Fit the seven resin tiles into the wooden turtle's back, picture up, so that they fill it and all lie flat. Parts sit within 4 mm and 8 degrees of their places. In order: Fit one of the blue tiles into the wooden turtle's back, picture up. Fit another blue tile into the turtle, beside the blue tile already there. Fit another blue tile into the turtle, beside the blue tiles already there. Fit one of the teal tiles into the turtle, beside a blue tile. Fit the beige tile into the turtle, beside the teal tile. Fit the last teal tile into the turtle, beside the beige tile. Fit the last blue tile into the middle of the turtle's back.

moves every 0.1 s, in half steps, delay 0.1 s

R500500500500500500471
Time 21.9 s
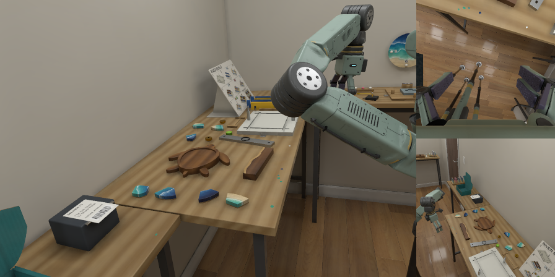C520 R596564471489599502513500599120e545535409

R492500497
R479500492
R448500478504504500500
R415500460510506502500e472542416
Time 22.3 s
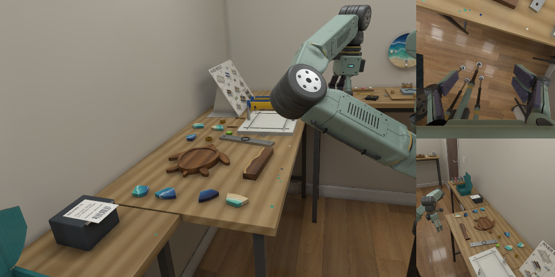C520 R589563468489599504515498599092e543538405

R393500442516508506500e488530362
R387500429519510511500e508524333
R392498416515512517500e534514323
R398498406510512522500e555512326
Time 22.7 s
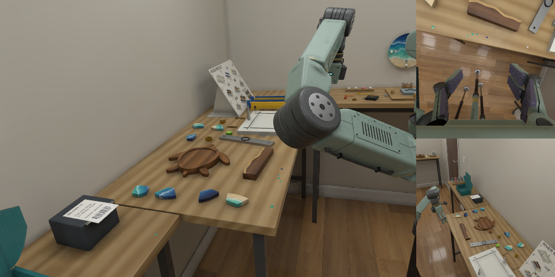C520 R566563453482597516523488597091e543544373

R409498395501512522500e574508342
R415500385492512517500e587504360
R428500379484512512500e595498378
R441500375480512509500e597498397
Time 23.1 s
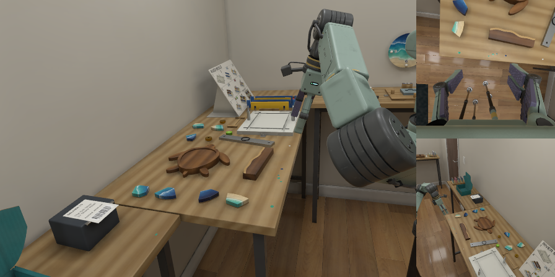C520 R551563432473595515531494595091e559546343

R453500367479512508500e616494404
R464500362479512508500e623496414
R471500363477512508500e621500428
R473498367477510513500e617504443
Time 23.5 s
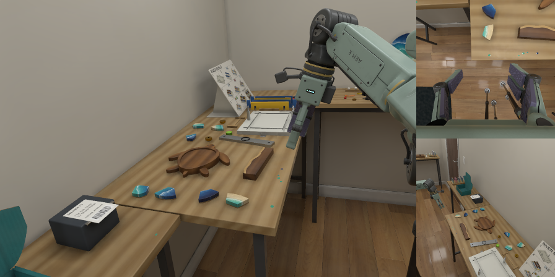C520 R543563405469595504540509591091e583546325

R459500371474510521500e617506452
R441498384473510532500e589522463
R425498387472510531500e576518473
R419498388474508519500e555508485
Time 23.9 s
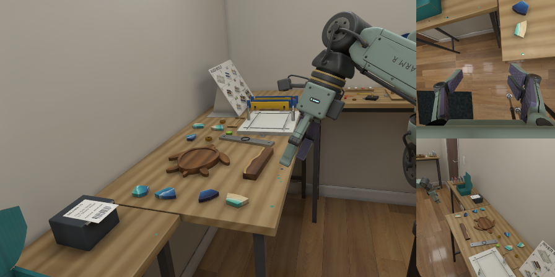C520 R529563377451586489543535584091e603550316

R420500385473506508500
R420504385473506504500
R417512384476506500500
R418520386480506500500
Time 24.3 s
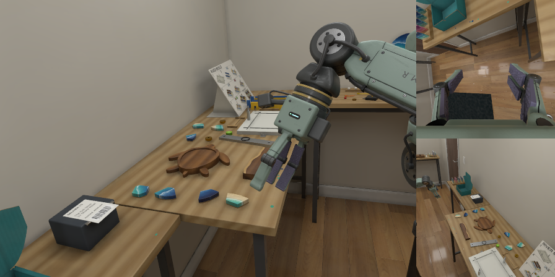C520 R513565353449583477546549574091e607552314

R426536398485506501500
R439554416489506501500
R460552448
R477538475
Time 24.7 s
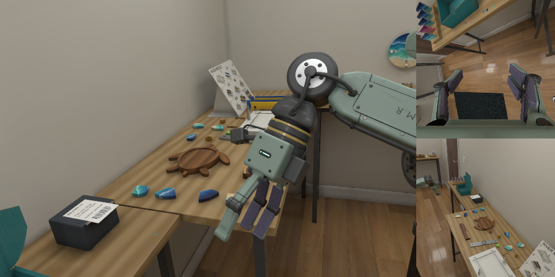C520 R502573338448582474548553570091e606559312

R491520495
hold
hold
hold
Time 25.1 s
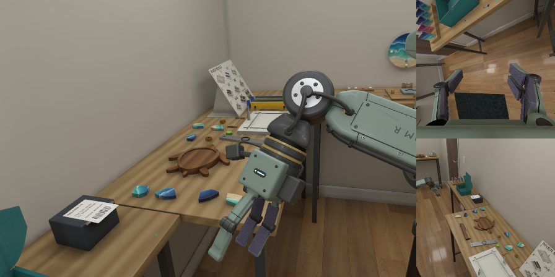C520 R501576337448581474548553570091e606560312

hold
B501497499
B502493499
B504488498
B505484497
B507479495
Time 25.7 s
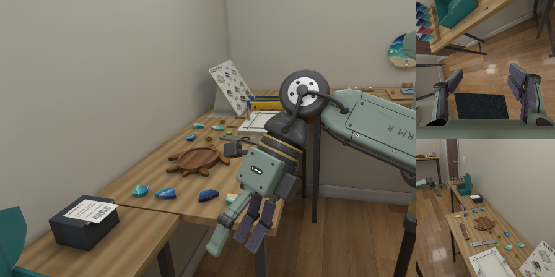C520 R500576341448581474548553570091e604560316

B508475495
B509470494
B510467494
B511464493
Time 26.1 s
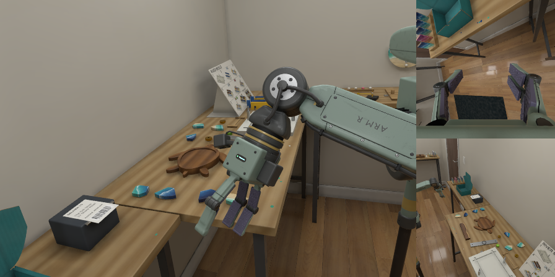C520 R495576355447581475549553569091e598560329

B512462492
B513459491
B514457491
B514456491
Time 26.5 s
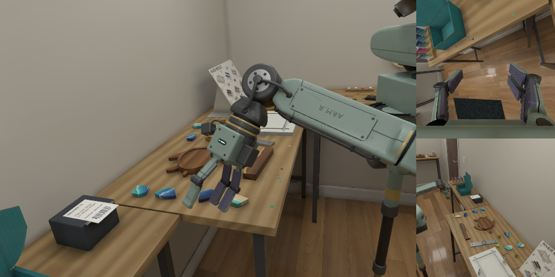C520 R487576378447581476551553567091e590560347

B514455491
B514455491
B514455491
B514455491
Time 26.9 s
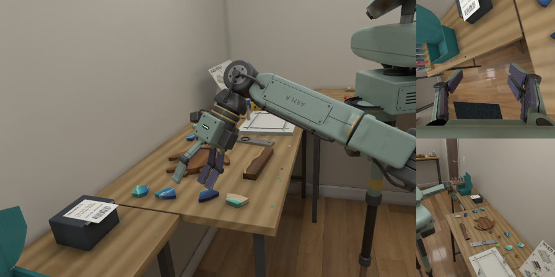C520 R480576402446581478553553566091e582560368

B514455491
B514457491
B513459492
B512462492
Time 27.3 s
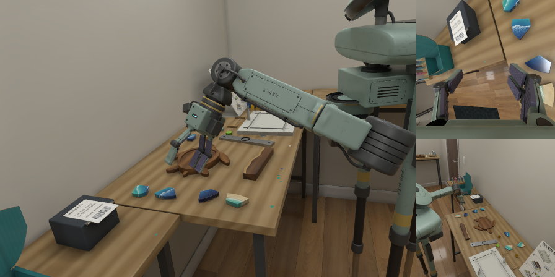C520 R473576424446581479555553565091e575560388

B511465493
B510469494
B509472495
B507476495
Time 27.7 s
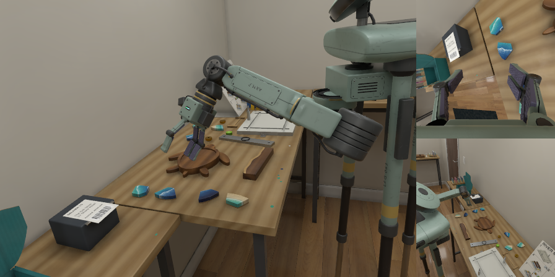C520 R469576441445581480556553564091e570560403

B506481496
B505485497
B503490498
B502495499
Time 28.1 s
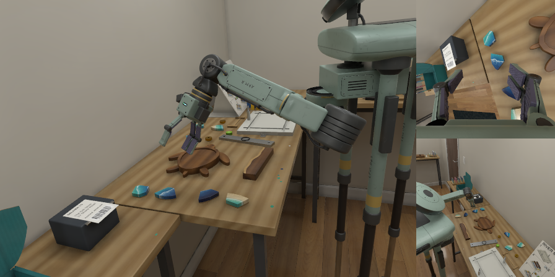C520 R467576450445581481556553563091e567560411

hold
hold
hold
hold
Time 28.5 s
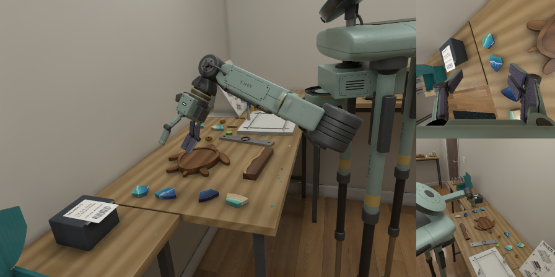C520 R467576450445581481556553563091e567560411

R500512500502498499475
R497528499506494495500
R483540492518484478500
R468546484529474462500
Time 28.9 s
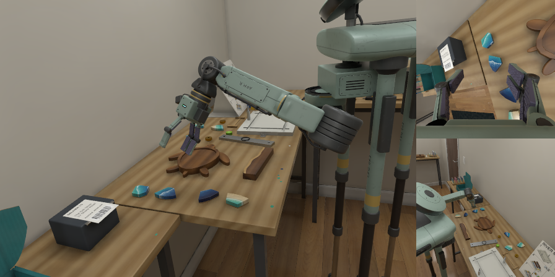C520 R466581449451586483556546569077e564561412

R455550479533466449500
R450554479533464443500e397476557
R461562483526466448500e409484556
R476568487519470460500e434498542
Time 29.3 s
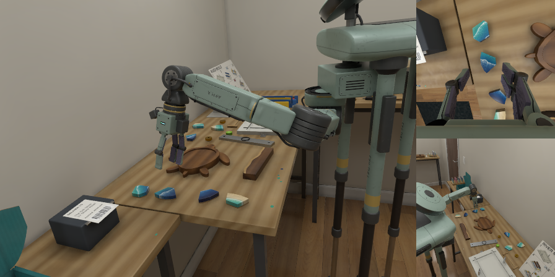C520 R457590446486599495549511587066e545558422

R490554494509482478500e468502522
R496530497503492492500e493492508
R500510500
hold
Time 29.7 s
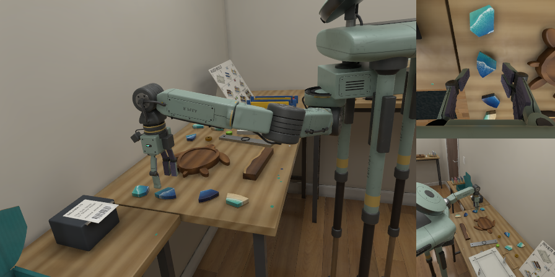C520 R455599444500600500539500592066e541558425

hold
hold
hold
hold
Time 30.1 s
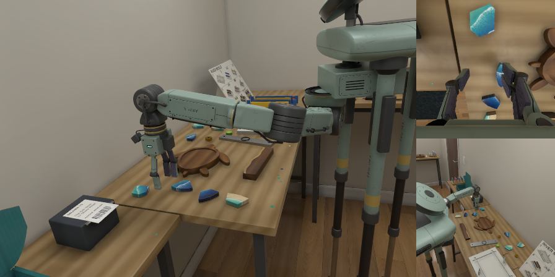C520 R455600444500600500539500592066e541558425

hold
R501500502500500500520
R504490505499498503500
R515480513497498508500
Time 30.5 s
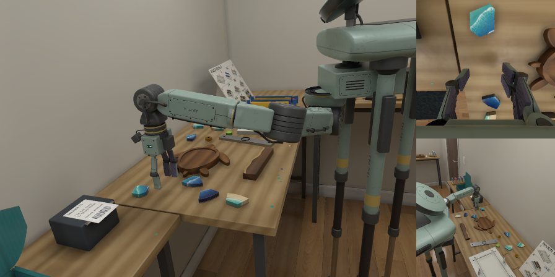C520 R455600445500600500539500592070e542558424

R543478535492498521500
R572488555490496527500
R584502562500494504500
R577514556509496478500
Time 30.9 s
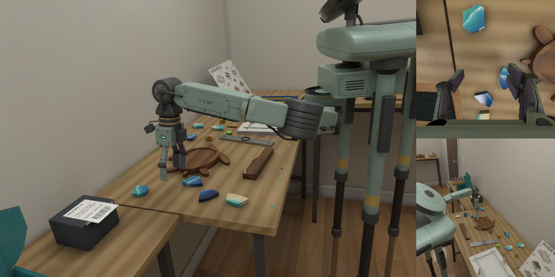C520 R466596452486599495536510593086e555555418

R548520537511498473500
R520518515
R504510505
hold
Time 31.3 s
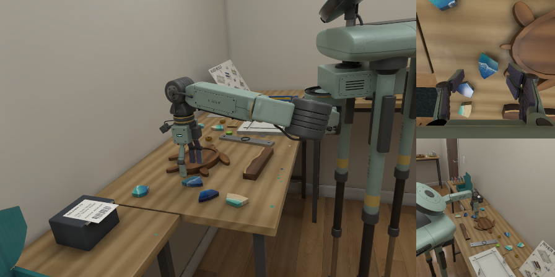C520 R474600459499600500536500593086e554556418

hold
hold
hold
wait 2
R503510501499500498478
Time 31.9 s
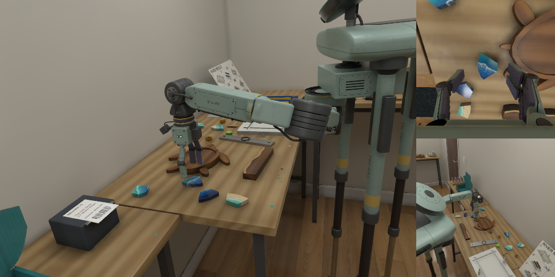C520 R474600459499600500536500593086e553556418

R505522502
R504538505
R504544505
R504538505
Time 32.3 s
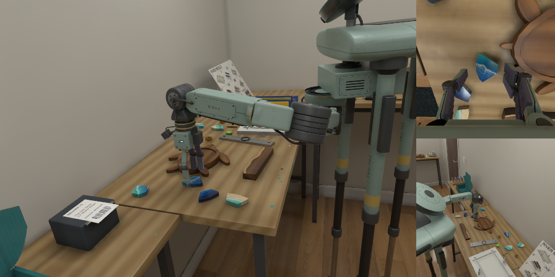C520 R475608460500600500536500593064e553559417

R503528501
R500516500
hold
hold
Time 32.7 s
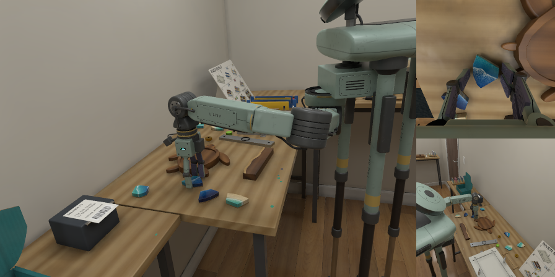C520 R475610460500600500536500593064e554560416

R500498500500502500480
hold
hold
hold
hold
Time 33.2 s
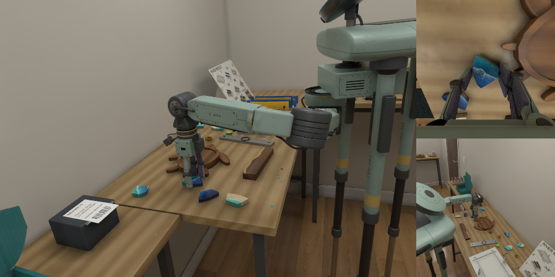C520 R475610460500600500537500593051e554560416

hold
hold
R500500500500500500492
hold
hold
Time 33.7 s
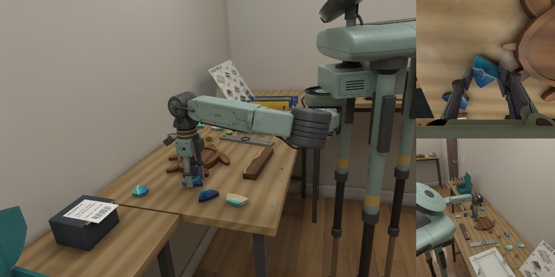C520 R475610460500600500537500593050e554560416

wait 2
R500490500
R500476500501504502500
R499452507495524513500
R500438513488546526500
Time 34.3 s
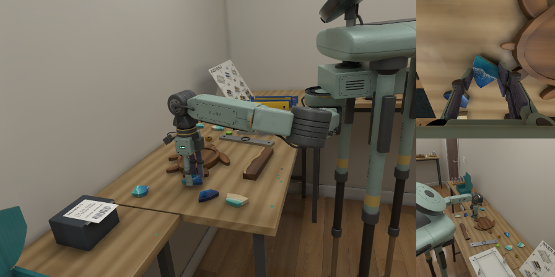C520 R475605460497600499543502590050e555558416

R499438527478564539500
R498450538474572548500
R498464547468576548500
R499474554463576544500
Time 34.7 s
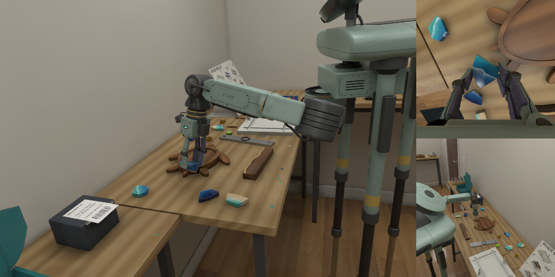C520 R475595466468594491572530563050e563556414

R500484557462578531500
R501490559458582518500
R501494559456584505500
R502496561453586498500
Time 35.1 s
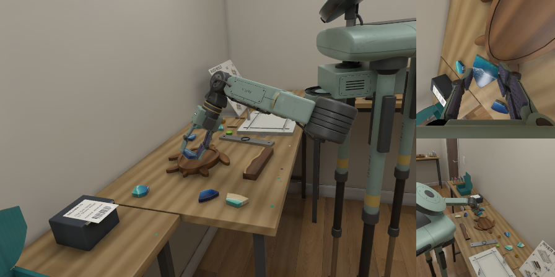C520 R475592479444583492583556496050e564555414

R503498563454586495500
R504500560455582494500
R504500560458582486500e457492520
R506502559460584477500e444490531
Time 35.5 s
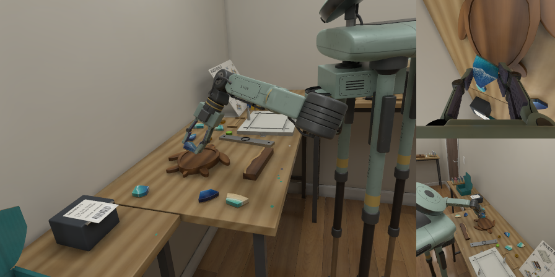C520 R476592491445583498568543440050e557553417

R506504559465582463500e427490543
R506506559472580454500
R507512561477578447500
R508522558481576445500
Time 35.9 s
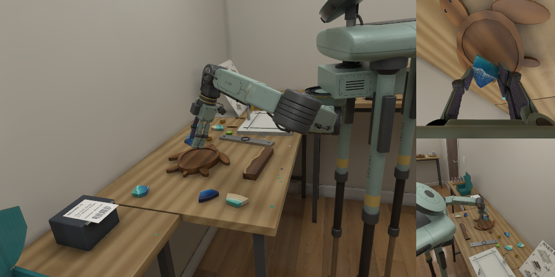C520 R477593503470595503528512405050e541551428

R508540545487566458500
R506550531493554470500
R502538514498532486500
R500518504
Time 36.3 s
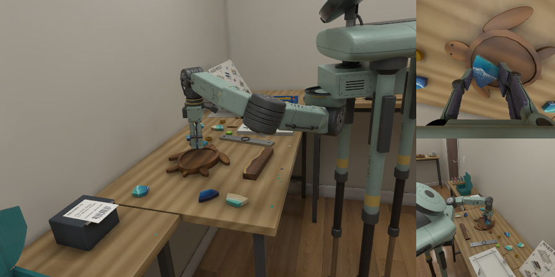C520 R479601511500600501486501401050e528556437

R500506500
R500504500
hold
hold
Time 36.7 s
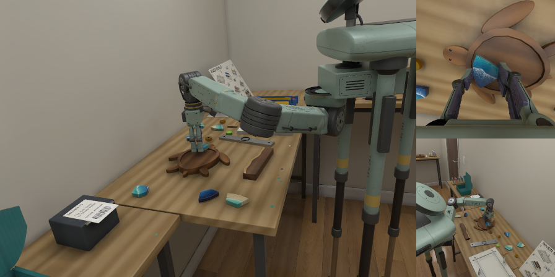C520 R479603512500600501484501401050e528557437

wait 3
R501500502498502501500
R504502505497504499500
hold
R502502504
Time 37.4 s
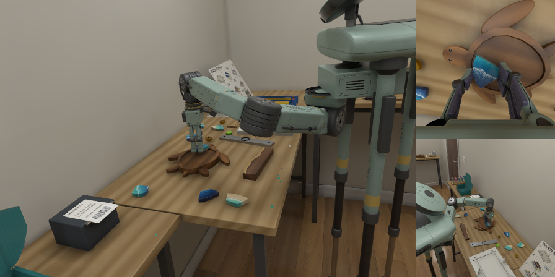C520 R479603512500600500483500402050e528557438

R501502502
R501506502
R501508502
R500508504
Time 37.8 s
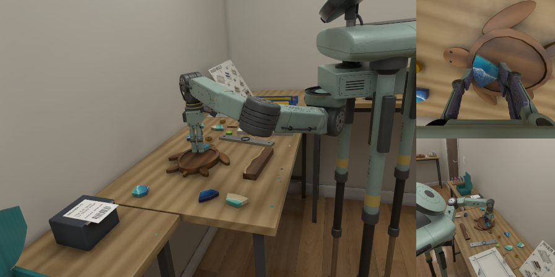C520 R479604512500600500483500402050e528557438

R500508504
R499508503
R500508500
hold
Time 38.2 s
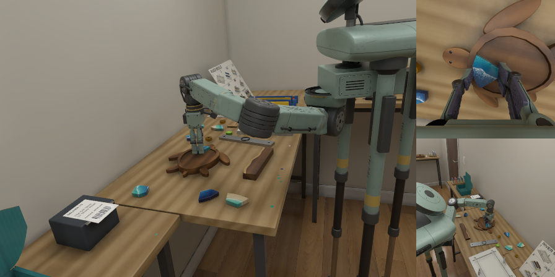C520 R479605513500600500483500402050e527558438

R500500500
hold
hold
hold
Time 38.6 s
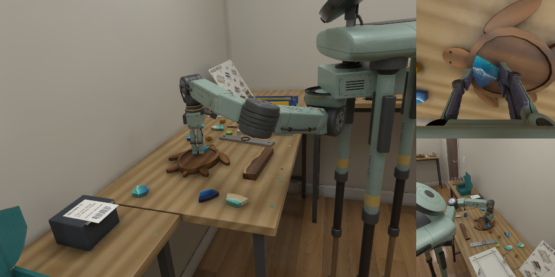C520 R479605513500600500483500402050e527558438

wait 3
R500500500500500500510
R500500500500500500508
hold
hold
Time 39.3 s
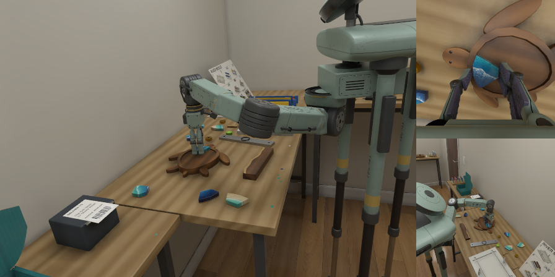C520 R479605513500600500483500402058e527558438

hold
R500490500
R500476496501500502500
R501446484501494511500
R504424465503486521504
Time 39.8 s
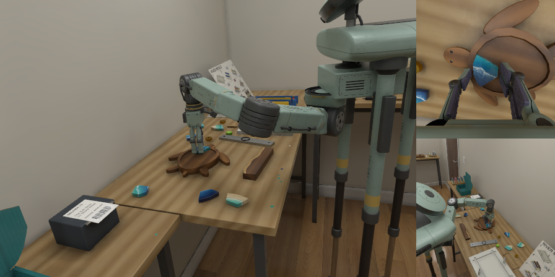C520 R479600512497600500484500401058e529556437

R506430438504478536500
R508454414504474547500
R509478401503472554500
R510488398502470552500
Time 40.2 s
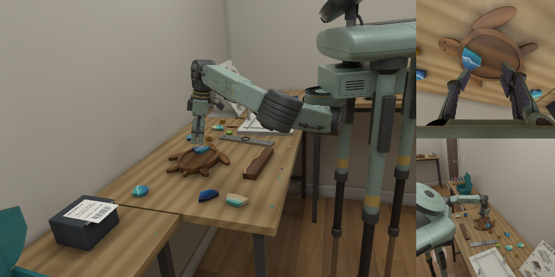C520 R481589496467594500501500400062e548552422

R511496391501466544500
R511498391501464530500
R513500388503462507500
R515500391508464483500
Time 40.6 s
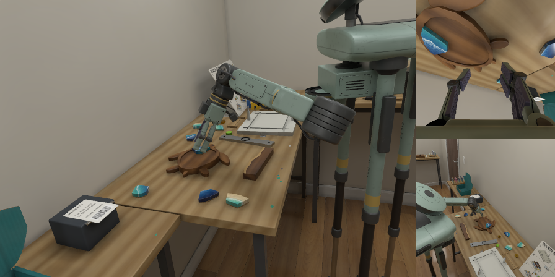C520 R483589474448585490526505403062e570557411

R516502393513466463500
R518504397517468452500
R519508400520472449500
R518516406519474451500
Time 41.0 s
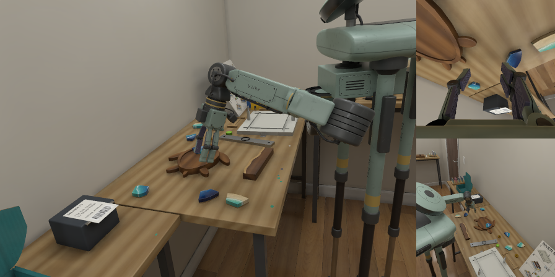C520 R487589452478597492548504412062e573557410

R514538421516478459500e494490505
R510554440511482473500e501492502
R505544469505490487500e504500498
R502524490
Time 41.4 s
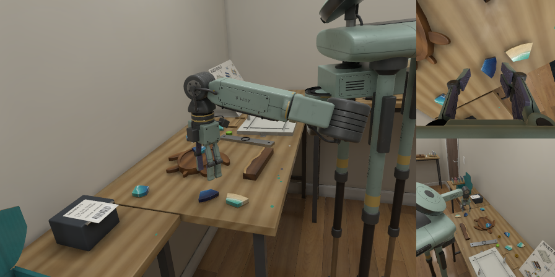C520 R489598439500600500559500420062e572556411

R499510498
hold
R500500500
hold
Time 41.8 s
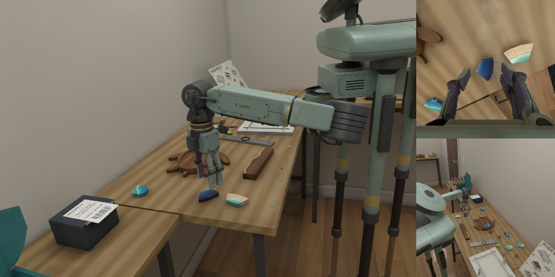C520 R489599439500600500560500420062e572557411

hold
R500510500500500500493
R500522500
R500536500
R501544502500502500500
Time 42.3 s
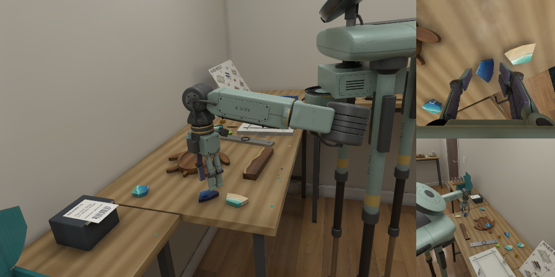C520 R489603439500600500560500420055e572559410

R501542502
R500530500
R500514500
R500506500
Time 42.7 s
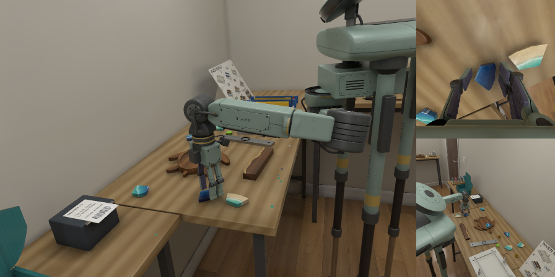C520 R489610439500600500559500419055e573562409

hold
R500500500500500500480
hold
hold
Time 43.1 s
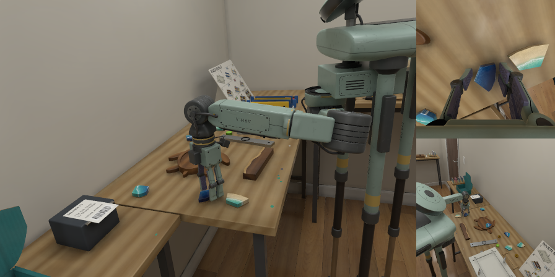C520 R489610439500600500559500419048e573562409

hold
hold
hold
R500500500500500500492
hold
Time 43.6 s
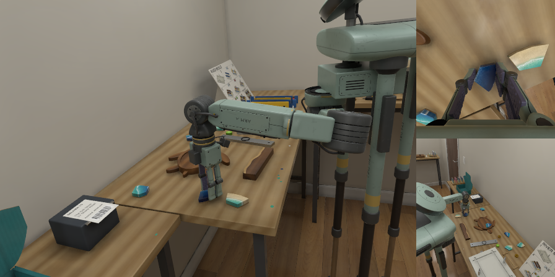C520 R489610439500600500559500419041e573562409

hold
hold
hold
R500488500
R498474501499496503500
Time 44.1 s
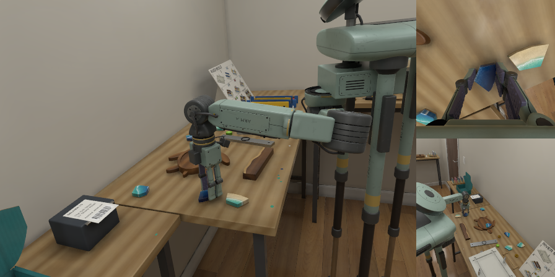C520 R489609439500600500559500419041e573562409

R496450506495474513500
R493434512491450528500
R488432526489434547500
R484444536490428560500
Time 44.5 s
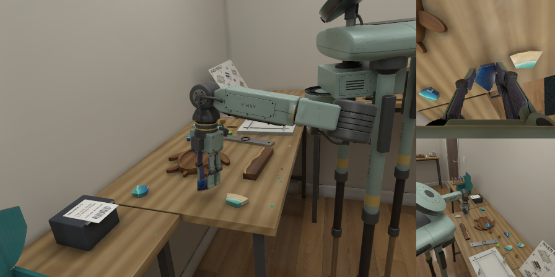C520 R487596443478597490582513445041e579554410

R482460546501424564500
R478468552516422563500
R478478557534422553500e498514496
R478486561547420540500e467532491
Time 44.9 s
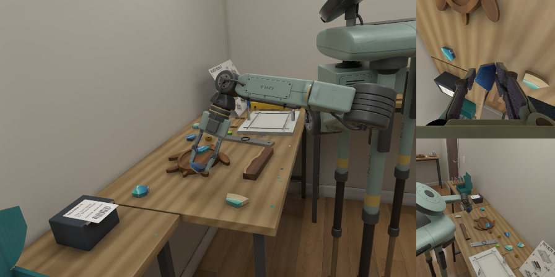C520 R483590454449584481586551498041e585551411

R478492561557418528500e452526496
R478496561562416524500
R482498559562418519500
R482500561566416518500
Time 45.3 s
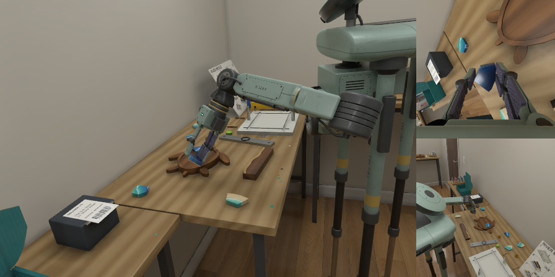C520 R479589466446583486557549566041e575553411

R482500559565420516500
R481500558564420514500
R480500560565418511500
R480500560564418510500
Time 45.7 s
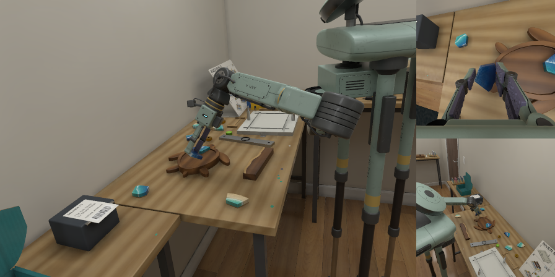C520 R475589479444583492504512599041e566553414

R481500562565418502500
R481500562562420491500
R482502561553420473500
R483504563545422455500
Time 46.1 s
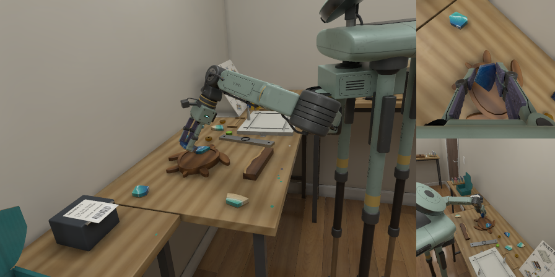C520 R471589491458591498448478583041e553551420

R484510565534424444500
R485518562525426440500
R488534550513434452500
R491546533505446469500
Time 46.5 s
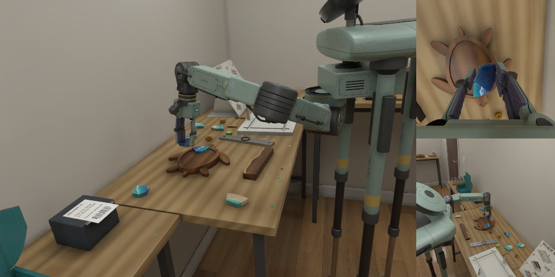C520 R468595503495600500410496544041e534547437

R497540517501468484500
R500522504
R500508500
hold
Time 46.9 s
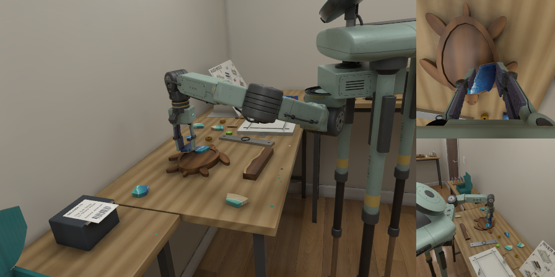C520 R468599504500600500406500535041e530549439

R500500500500500500500
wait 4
R500502500
R503506501502498499500
R503510501
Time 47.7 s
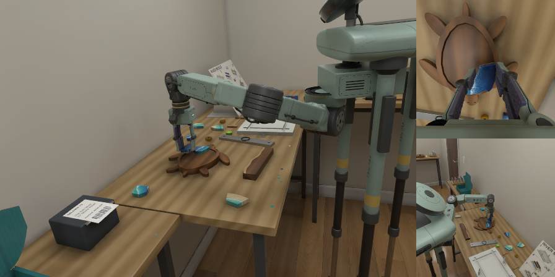C520 R468600504500600501406500534041e530549439

R501510502
R500510500
R503512501
R503512501
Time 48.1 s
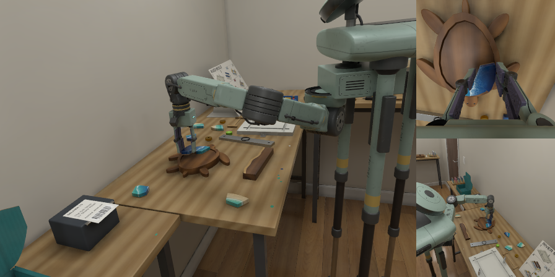C520 R468602504500600501406500534041e530550439

R503510501
R500508500
R497508504500502500500
R495510504
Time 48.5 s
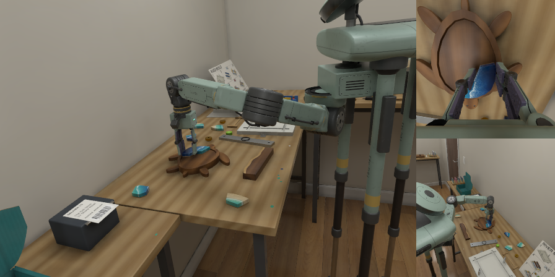C520 R468604505500600501406500535041e530551439

R497510504
hold
R500500500
hold
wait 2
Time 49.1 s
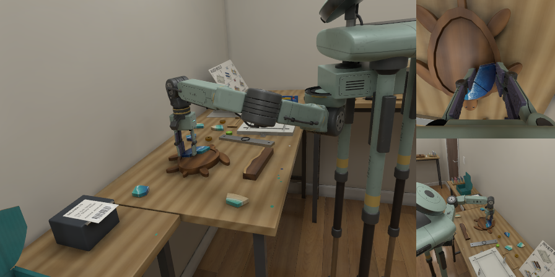C520 R468605505500600501406500535041e529551439

hold
hold
R500500500500500500510
R500500500500500500508
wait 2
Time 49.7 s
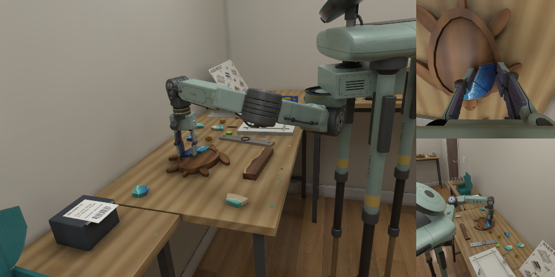C520 R468605505500600501406500535049e529551439

R500498500
R500488500
R501476502499504503500
R500454513498524514500
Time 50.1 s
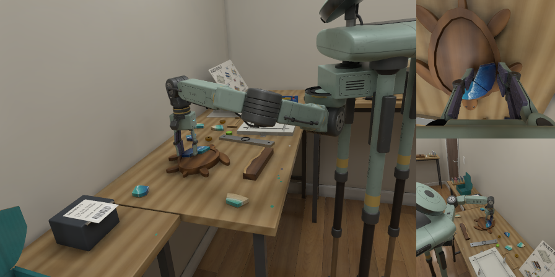C520 R468603505500600501406500535049e530550439

R498440528498548528519e505506491
R494446545496562544500e507518481
R493464556493568556500e515516475
R495478564489574561500
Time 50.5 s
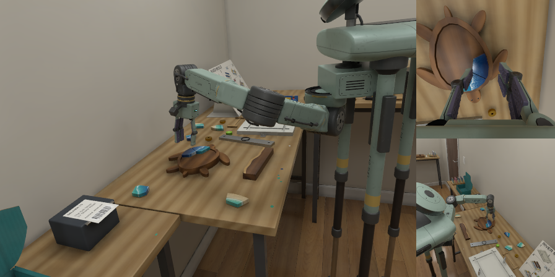C520 R467592514471596503432477569064e532551436

R496486566483576557500
R494494567476578547500
R495496569469580537500
R497500568463578524500
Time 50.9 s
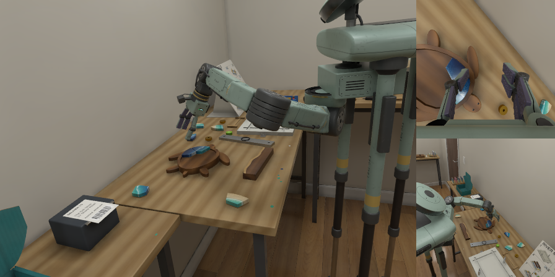C520 R466590527445582513489477597068e532552436

R499500569458580518500
R499500569456580514500e465502539
R498500567456580514500e455524541
R498502567455580508500e453518551
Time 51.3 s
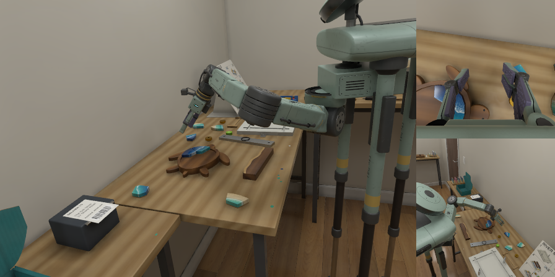C520 R466590542445581520544509589068e525553444

R498502567453580498500e455500565
R501502568451580481500e453486588
R502504565452576468500e448490611
R502508565456574459500
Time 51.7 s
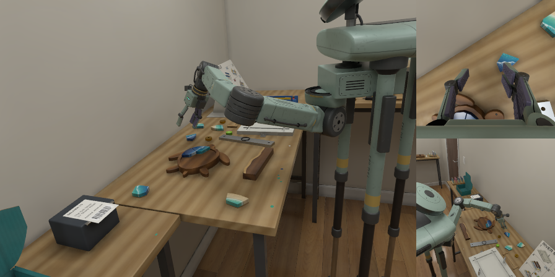C520 R466591554461590518582525552068e515552461

R504516565459572455500
R503532554469562462500e467510624
R502542541477554471500e479518596
R499536522488534484500e488516554
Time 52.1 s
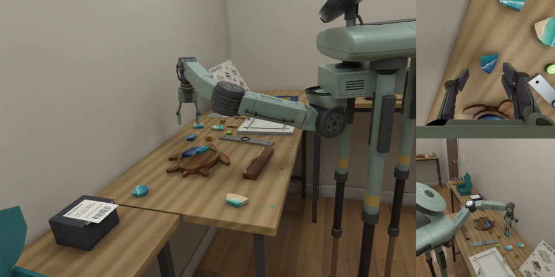C520 R467596567498600501600503498068e508554487

R499522507496514495500
R499508498
hold
hold
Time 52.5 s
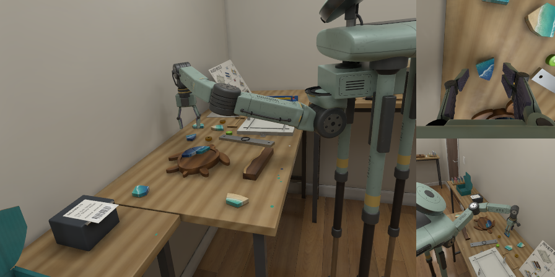C520 R467599568500600499600500491068e507555489

R500510500502500499492
R497522499
R496538497
R497544499
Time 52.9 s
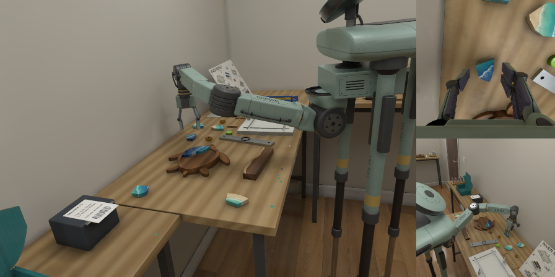C520 R467604567500600500600500491060e506557488

R500540500
R500530500
R499516498
hold
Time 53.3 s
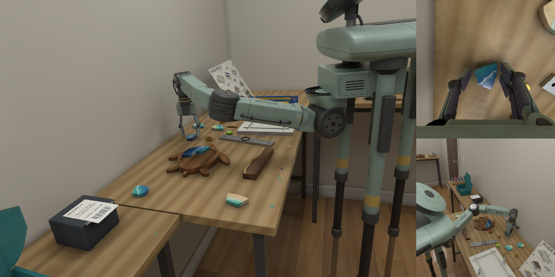C520 R466610567500600500600500491060e506560487

hold
R501500502503500501480
hold
R500500500500500500500
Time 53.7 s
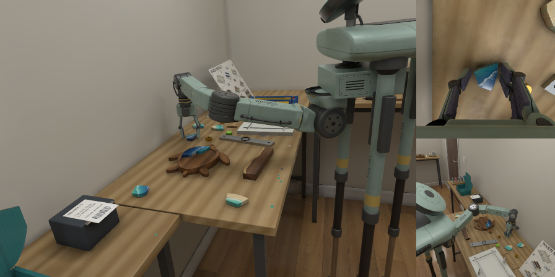C520 R467610567500600501600500491056e506561486

hold
hold
hold
hold
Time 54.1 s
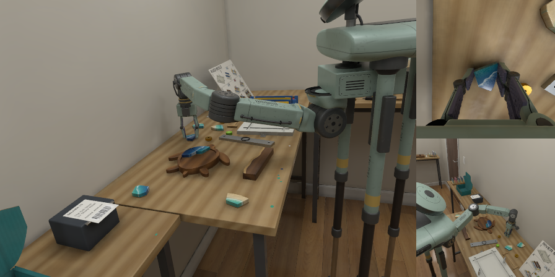C520 R466610567500600501600500491047e506560486

R500500500500500500492
hold
hold
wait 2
R500488500
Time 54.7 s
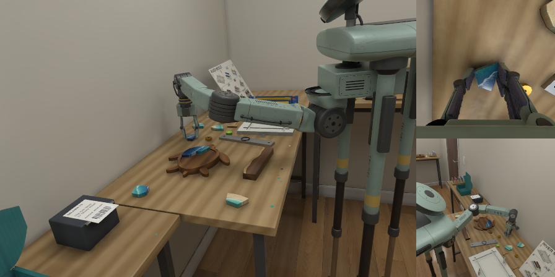C520 R466610567500600501600500491046e506560486

R499474498501496502500
R499448494508478512500
R498430486518456525500
R497426470531440538500
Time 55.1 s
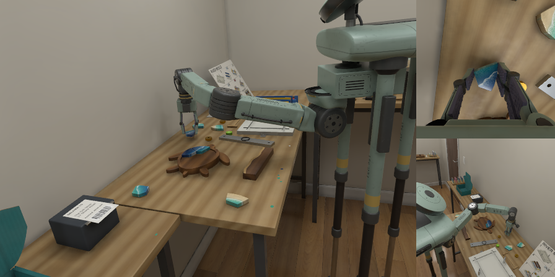C520 R466599566487599508599512512046e508555481

R497440457538434544500e539482380
R498454444547428544500e540510373
R498468439550428536500e543520385
R499478432550424521500e545512404
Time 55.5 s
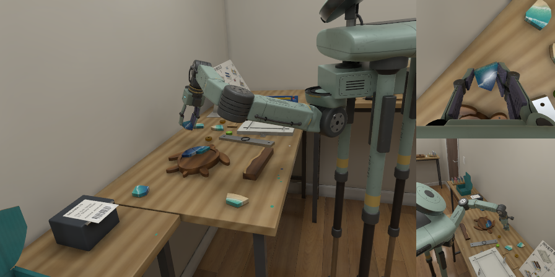C520 R466590554451584523572524564046e516554456

R501486431546422503500e538510429
R500492429544420490500
R501498427546418485500
R504500428547418482500
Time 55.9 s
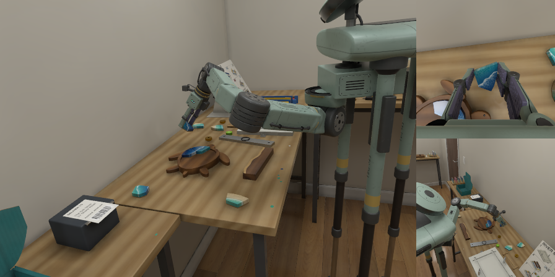C520 R466588539444580520525494597046e524556443

R503500430545420483500
R502500428545418483500
R502500428546416485500
R504502428547416487500
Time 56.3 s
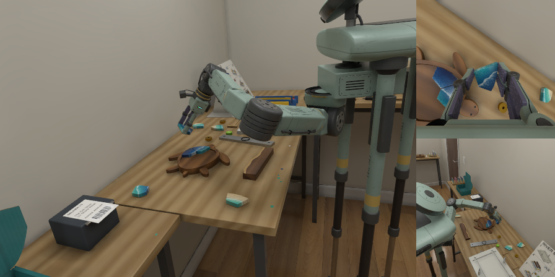C520 R466588526443581514474466591046e530559434

R504500428545416488500
R504500428542418482500e531500472
R504502428536420474500e525490482
R503502426530422460500e510484498
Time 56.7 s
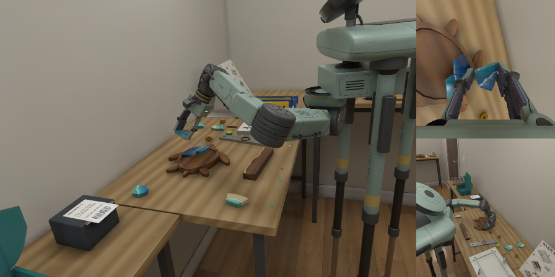C520 R467589511448585507427451548046e536560428

R505506427524424447500
R506512429516428440500
R508522432510432438500e484478523
R507540448507440450500e487490515
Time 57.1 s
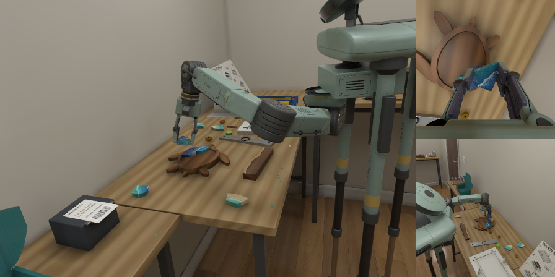C520 R468591497484599500401484497046e534557431

R504554463504450465500e496492506
R502544481501472484500e503492501
R501520493500490496500e507484501
R500506500e506488499
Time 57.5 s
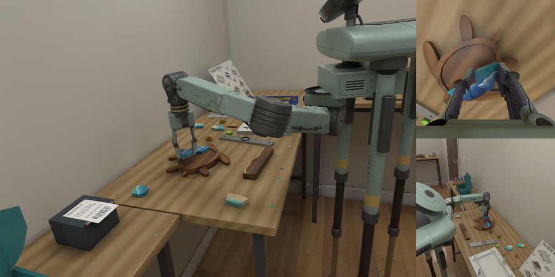C520 R468599491500600500404500473046e534555432

R500502500
hold
hold
hold
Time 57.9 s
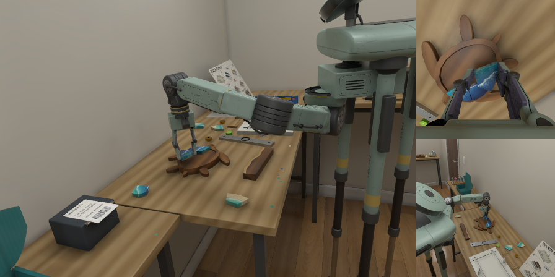C520 R468600491500600500404500473046e535554432

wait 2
R501502502
R501504502
R501508502
R500510500
R500510500
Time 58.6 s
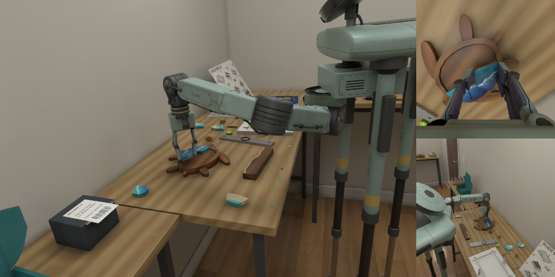C520 R469601492500600500404500473046e534555431

R501510502500502500500
R499510503
R499510503
R498510501
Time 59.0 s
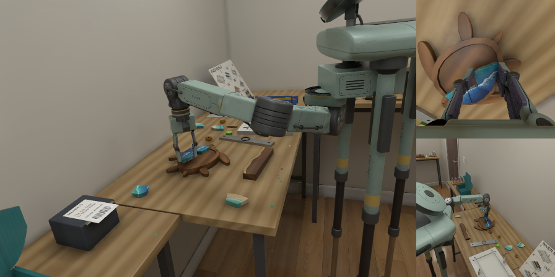C520 R468603492500600500403500474046e534556431

R497510499
R496508500500502500500
R497508499
R498506501
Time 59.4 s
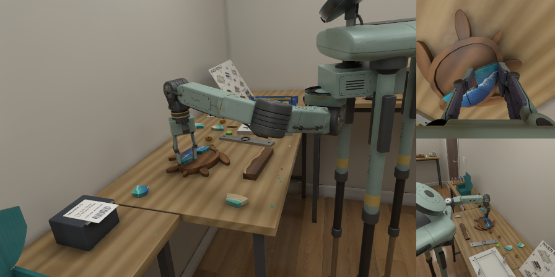C520 R468605492500600500403500475046e534557431

R500504500
R500500500
hold
hold
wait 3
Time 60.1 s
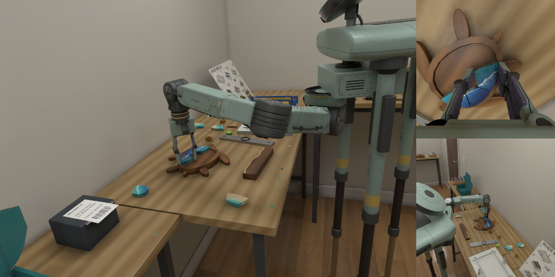C520 R468605492500600500403500475046e534557431

R500500500500500500510
R500500500500500500508
hold
hold
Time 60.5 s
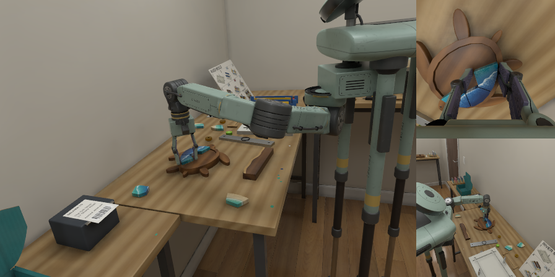C520 R468605492500600500403500475055e534557431

R500494500
R500484500
R500460509500502504500
R500428524499506516500
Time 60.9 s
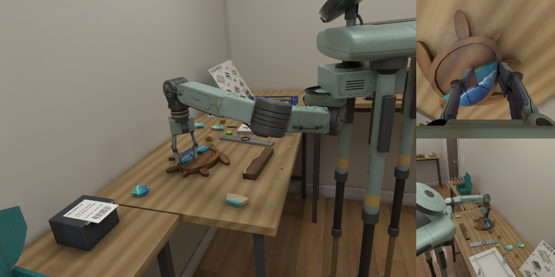C520 R468601492499600500403499475055e534555432

R501412550500508529525
R501424581502510546500
R500456604506514555500e503494501
R500478617510516559500e487524500
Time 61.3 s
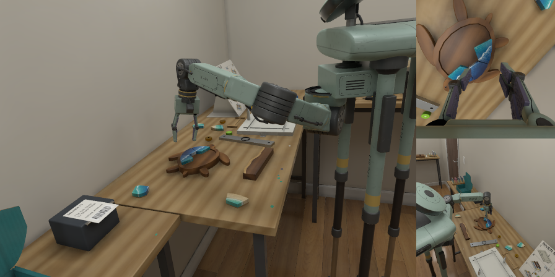C520 R468587507471596502406472482066e536548433

R501488625514518553500e473530508
R503494629514518540500e463514529
R507498636512522525500
R508502640510524511500e431522570
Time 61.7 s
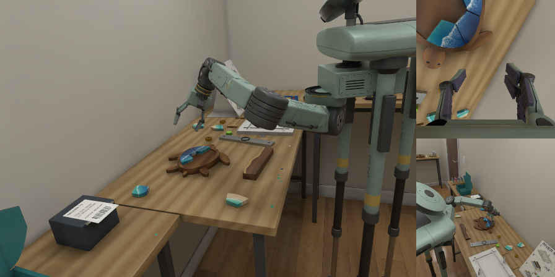C520 R469585533445582516416446490080e529551439

R507502642506524504500e423530585
R506502641504522500500e431520592
R508500640503522496500
R509500633496522486500
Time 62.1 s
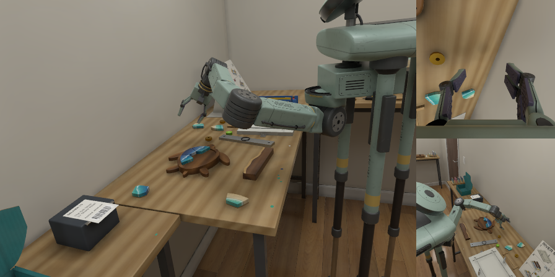C520 R471585566450582528415447504080e515554458

R508504629487520473500
R506504621477518460500
R509508613470516455500
R512516600469512457500
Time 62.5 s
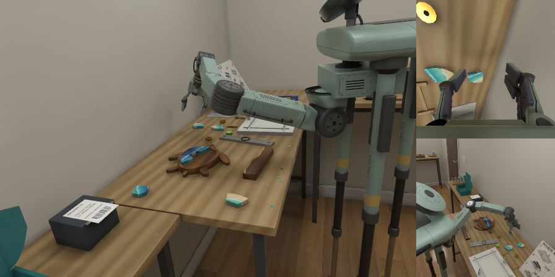C520 R473587591479596516406475522080e508551491

R511526590471510461500
R508548574475510470500
R505568553482508480500
R502558528490504489500
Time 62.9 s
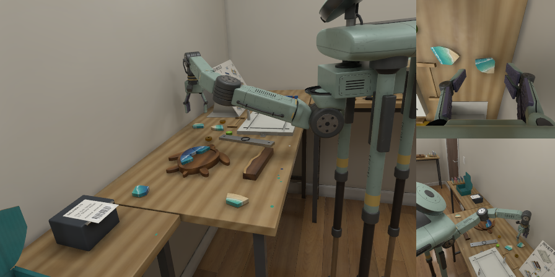C520 R475597605500600500405500531080e511556523

R498532510496502497500
R498510501
R500504500
hold
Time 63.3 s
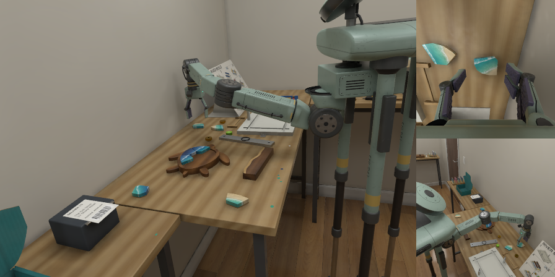C520 R475600605500600500405500531080e511558525

hold
hold
R500510500500500500493
R500522500
R498536501
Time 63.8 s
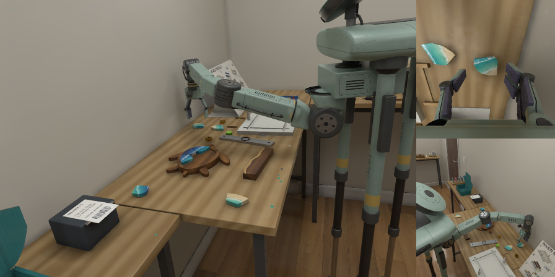C520 R475601605500600500405500531076e511559524

R498542501
R500540500
R500530500502500499500
R500514500
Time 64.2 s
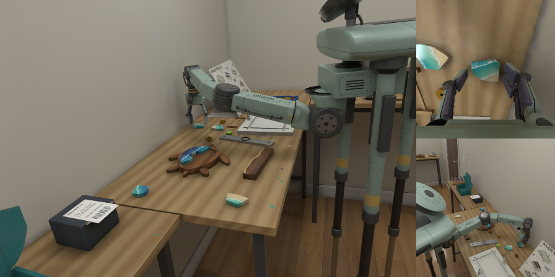C520 R475609605500600500405500531073e509563523

hold
hold
R500500500500500500480
hold
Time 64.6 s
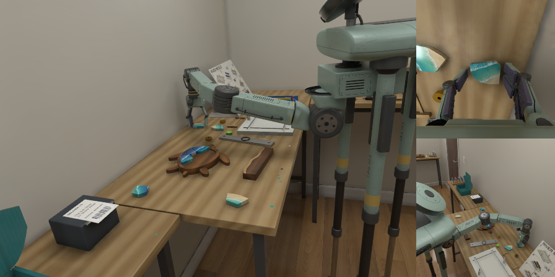C520 R475610605500600500405500531069e509563523

hold
hold
hold
hold
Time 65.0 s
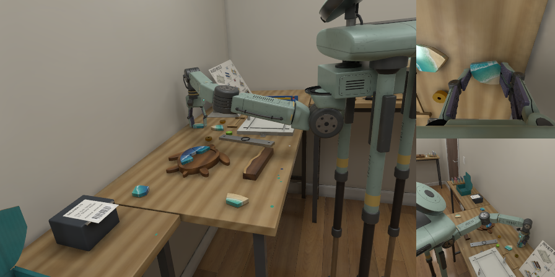C520 R475610605500600500405500531059e509563523

R500500500500500500492
hold
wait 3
R500490500
R501474497501502502500
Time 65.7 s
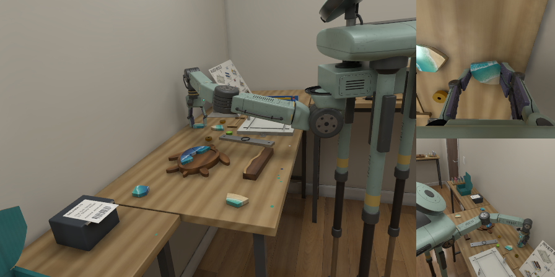C520 R475610605500600500405500531059e509563523

R500442491506512508500
R498414481513522518500
R495410461522530534500
R494422441528536546500
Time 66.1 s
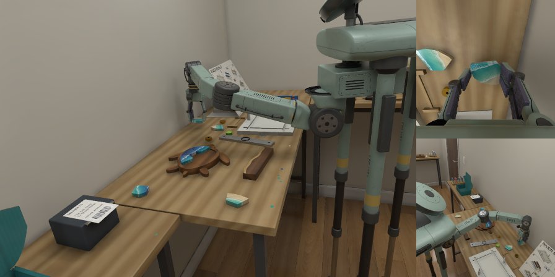C520 R474595601487599510411484543059e508555511

R495446423526538554500
R497460413518540558500
R500476405505542553500
R500486396491544546500
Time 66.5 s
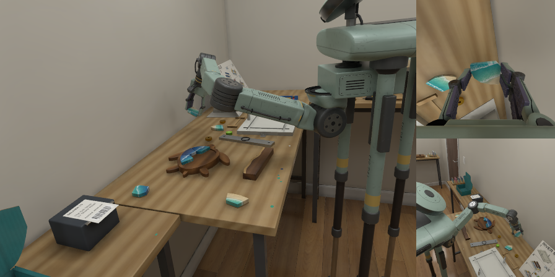C520 R473586587459586530436450558059e510550477

R500494392475544536500
R500500392462544527500
R500502392455546521500e530512424
R499502390454548519500e526532428
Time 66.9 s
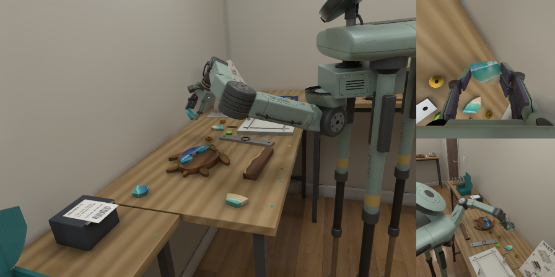C520 R473585564448580530472451583059e518551456

R498502393453546518500e532524432
R498502393452546516500
R499500394451546514500
R499500390450546512500
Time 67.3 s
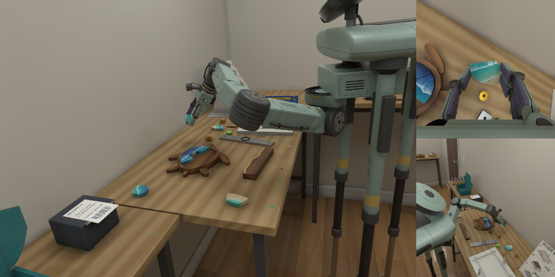C520 R473585542446581521508480598059e526554441

R499500390450546510500
R499500390452546507500
R500500392455546493500
R503502393456544477500
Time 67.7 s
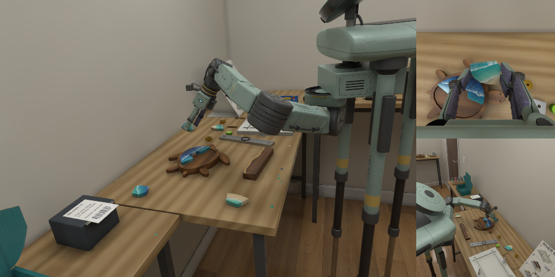C520 R472585519446583511540514591059e538554429

R502504397462542461500
R503508399468542451500
R503520403479540446500e495498504
R504536410486538447500
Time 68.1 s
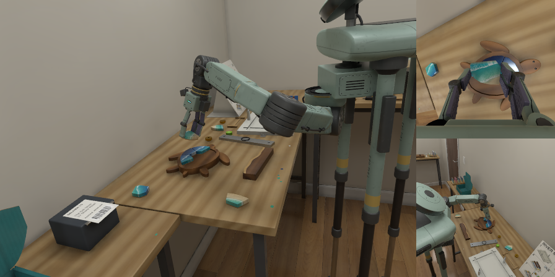C520 R473586498473596502570518569059e540554427

R503556432491532458500e489518501
R501570460496524473500e492522497
R500554480499514487500
R499526494500506496500
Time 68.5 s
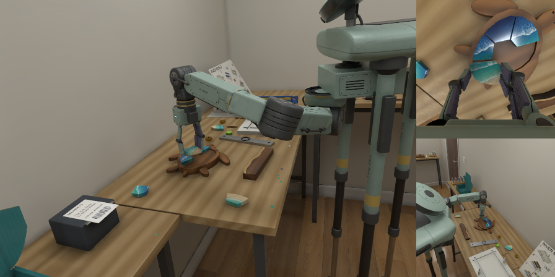C520 R473598485500600500585500552059e539558427

R500508500
hold
hold
hold
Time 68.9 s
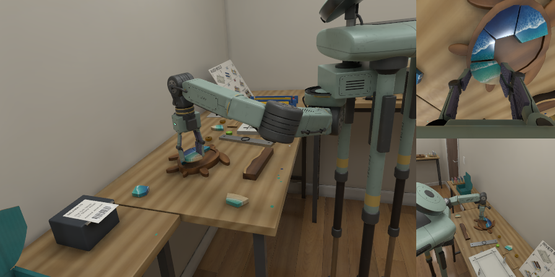C520 R473600485500600500586500551059e539558426

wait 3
R502502499
R502506499
R501508497
R502510499
R500510500501498502500
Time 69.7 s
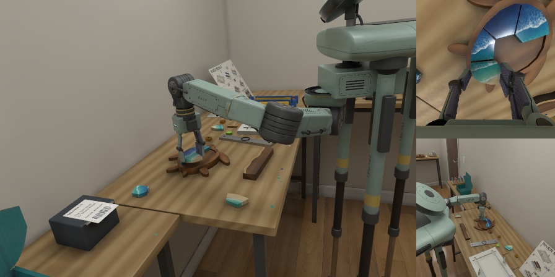C520 R474601485500600500586500551059e539559426

R499510503
R499510503
R499510503
R497510499
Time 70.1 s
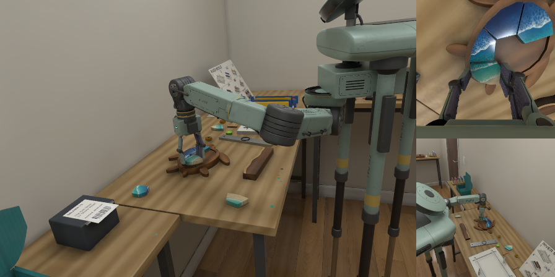C520 R473603485499600500586500552059e539560425

R496510495500502500500
R496510495
R498508496
R500506500
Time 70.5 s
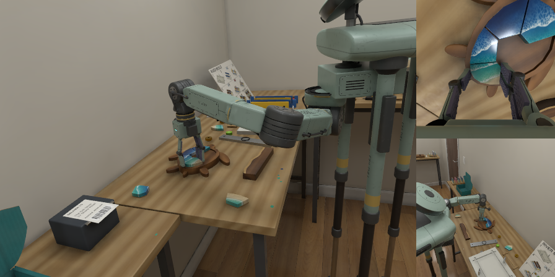C520 R473605485500600500586500551059e539561425

hold
R500500500
hold
hold
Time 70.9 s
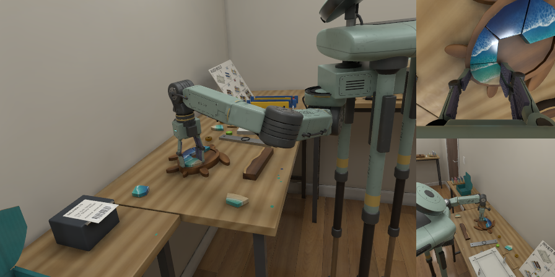C520 R473605485500600500586500551059e539561425

hold
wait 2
R500500500500500500510
R500500500500500500508
hold
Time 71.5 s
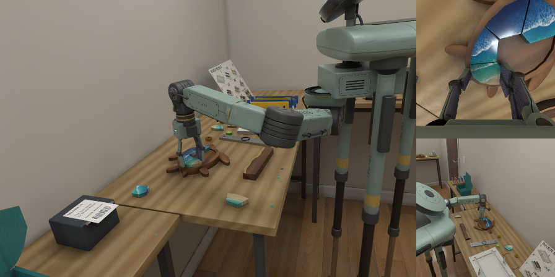C520 R473605485499600500586500551062e539561425

hold
R500494500
R500484500
R505462491498498505500
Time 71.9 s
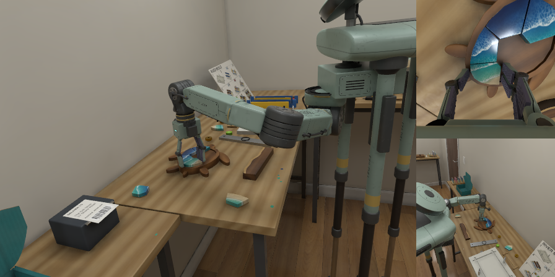C520 R473604485499600500586500551067e539561425

R514434469498492519500
R530426442495486536493
R542446416492482553500
R553474400488478554500
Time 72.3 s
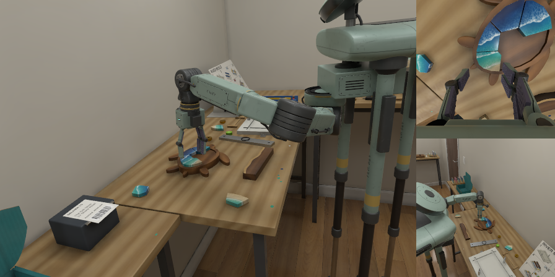C520 R477592476482598497581517556064e556555417

R559490390486474546500
R562496387490472525500
R565500385501472493500
R565504385514474465500e554508492
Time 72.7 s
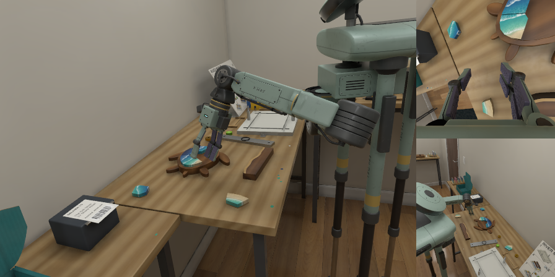C520 R490590451461590484561539569060e583559408

R566506392524476447500e529486502
R560518406527480445500e519474507
R549538422524484458500e515486504
R534548444518488472500e514492502
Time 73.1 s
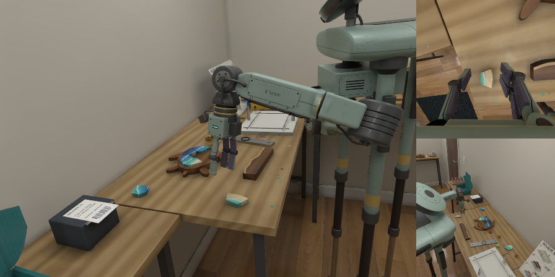C520 R502594431494600497558506582060e589557408

R516536473e512488503
R506518493e507482506
hold
R500502500500498500500
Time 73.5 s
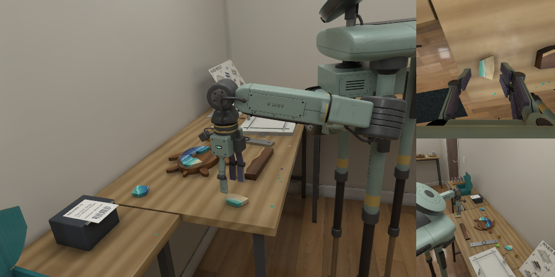C520 R505599428500600500556500583060e591555409

hold
hold
hold
R500510500500500500494
R501522502
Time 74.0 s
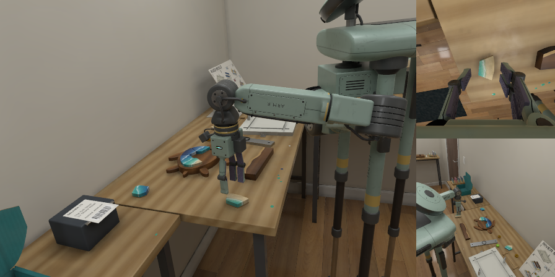C520 R505600428500600500555500584058e591556409

R503536501
R503544501500498500500
R503540501
R501530502
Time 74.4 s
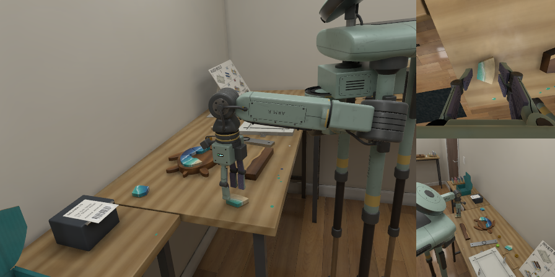C520 R505608428500600500554500584054e592559407

R500516500
hold
R500500500
R500498500500500500480
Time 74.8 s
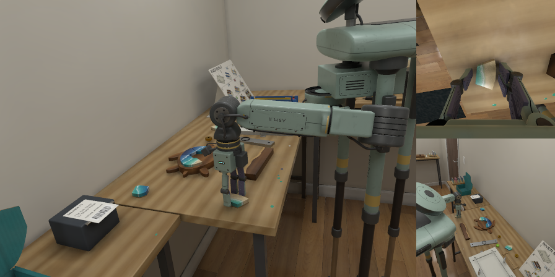C520 R505610428500600500554500584054e592560407

hold
R500500500
hold
hold
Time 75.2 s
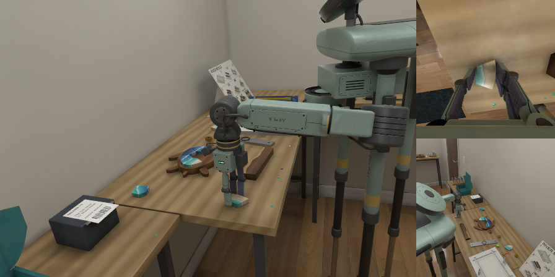C520 R505609428500600500554500584040e592560407

hold
R500500500500500500492
hold
hold
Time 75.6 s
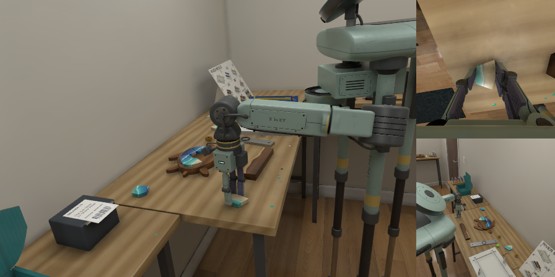C520 R505609428500600500554500584040e592560407

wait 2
R500490500
R499474503498504501500
R495442513491516509500
R489416527483532519500
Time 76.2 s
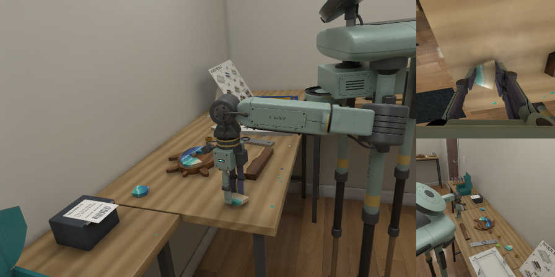C520 R505606428499600499556501583040e593557408

R482420551472544531500
R472440568465552539500
R461464582462558542500
R454480586463562539500
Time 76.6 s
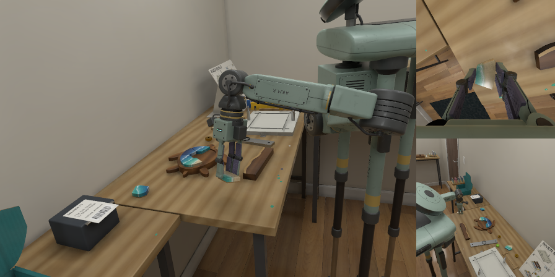C520 R501591440473595483575532558040e595553410

R453492588468564526500
R456496594471566514500
R460498598480566494500
R467502599487566477500
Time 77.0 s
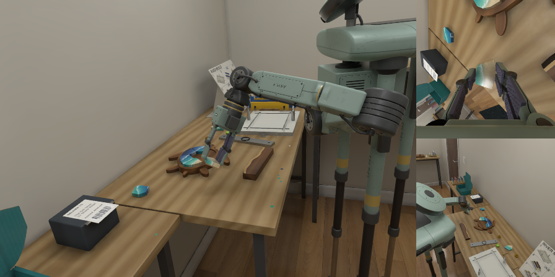C520 R491589459450585481585552510040e585552410

R475504598493564461500
R482504599498562448500
R488506601500558443500
R491512599502554444500
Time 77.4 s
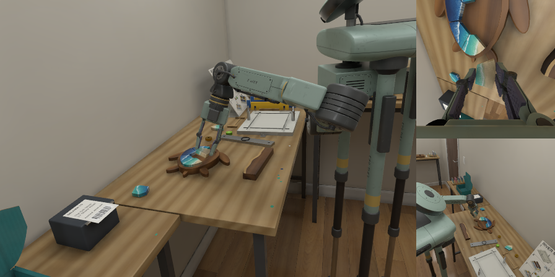C520 R487590481477597496591520463040e560548418

R496534581502546457500
R499552558500536471500
R500546529500520487500
R500524509
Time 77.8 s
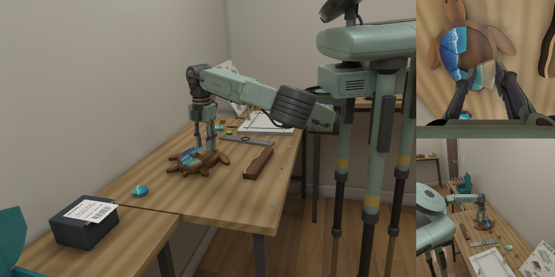C520 R486598494500600499581500441040e543551426

R500508500
hold
hold
R500500500
hold
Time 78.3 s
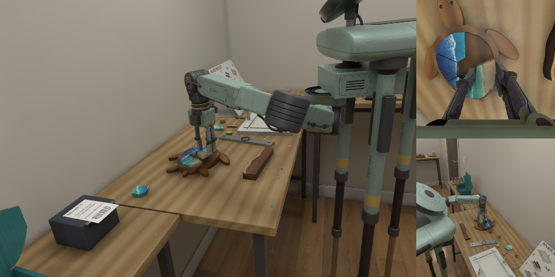C520 R486600495500600500580500440040e543552426

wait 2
R499502498
R498504496
R498508496
R499508498
R500510500
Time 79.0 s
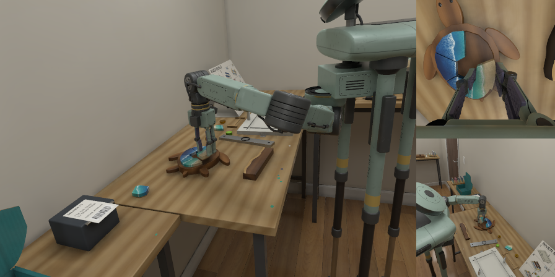C520 R486601494500600500580500441040e543552426

R498510501500502500500
R497510499
R500510500
R502510499
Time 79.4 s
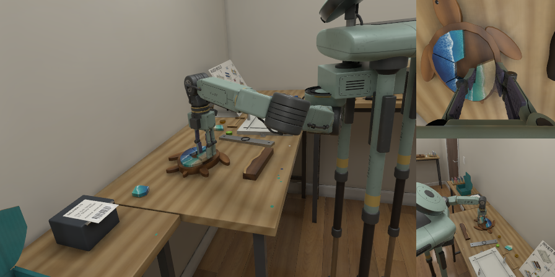C520 R485603494500600500580500440040e543553425

R503510496
R502508495
R500508496
R499508498
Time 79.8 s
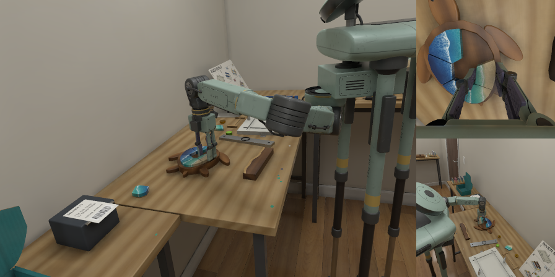C520 R486604493500600500580500440040e543554425

R500500500
hold
hold
hold
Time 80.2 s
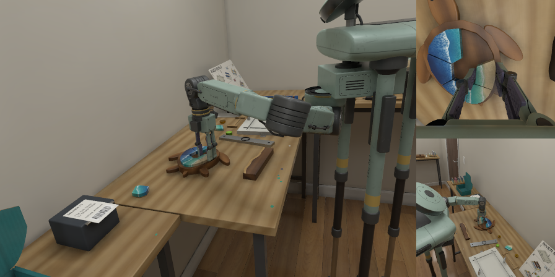C520 R486604493500600500580500440040e543554425

hold
hold
R499500498500500500510
R499500498500500500508
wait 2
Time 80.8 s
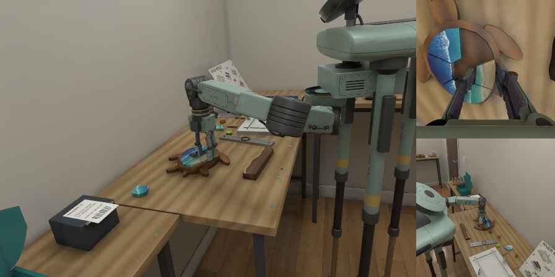C520 R486604493500600500580500440049e543554425

hold
R500490500
R501476502501502502500
R500446513500510509500
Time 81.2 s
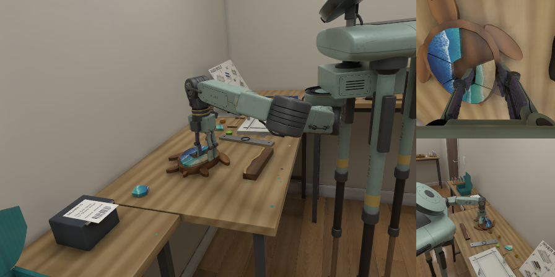C520 R486602493500600500580500439048e544553425

R499422531500520520522
R499424560500528533500
R502444583500534547500
R507468599501538555500e481514507
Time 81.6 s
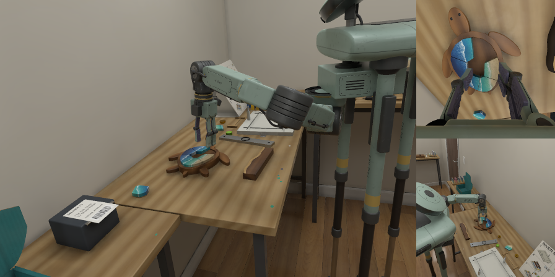C520 R486588504478598502566516426064e544548427

R510482606504542556500e473532504
R514494606503544545500e467524514
R519498611499546536500e463504529
R520498614495548522500
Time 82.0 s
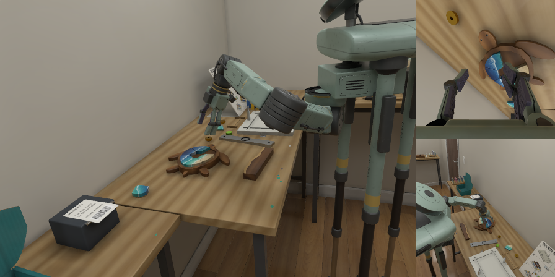C520 R489586526450585515531534411070e538551430

R518500613492550511500
R515500612490552507500
R515500617487552506500e436496576
R517500616484550499500e422516597
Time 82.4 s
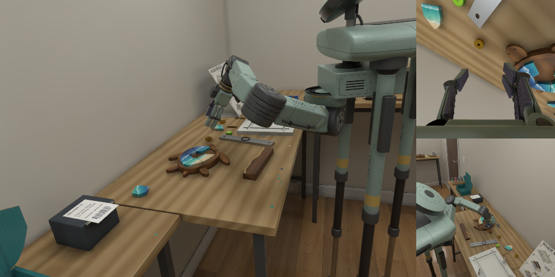C520 R492586547451583525500529404070e526549444

R515502612479548488500e423516614
R514504606471544476500e436500627
R517504602464542466500e450484647
R519512602462540461500e459492661
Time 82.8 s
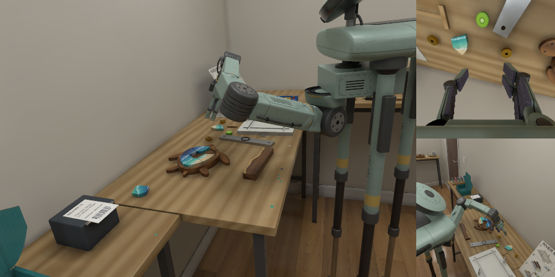C520 R496586569469592523470514406070e512549472

R518526595464536462500
R515546579470532470500
R511564557477526480500e490522595
R504554527489514490500e496514544
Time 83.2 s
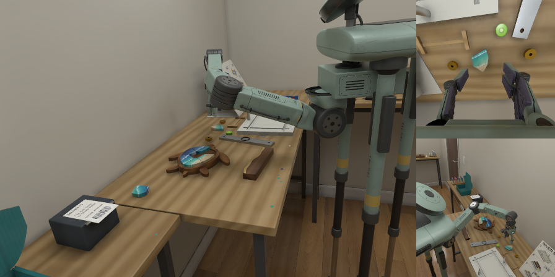C520 R499595588498600502447500415070e508552499

R501530511
R500510500
hold
hold
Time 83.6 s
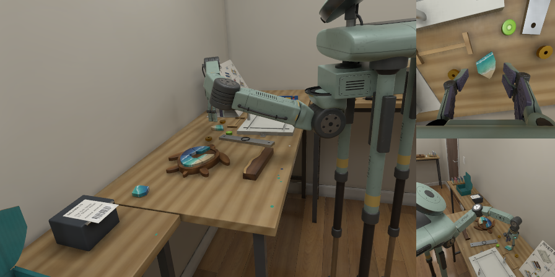C520 R500599589500600500446500416070e508553501

hold
R499510503500500500493
R497522504
R496536502
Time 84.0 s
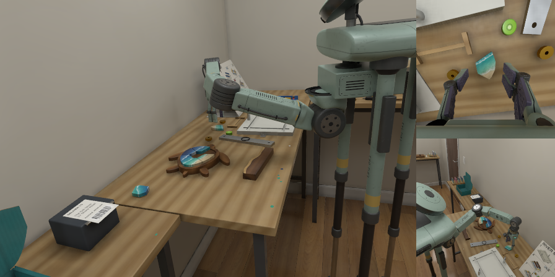C520 R499602590500600500446500416063e507554501

R496544502
R498540501
R500532500
R500516500
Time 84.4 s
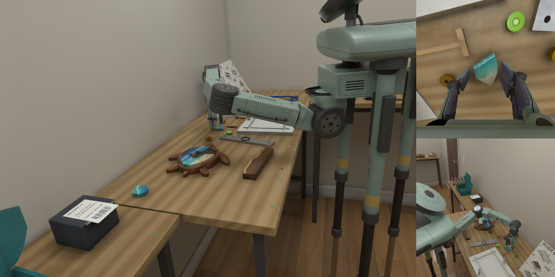C520 R499610590500600500446500416063e506558500

hold
R500500500
R500500500500500500480
hold
hold
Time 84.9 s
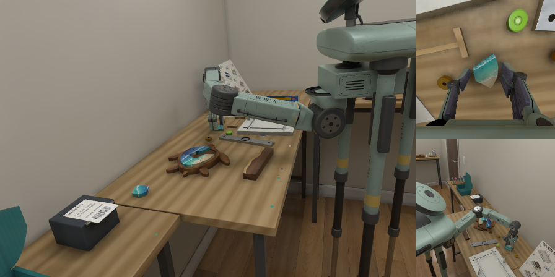C520 R499610590500600500446500416056e506558500

hold
hold
hold
R500500500500500500492
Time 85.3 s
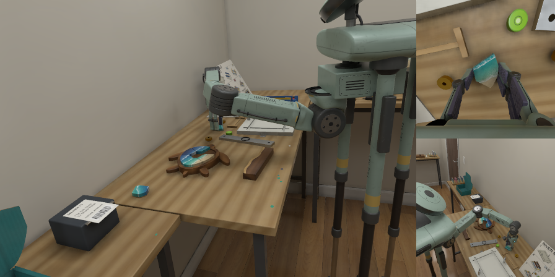C520 R499610590500600500446500416049e506558500

hold
hold
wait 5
R500490500
R499474498501498502500
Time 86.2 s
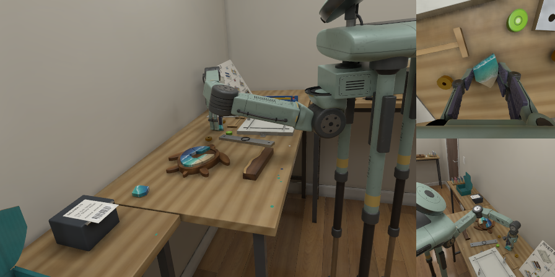C520 R499608590500600500446500416049e506558500

R498444492508484507500
R498422481518468516500
R496420462532456525500e517460408
R492432444539450532500e514490379
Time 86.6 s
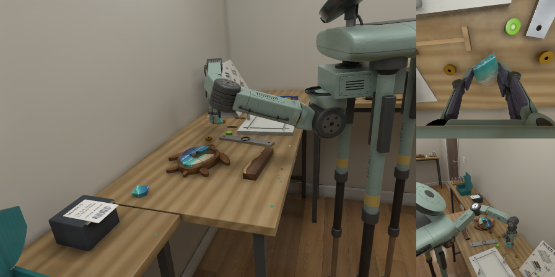C520 R498596586488599511462506408049e509551490

R487452431546446532500e519506367
R487468425547444529500e530508367
R488480417542440520500
R490488412539438508500
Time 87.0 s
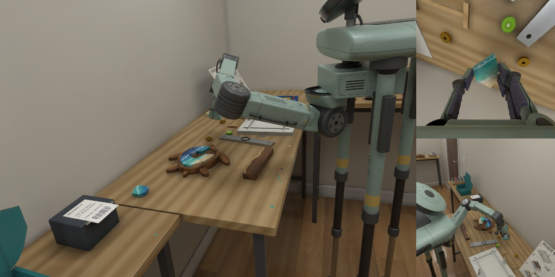C520 R496588571460586531497533406049e514552463

R487496411532434494500
R488500408528432485500
R490500412525432482500
R491502409525430482500
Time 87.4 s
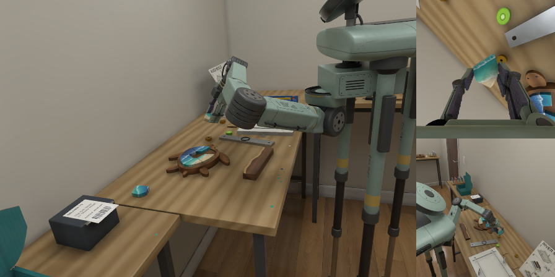C520 R493587552452583528541550424049e522554446

R491500409525432484500
R490502408525432482500
R491500409519434475500e537510456
R491502411511436466500
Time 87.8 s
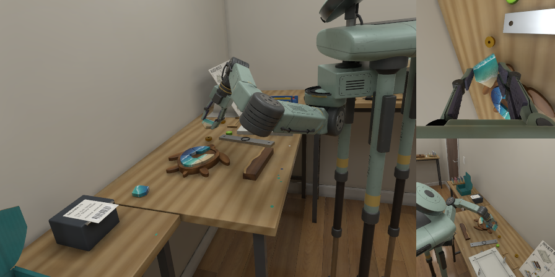C520 R491588531454587517581549467049e531556434

R492502413504438456500
R495504414500442449500e523472492
R495512414499444445500e518474496
R493524415497446446500
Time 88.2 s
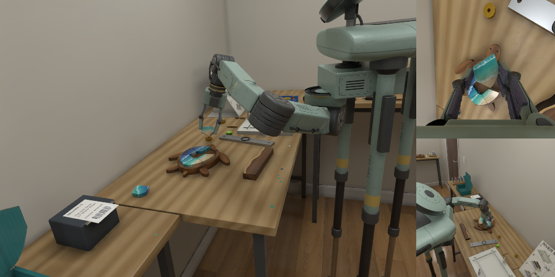C520 R490589513483599504598517506049e536553431

R496546435497456460500
R497560455496466473500
R500548480497480488500
R499522494
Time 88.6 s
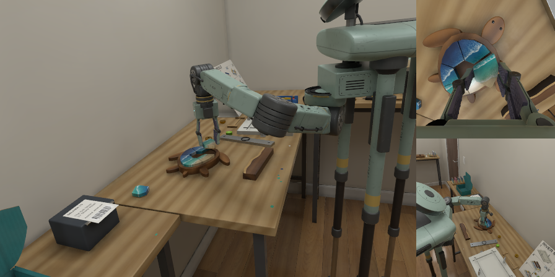C520 R489599505500600500597500526049e536555430

R500506500500500500500
R500502500
hold
hold
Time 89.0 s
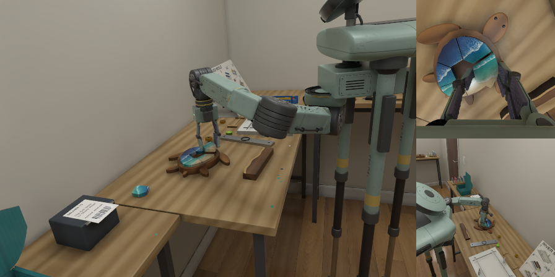C520 R489599505500600500597500526049e536556430

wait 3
R500502500
R501504502
R501508502
R500510500
R497510499
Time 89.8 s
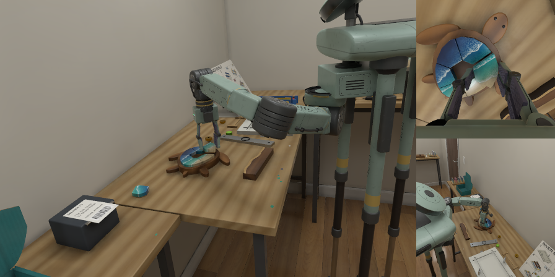C520 R489601505500600500597500526049e536557430

R495510498
R495508498
R497508499
R500508500
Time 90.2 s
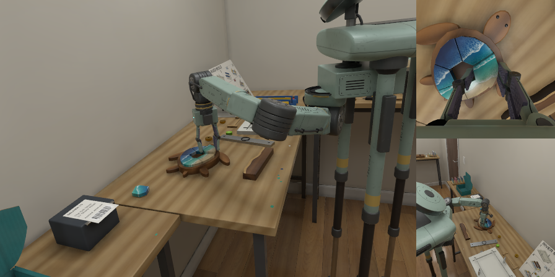C520 R488603505500600500597500526049e535557429

R503510501
R503510501
R501508502
R500508500
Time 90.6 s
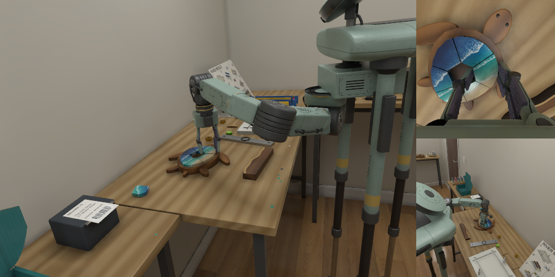C520 R489605505500600500597500526049e535558429

hold
R500500500
hold
hold
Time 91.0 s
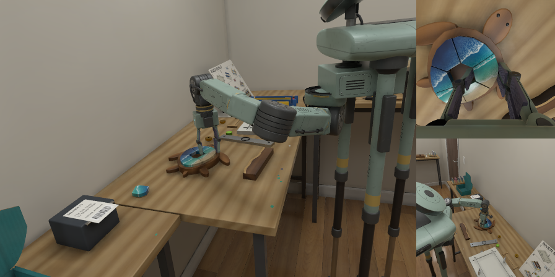C520 R489605505500600500597500526049e535558429

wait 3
R500500500500500500510
R500500500500500500507
hold
hold
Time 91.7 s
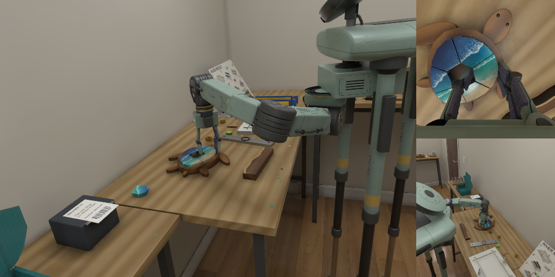C520 R489605505500600500597500526056e535558429

R500498500
R500488500
R496474497501500502500
R485444487501504511500
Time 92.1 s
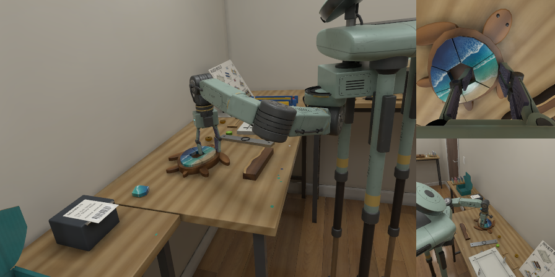C520 R488602505499600500597501526056e536557429

R469424472501506522509
R450434450497508537500
R432460435494510549500
R421480427491512557500
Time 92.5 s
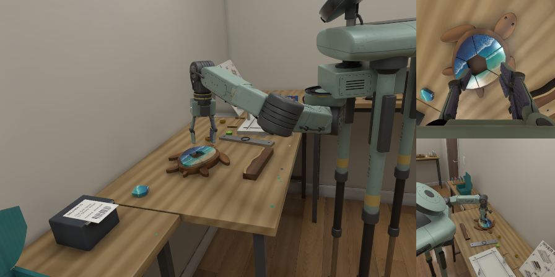C520 R481590498480598500596519521065e543554425

R421492427488512554500
R418496424483512548500
R413498419481512535500
R412502416484512508500
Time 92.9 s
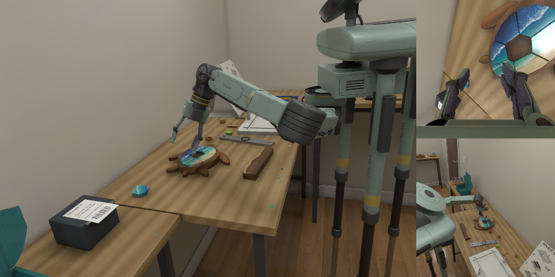C520 R462588481446584494584554508065e552559418

R413504415486512480500
R421504420492512460500
R432504430499512450500
R441508441504510452500
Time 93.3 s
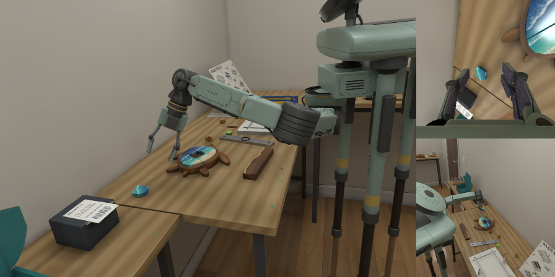C520 R447589466462592493592538499065e541557425

R447512448506508455500
R451520452506508462500
R459540460507508468500
R467556467504506476500
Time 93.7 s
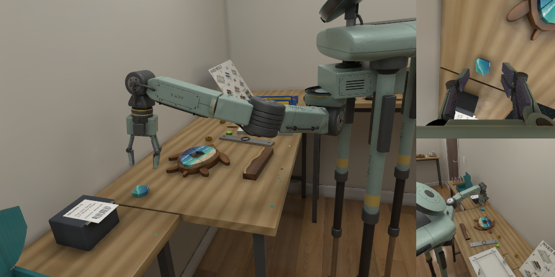C520 R436591455491600499599508493065e524558441

R480546481500504487500
R493524494
R501510502
hold
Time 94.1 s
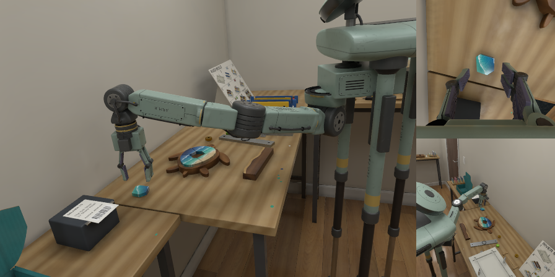C520 R433599452500600500600500491065e520561445

hold
hold
R500500500
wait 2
R498510501500498500494
R498520501
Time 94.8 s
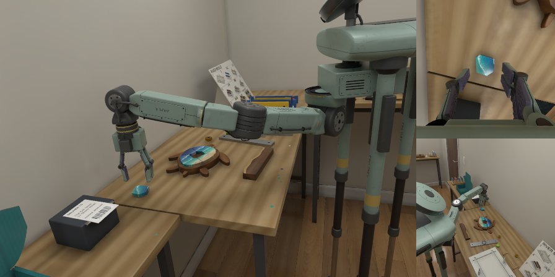C520 R433599452500600500600500491065e520561445

R498534501
R498540501
R499538498
R499528498
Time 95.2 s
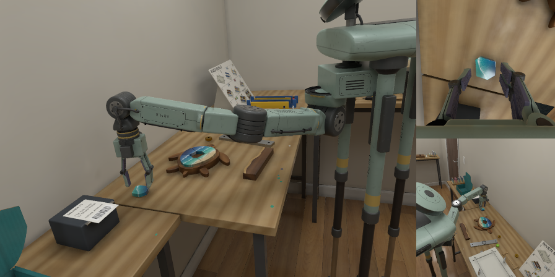C520 R433607452500600500600500492059e521565443

R500512500
hold
hold
R500500500502500499480
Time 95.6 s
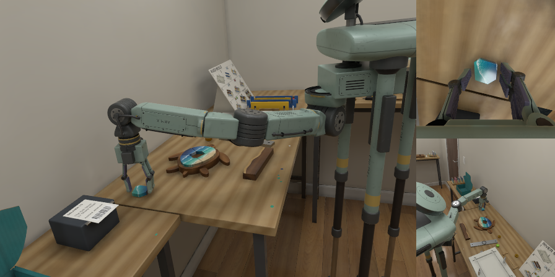C520 R433609452500600500600500492059e521566443

hold
hold
hold
hold
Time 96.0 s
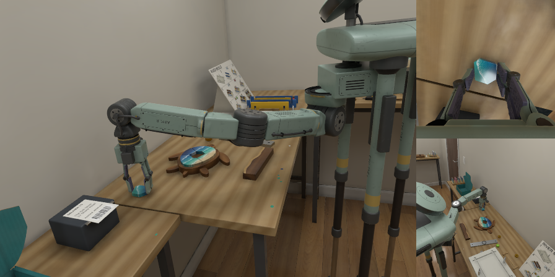C520 R433609452500600501600500492046e521566443

hold
R500500500500500500492
hold
hold
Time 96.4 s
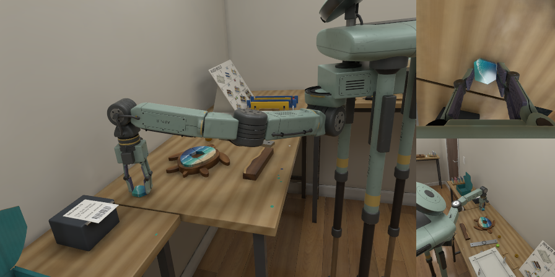C520 R433609452500600501600500492046e521566443

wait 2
R500490500
R500476500498498501500
R503448507497480512500
R510430513495462527500
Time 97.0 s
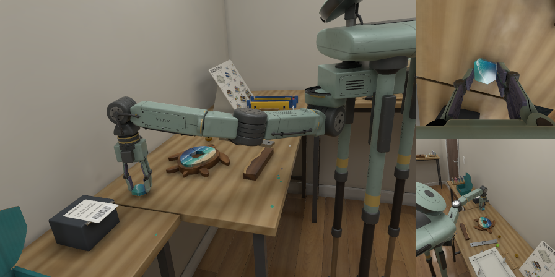C520 R433606452499600500600501494046e522563442

R519430522495452540500e572474428
R525448530499450549500
R532464540507444557500
R539472546515440559500
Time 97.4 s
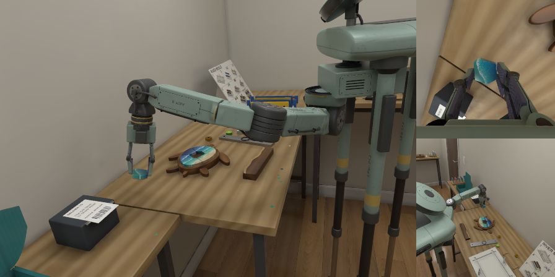C520 R437593458466594492588535532046e538559427

R544482552526436554500
R546490556536436545500
R548496555546434532500
R551500558553430519500e512520488
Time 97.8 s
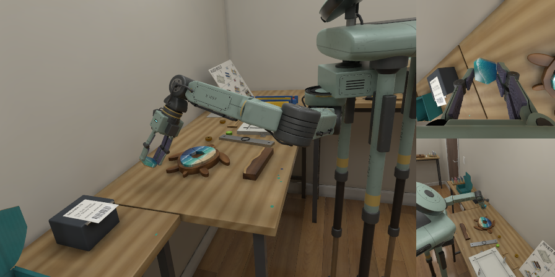C520 R447590469441580489548546574046e550560418

R551500556556432507500e496518497
R551502558560432501500e491518500
R551502556556432492500e478506510
R551502556553430477500
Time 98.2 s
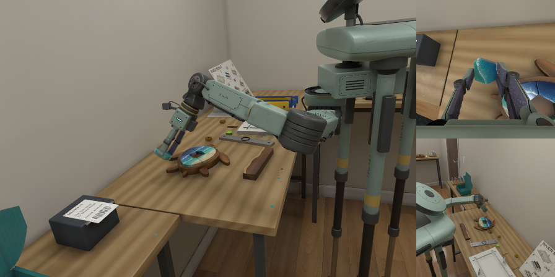C520 R458590481443582494504511599046e549563418

R550504554547432463500
R551502553539434451500
R555506556529436444500
R555510556520438444500e454454553
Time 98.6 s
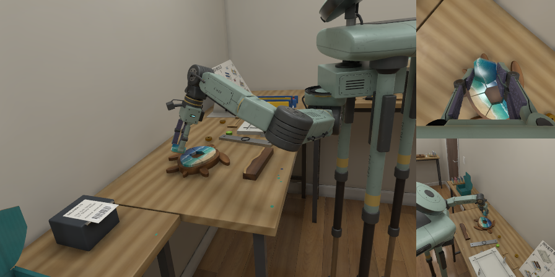C520 R469590492473596498458490590046e539560426

R549526552513442452500e469456543
R538540538506452466500e480478527
R522542523504470480500
R509526509503486492500
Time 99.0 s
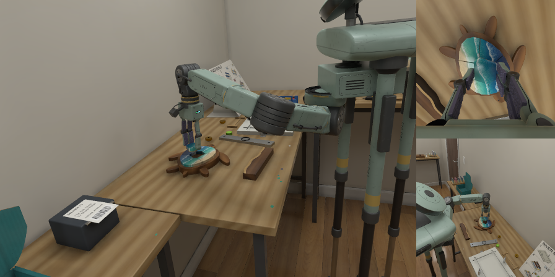C520 R477597500500600499429500570046e534555432

R501510502
hold
hold
hold
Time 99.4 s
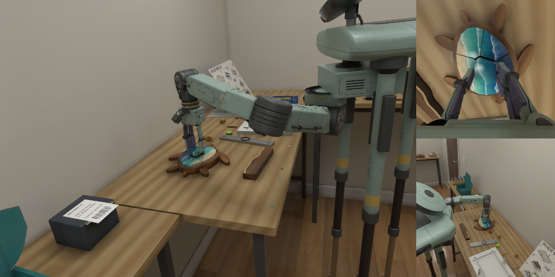C520 R477599500500600500428500569046e534555432

R500500500
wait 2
R500502500
R502504499
R502506499500498500500
R502508499
R500510500
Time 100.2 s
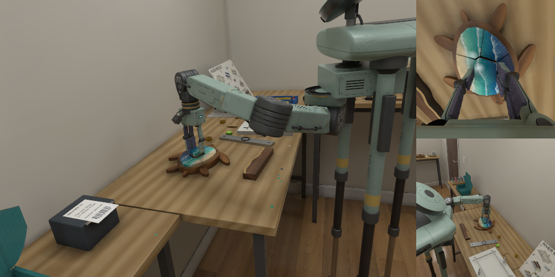C520 R477600500500600500427500569046e534556432

R500512500
R500512500
R500510500
R500510500
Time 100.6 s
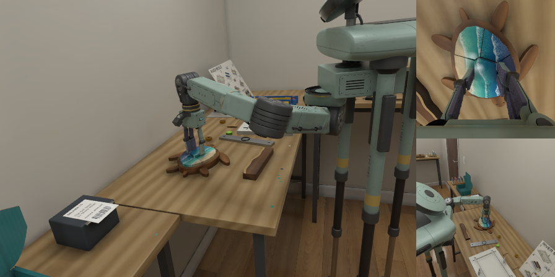C520 R477602500500600500427500569046e534557431

R500510500
R500508500
R500500500
hold
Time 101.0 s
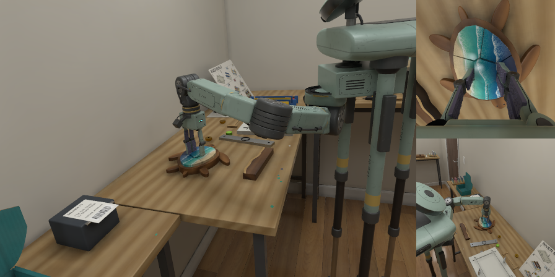C520 R477603500500600500427500569046e534557431

hold
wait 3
R500500500500500500510
R500500500500500500507
hold
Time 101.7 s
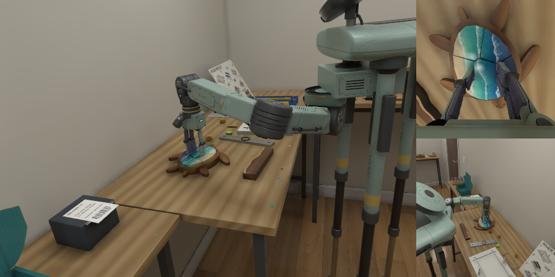C520 R477603500500600500427500569052e534557431

hold
R500498500
R500488500
R500470500500500504500
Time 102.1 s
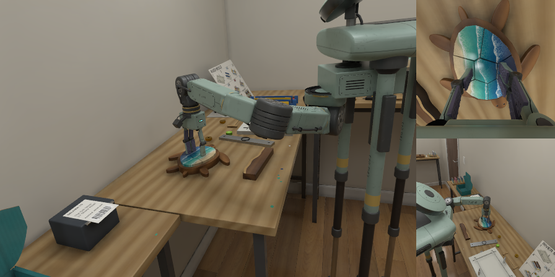C520 R477601500500600500427500569053e534557431

R500438500500500520500
R502414499500500538539
R506404499501500555500
R517414499501500564500e578478454
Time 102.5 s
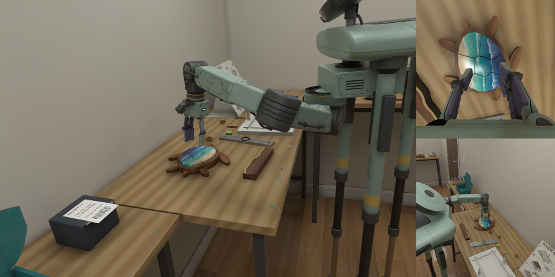C520 R478587500476597500430482569059e542549428

R537440498503500558500
R547464498503500545500
R541484498500500524500
R526496499500500509500
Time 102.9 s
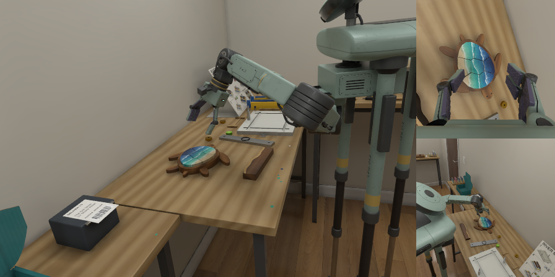C520 R486578499446584502439459568092e556549419

hold
hold
hold
hold
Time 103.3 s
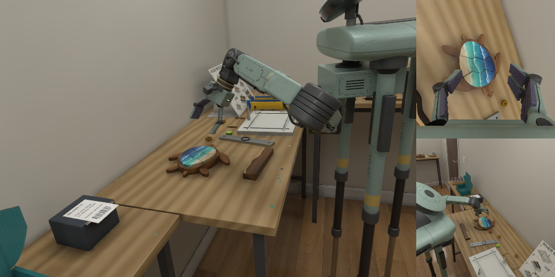C520 R487578499446584502439459568092e557549419

hold
hold
hold
hold
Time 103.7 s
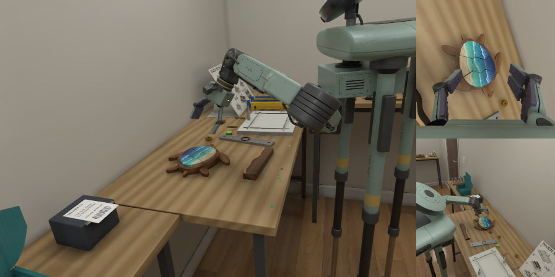C520 R487578499446584502439459568092e557549419

hold
hold
hold
hold
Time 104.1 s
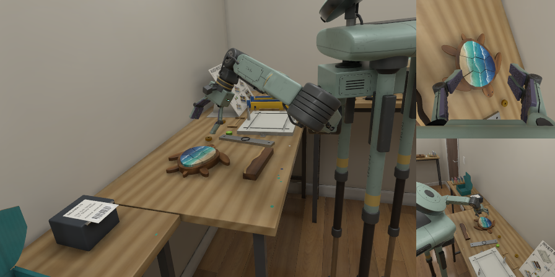C520 R487578499446584502439459568092e557549419

done
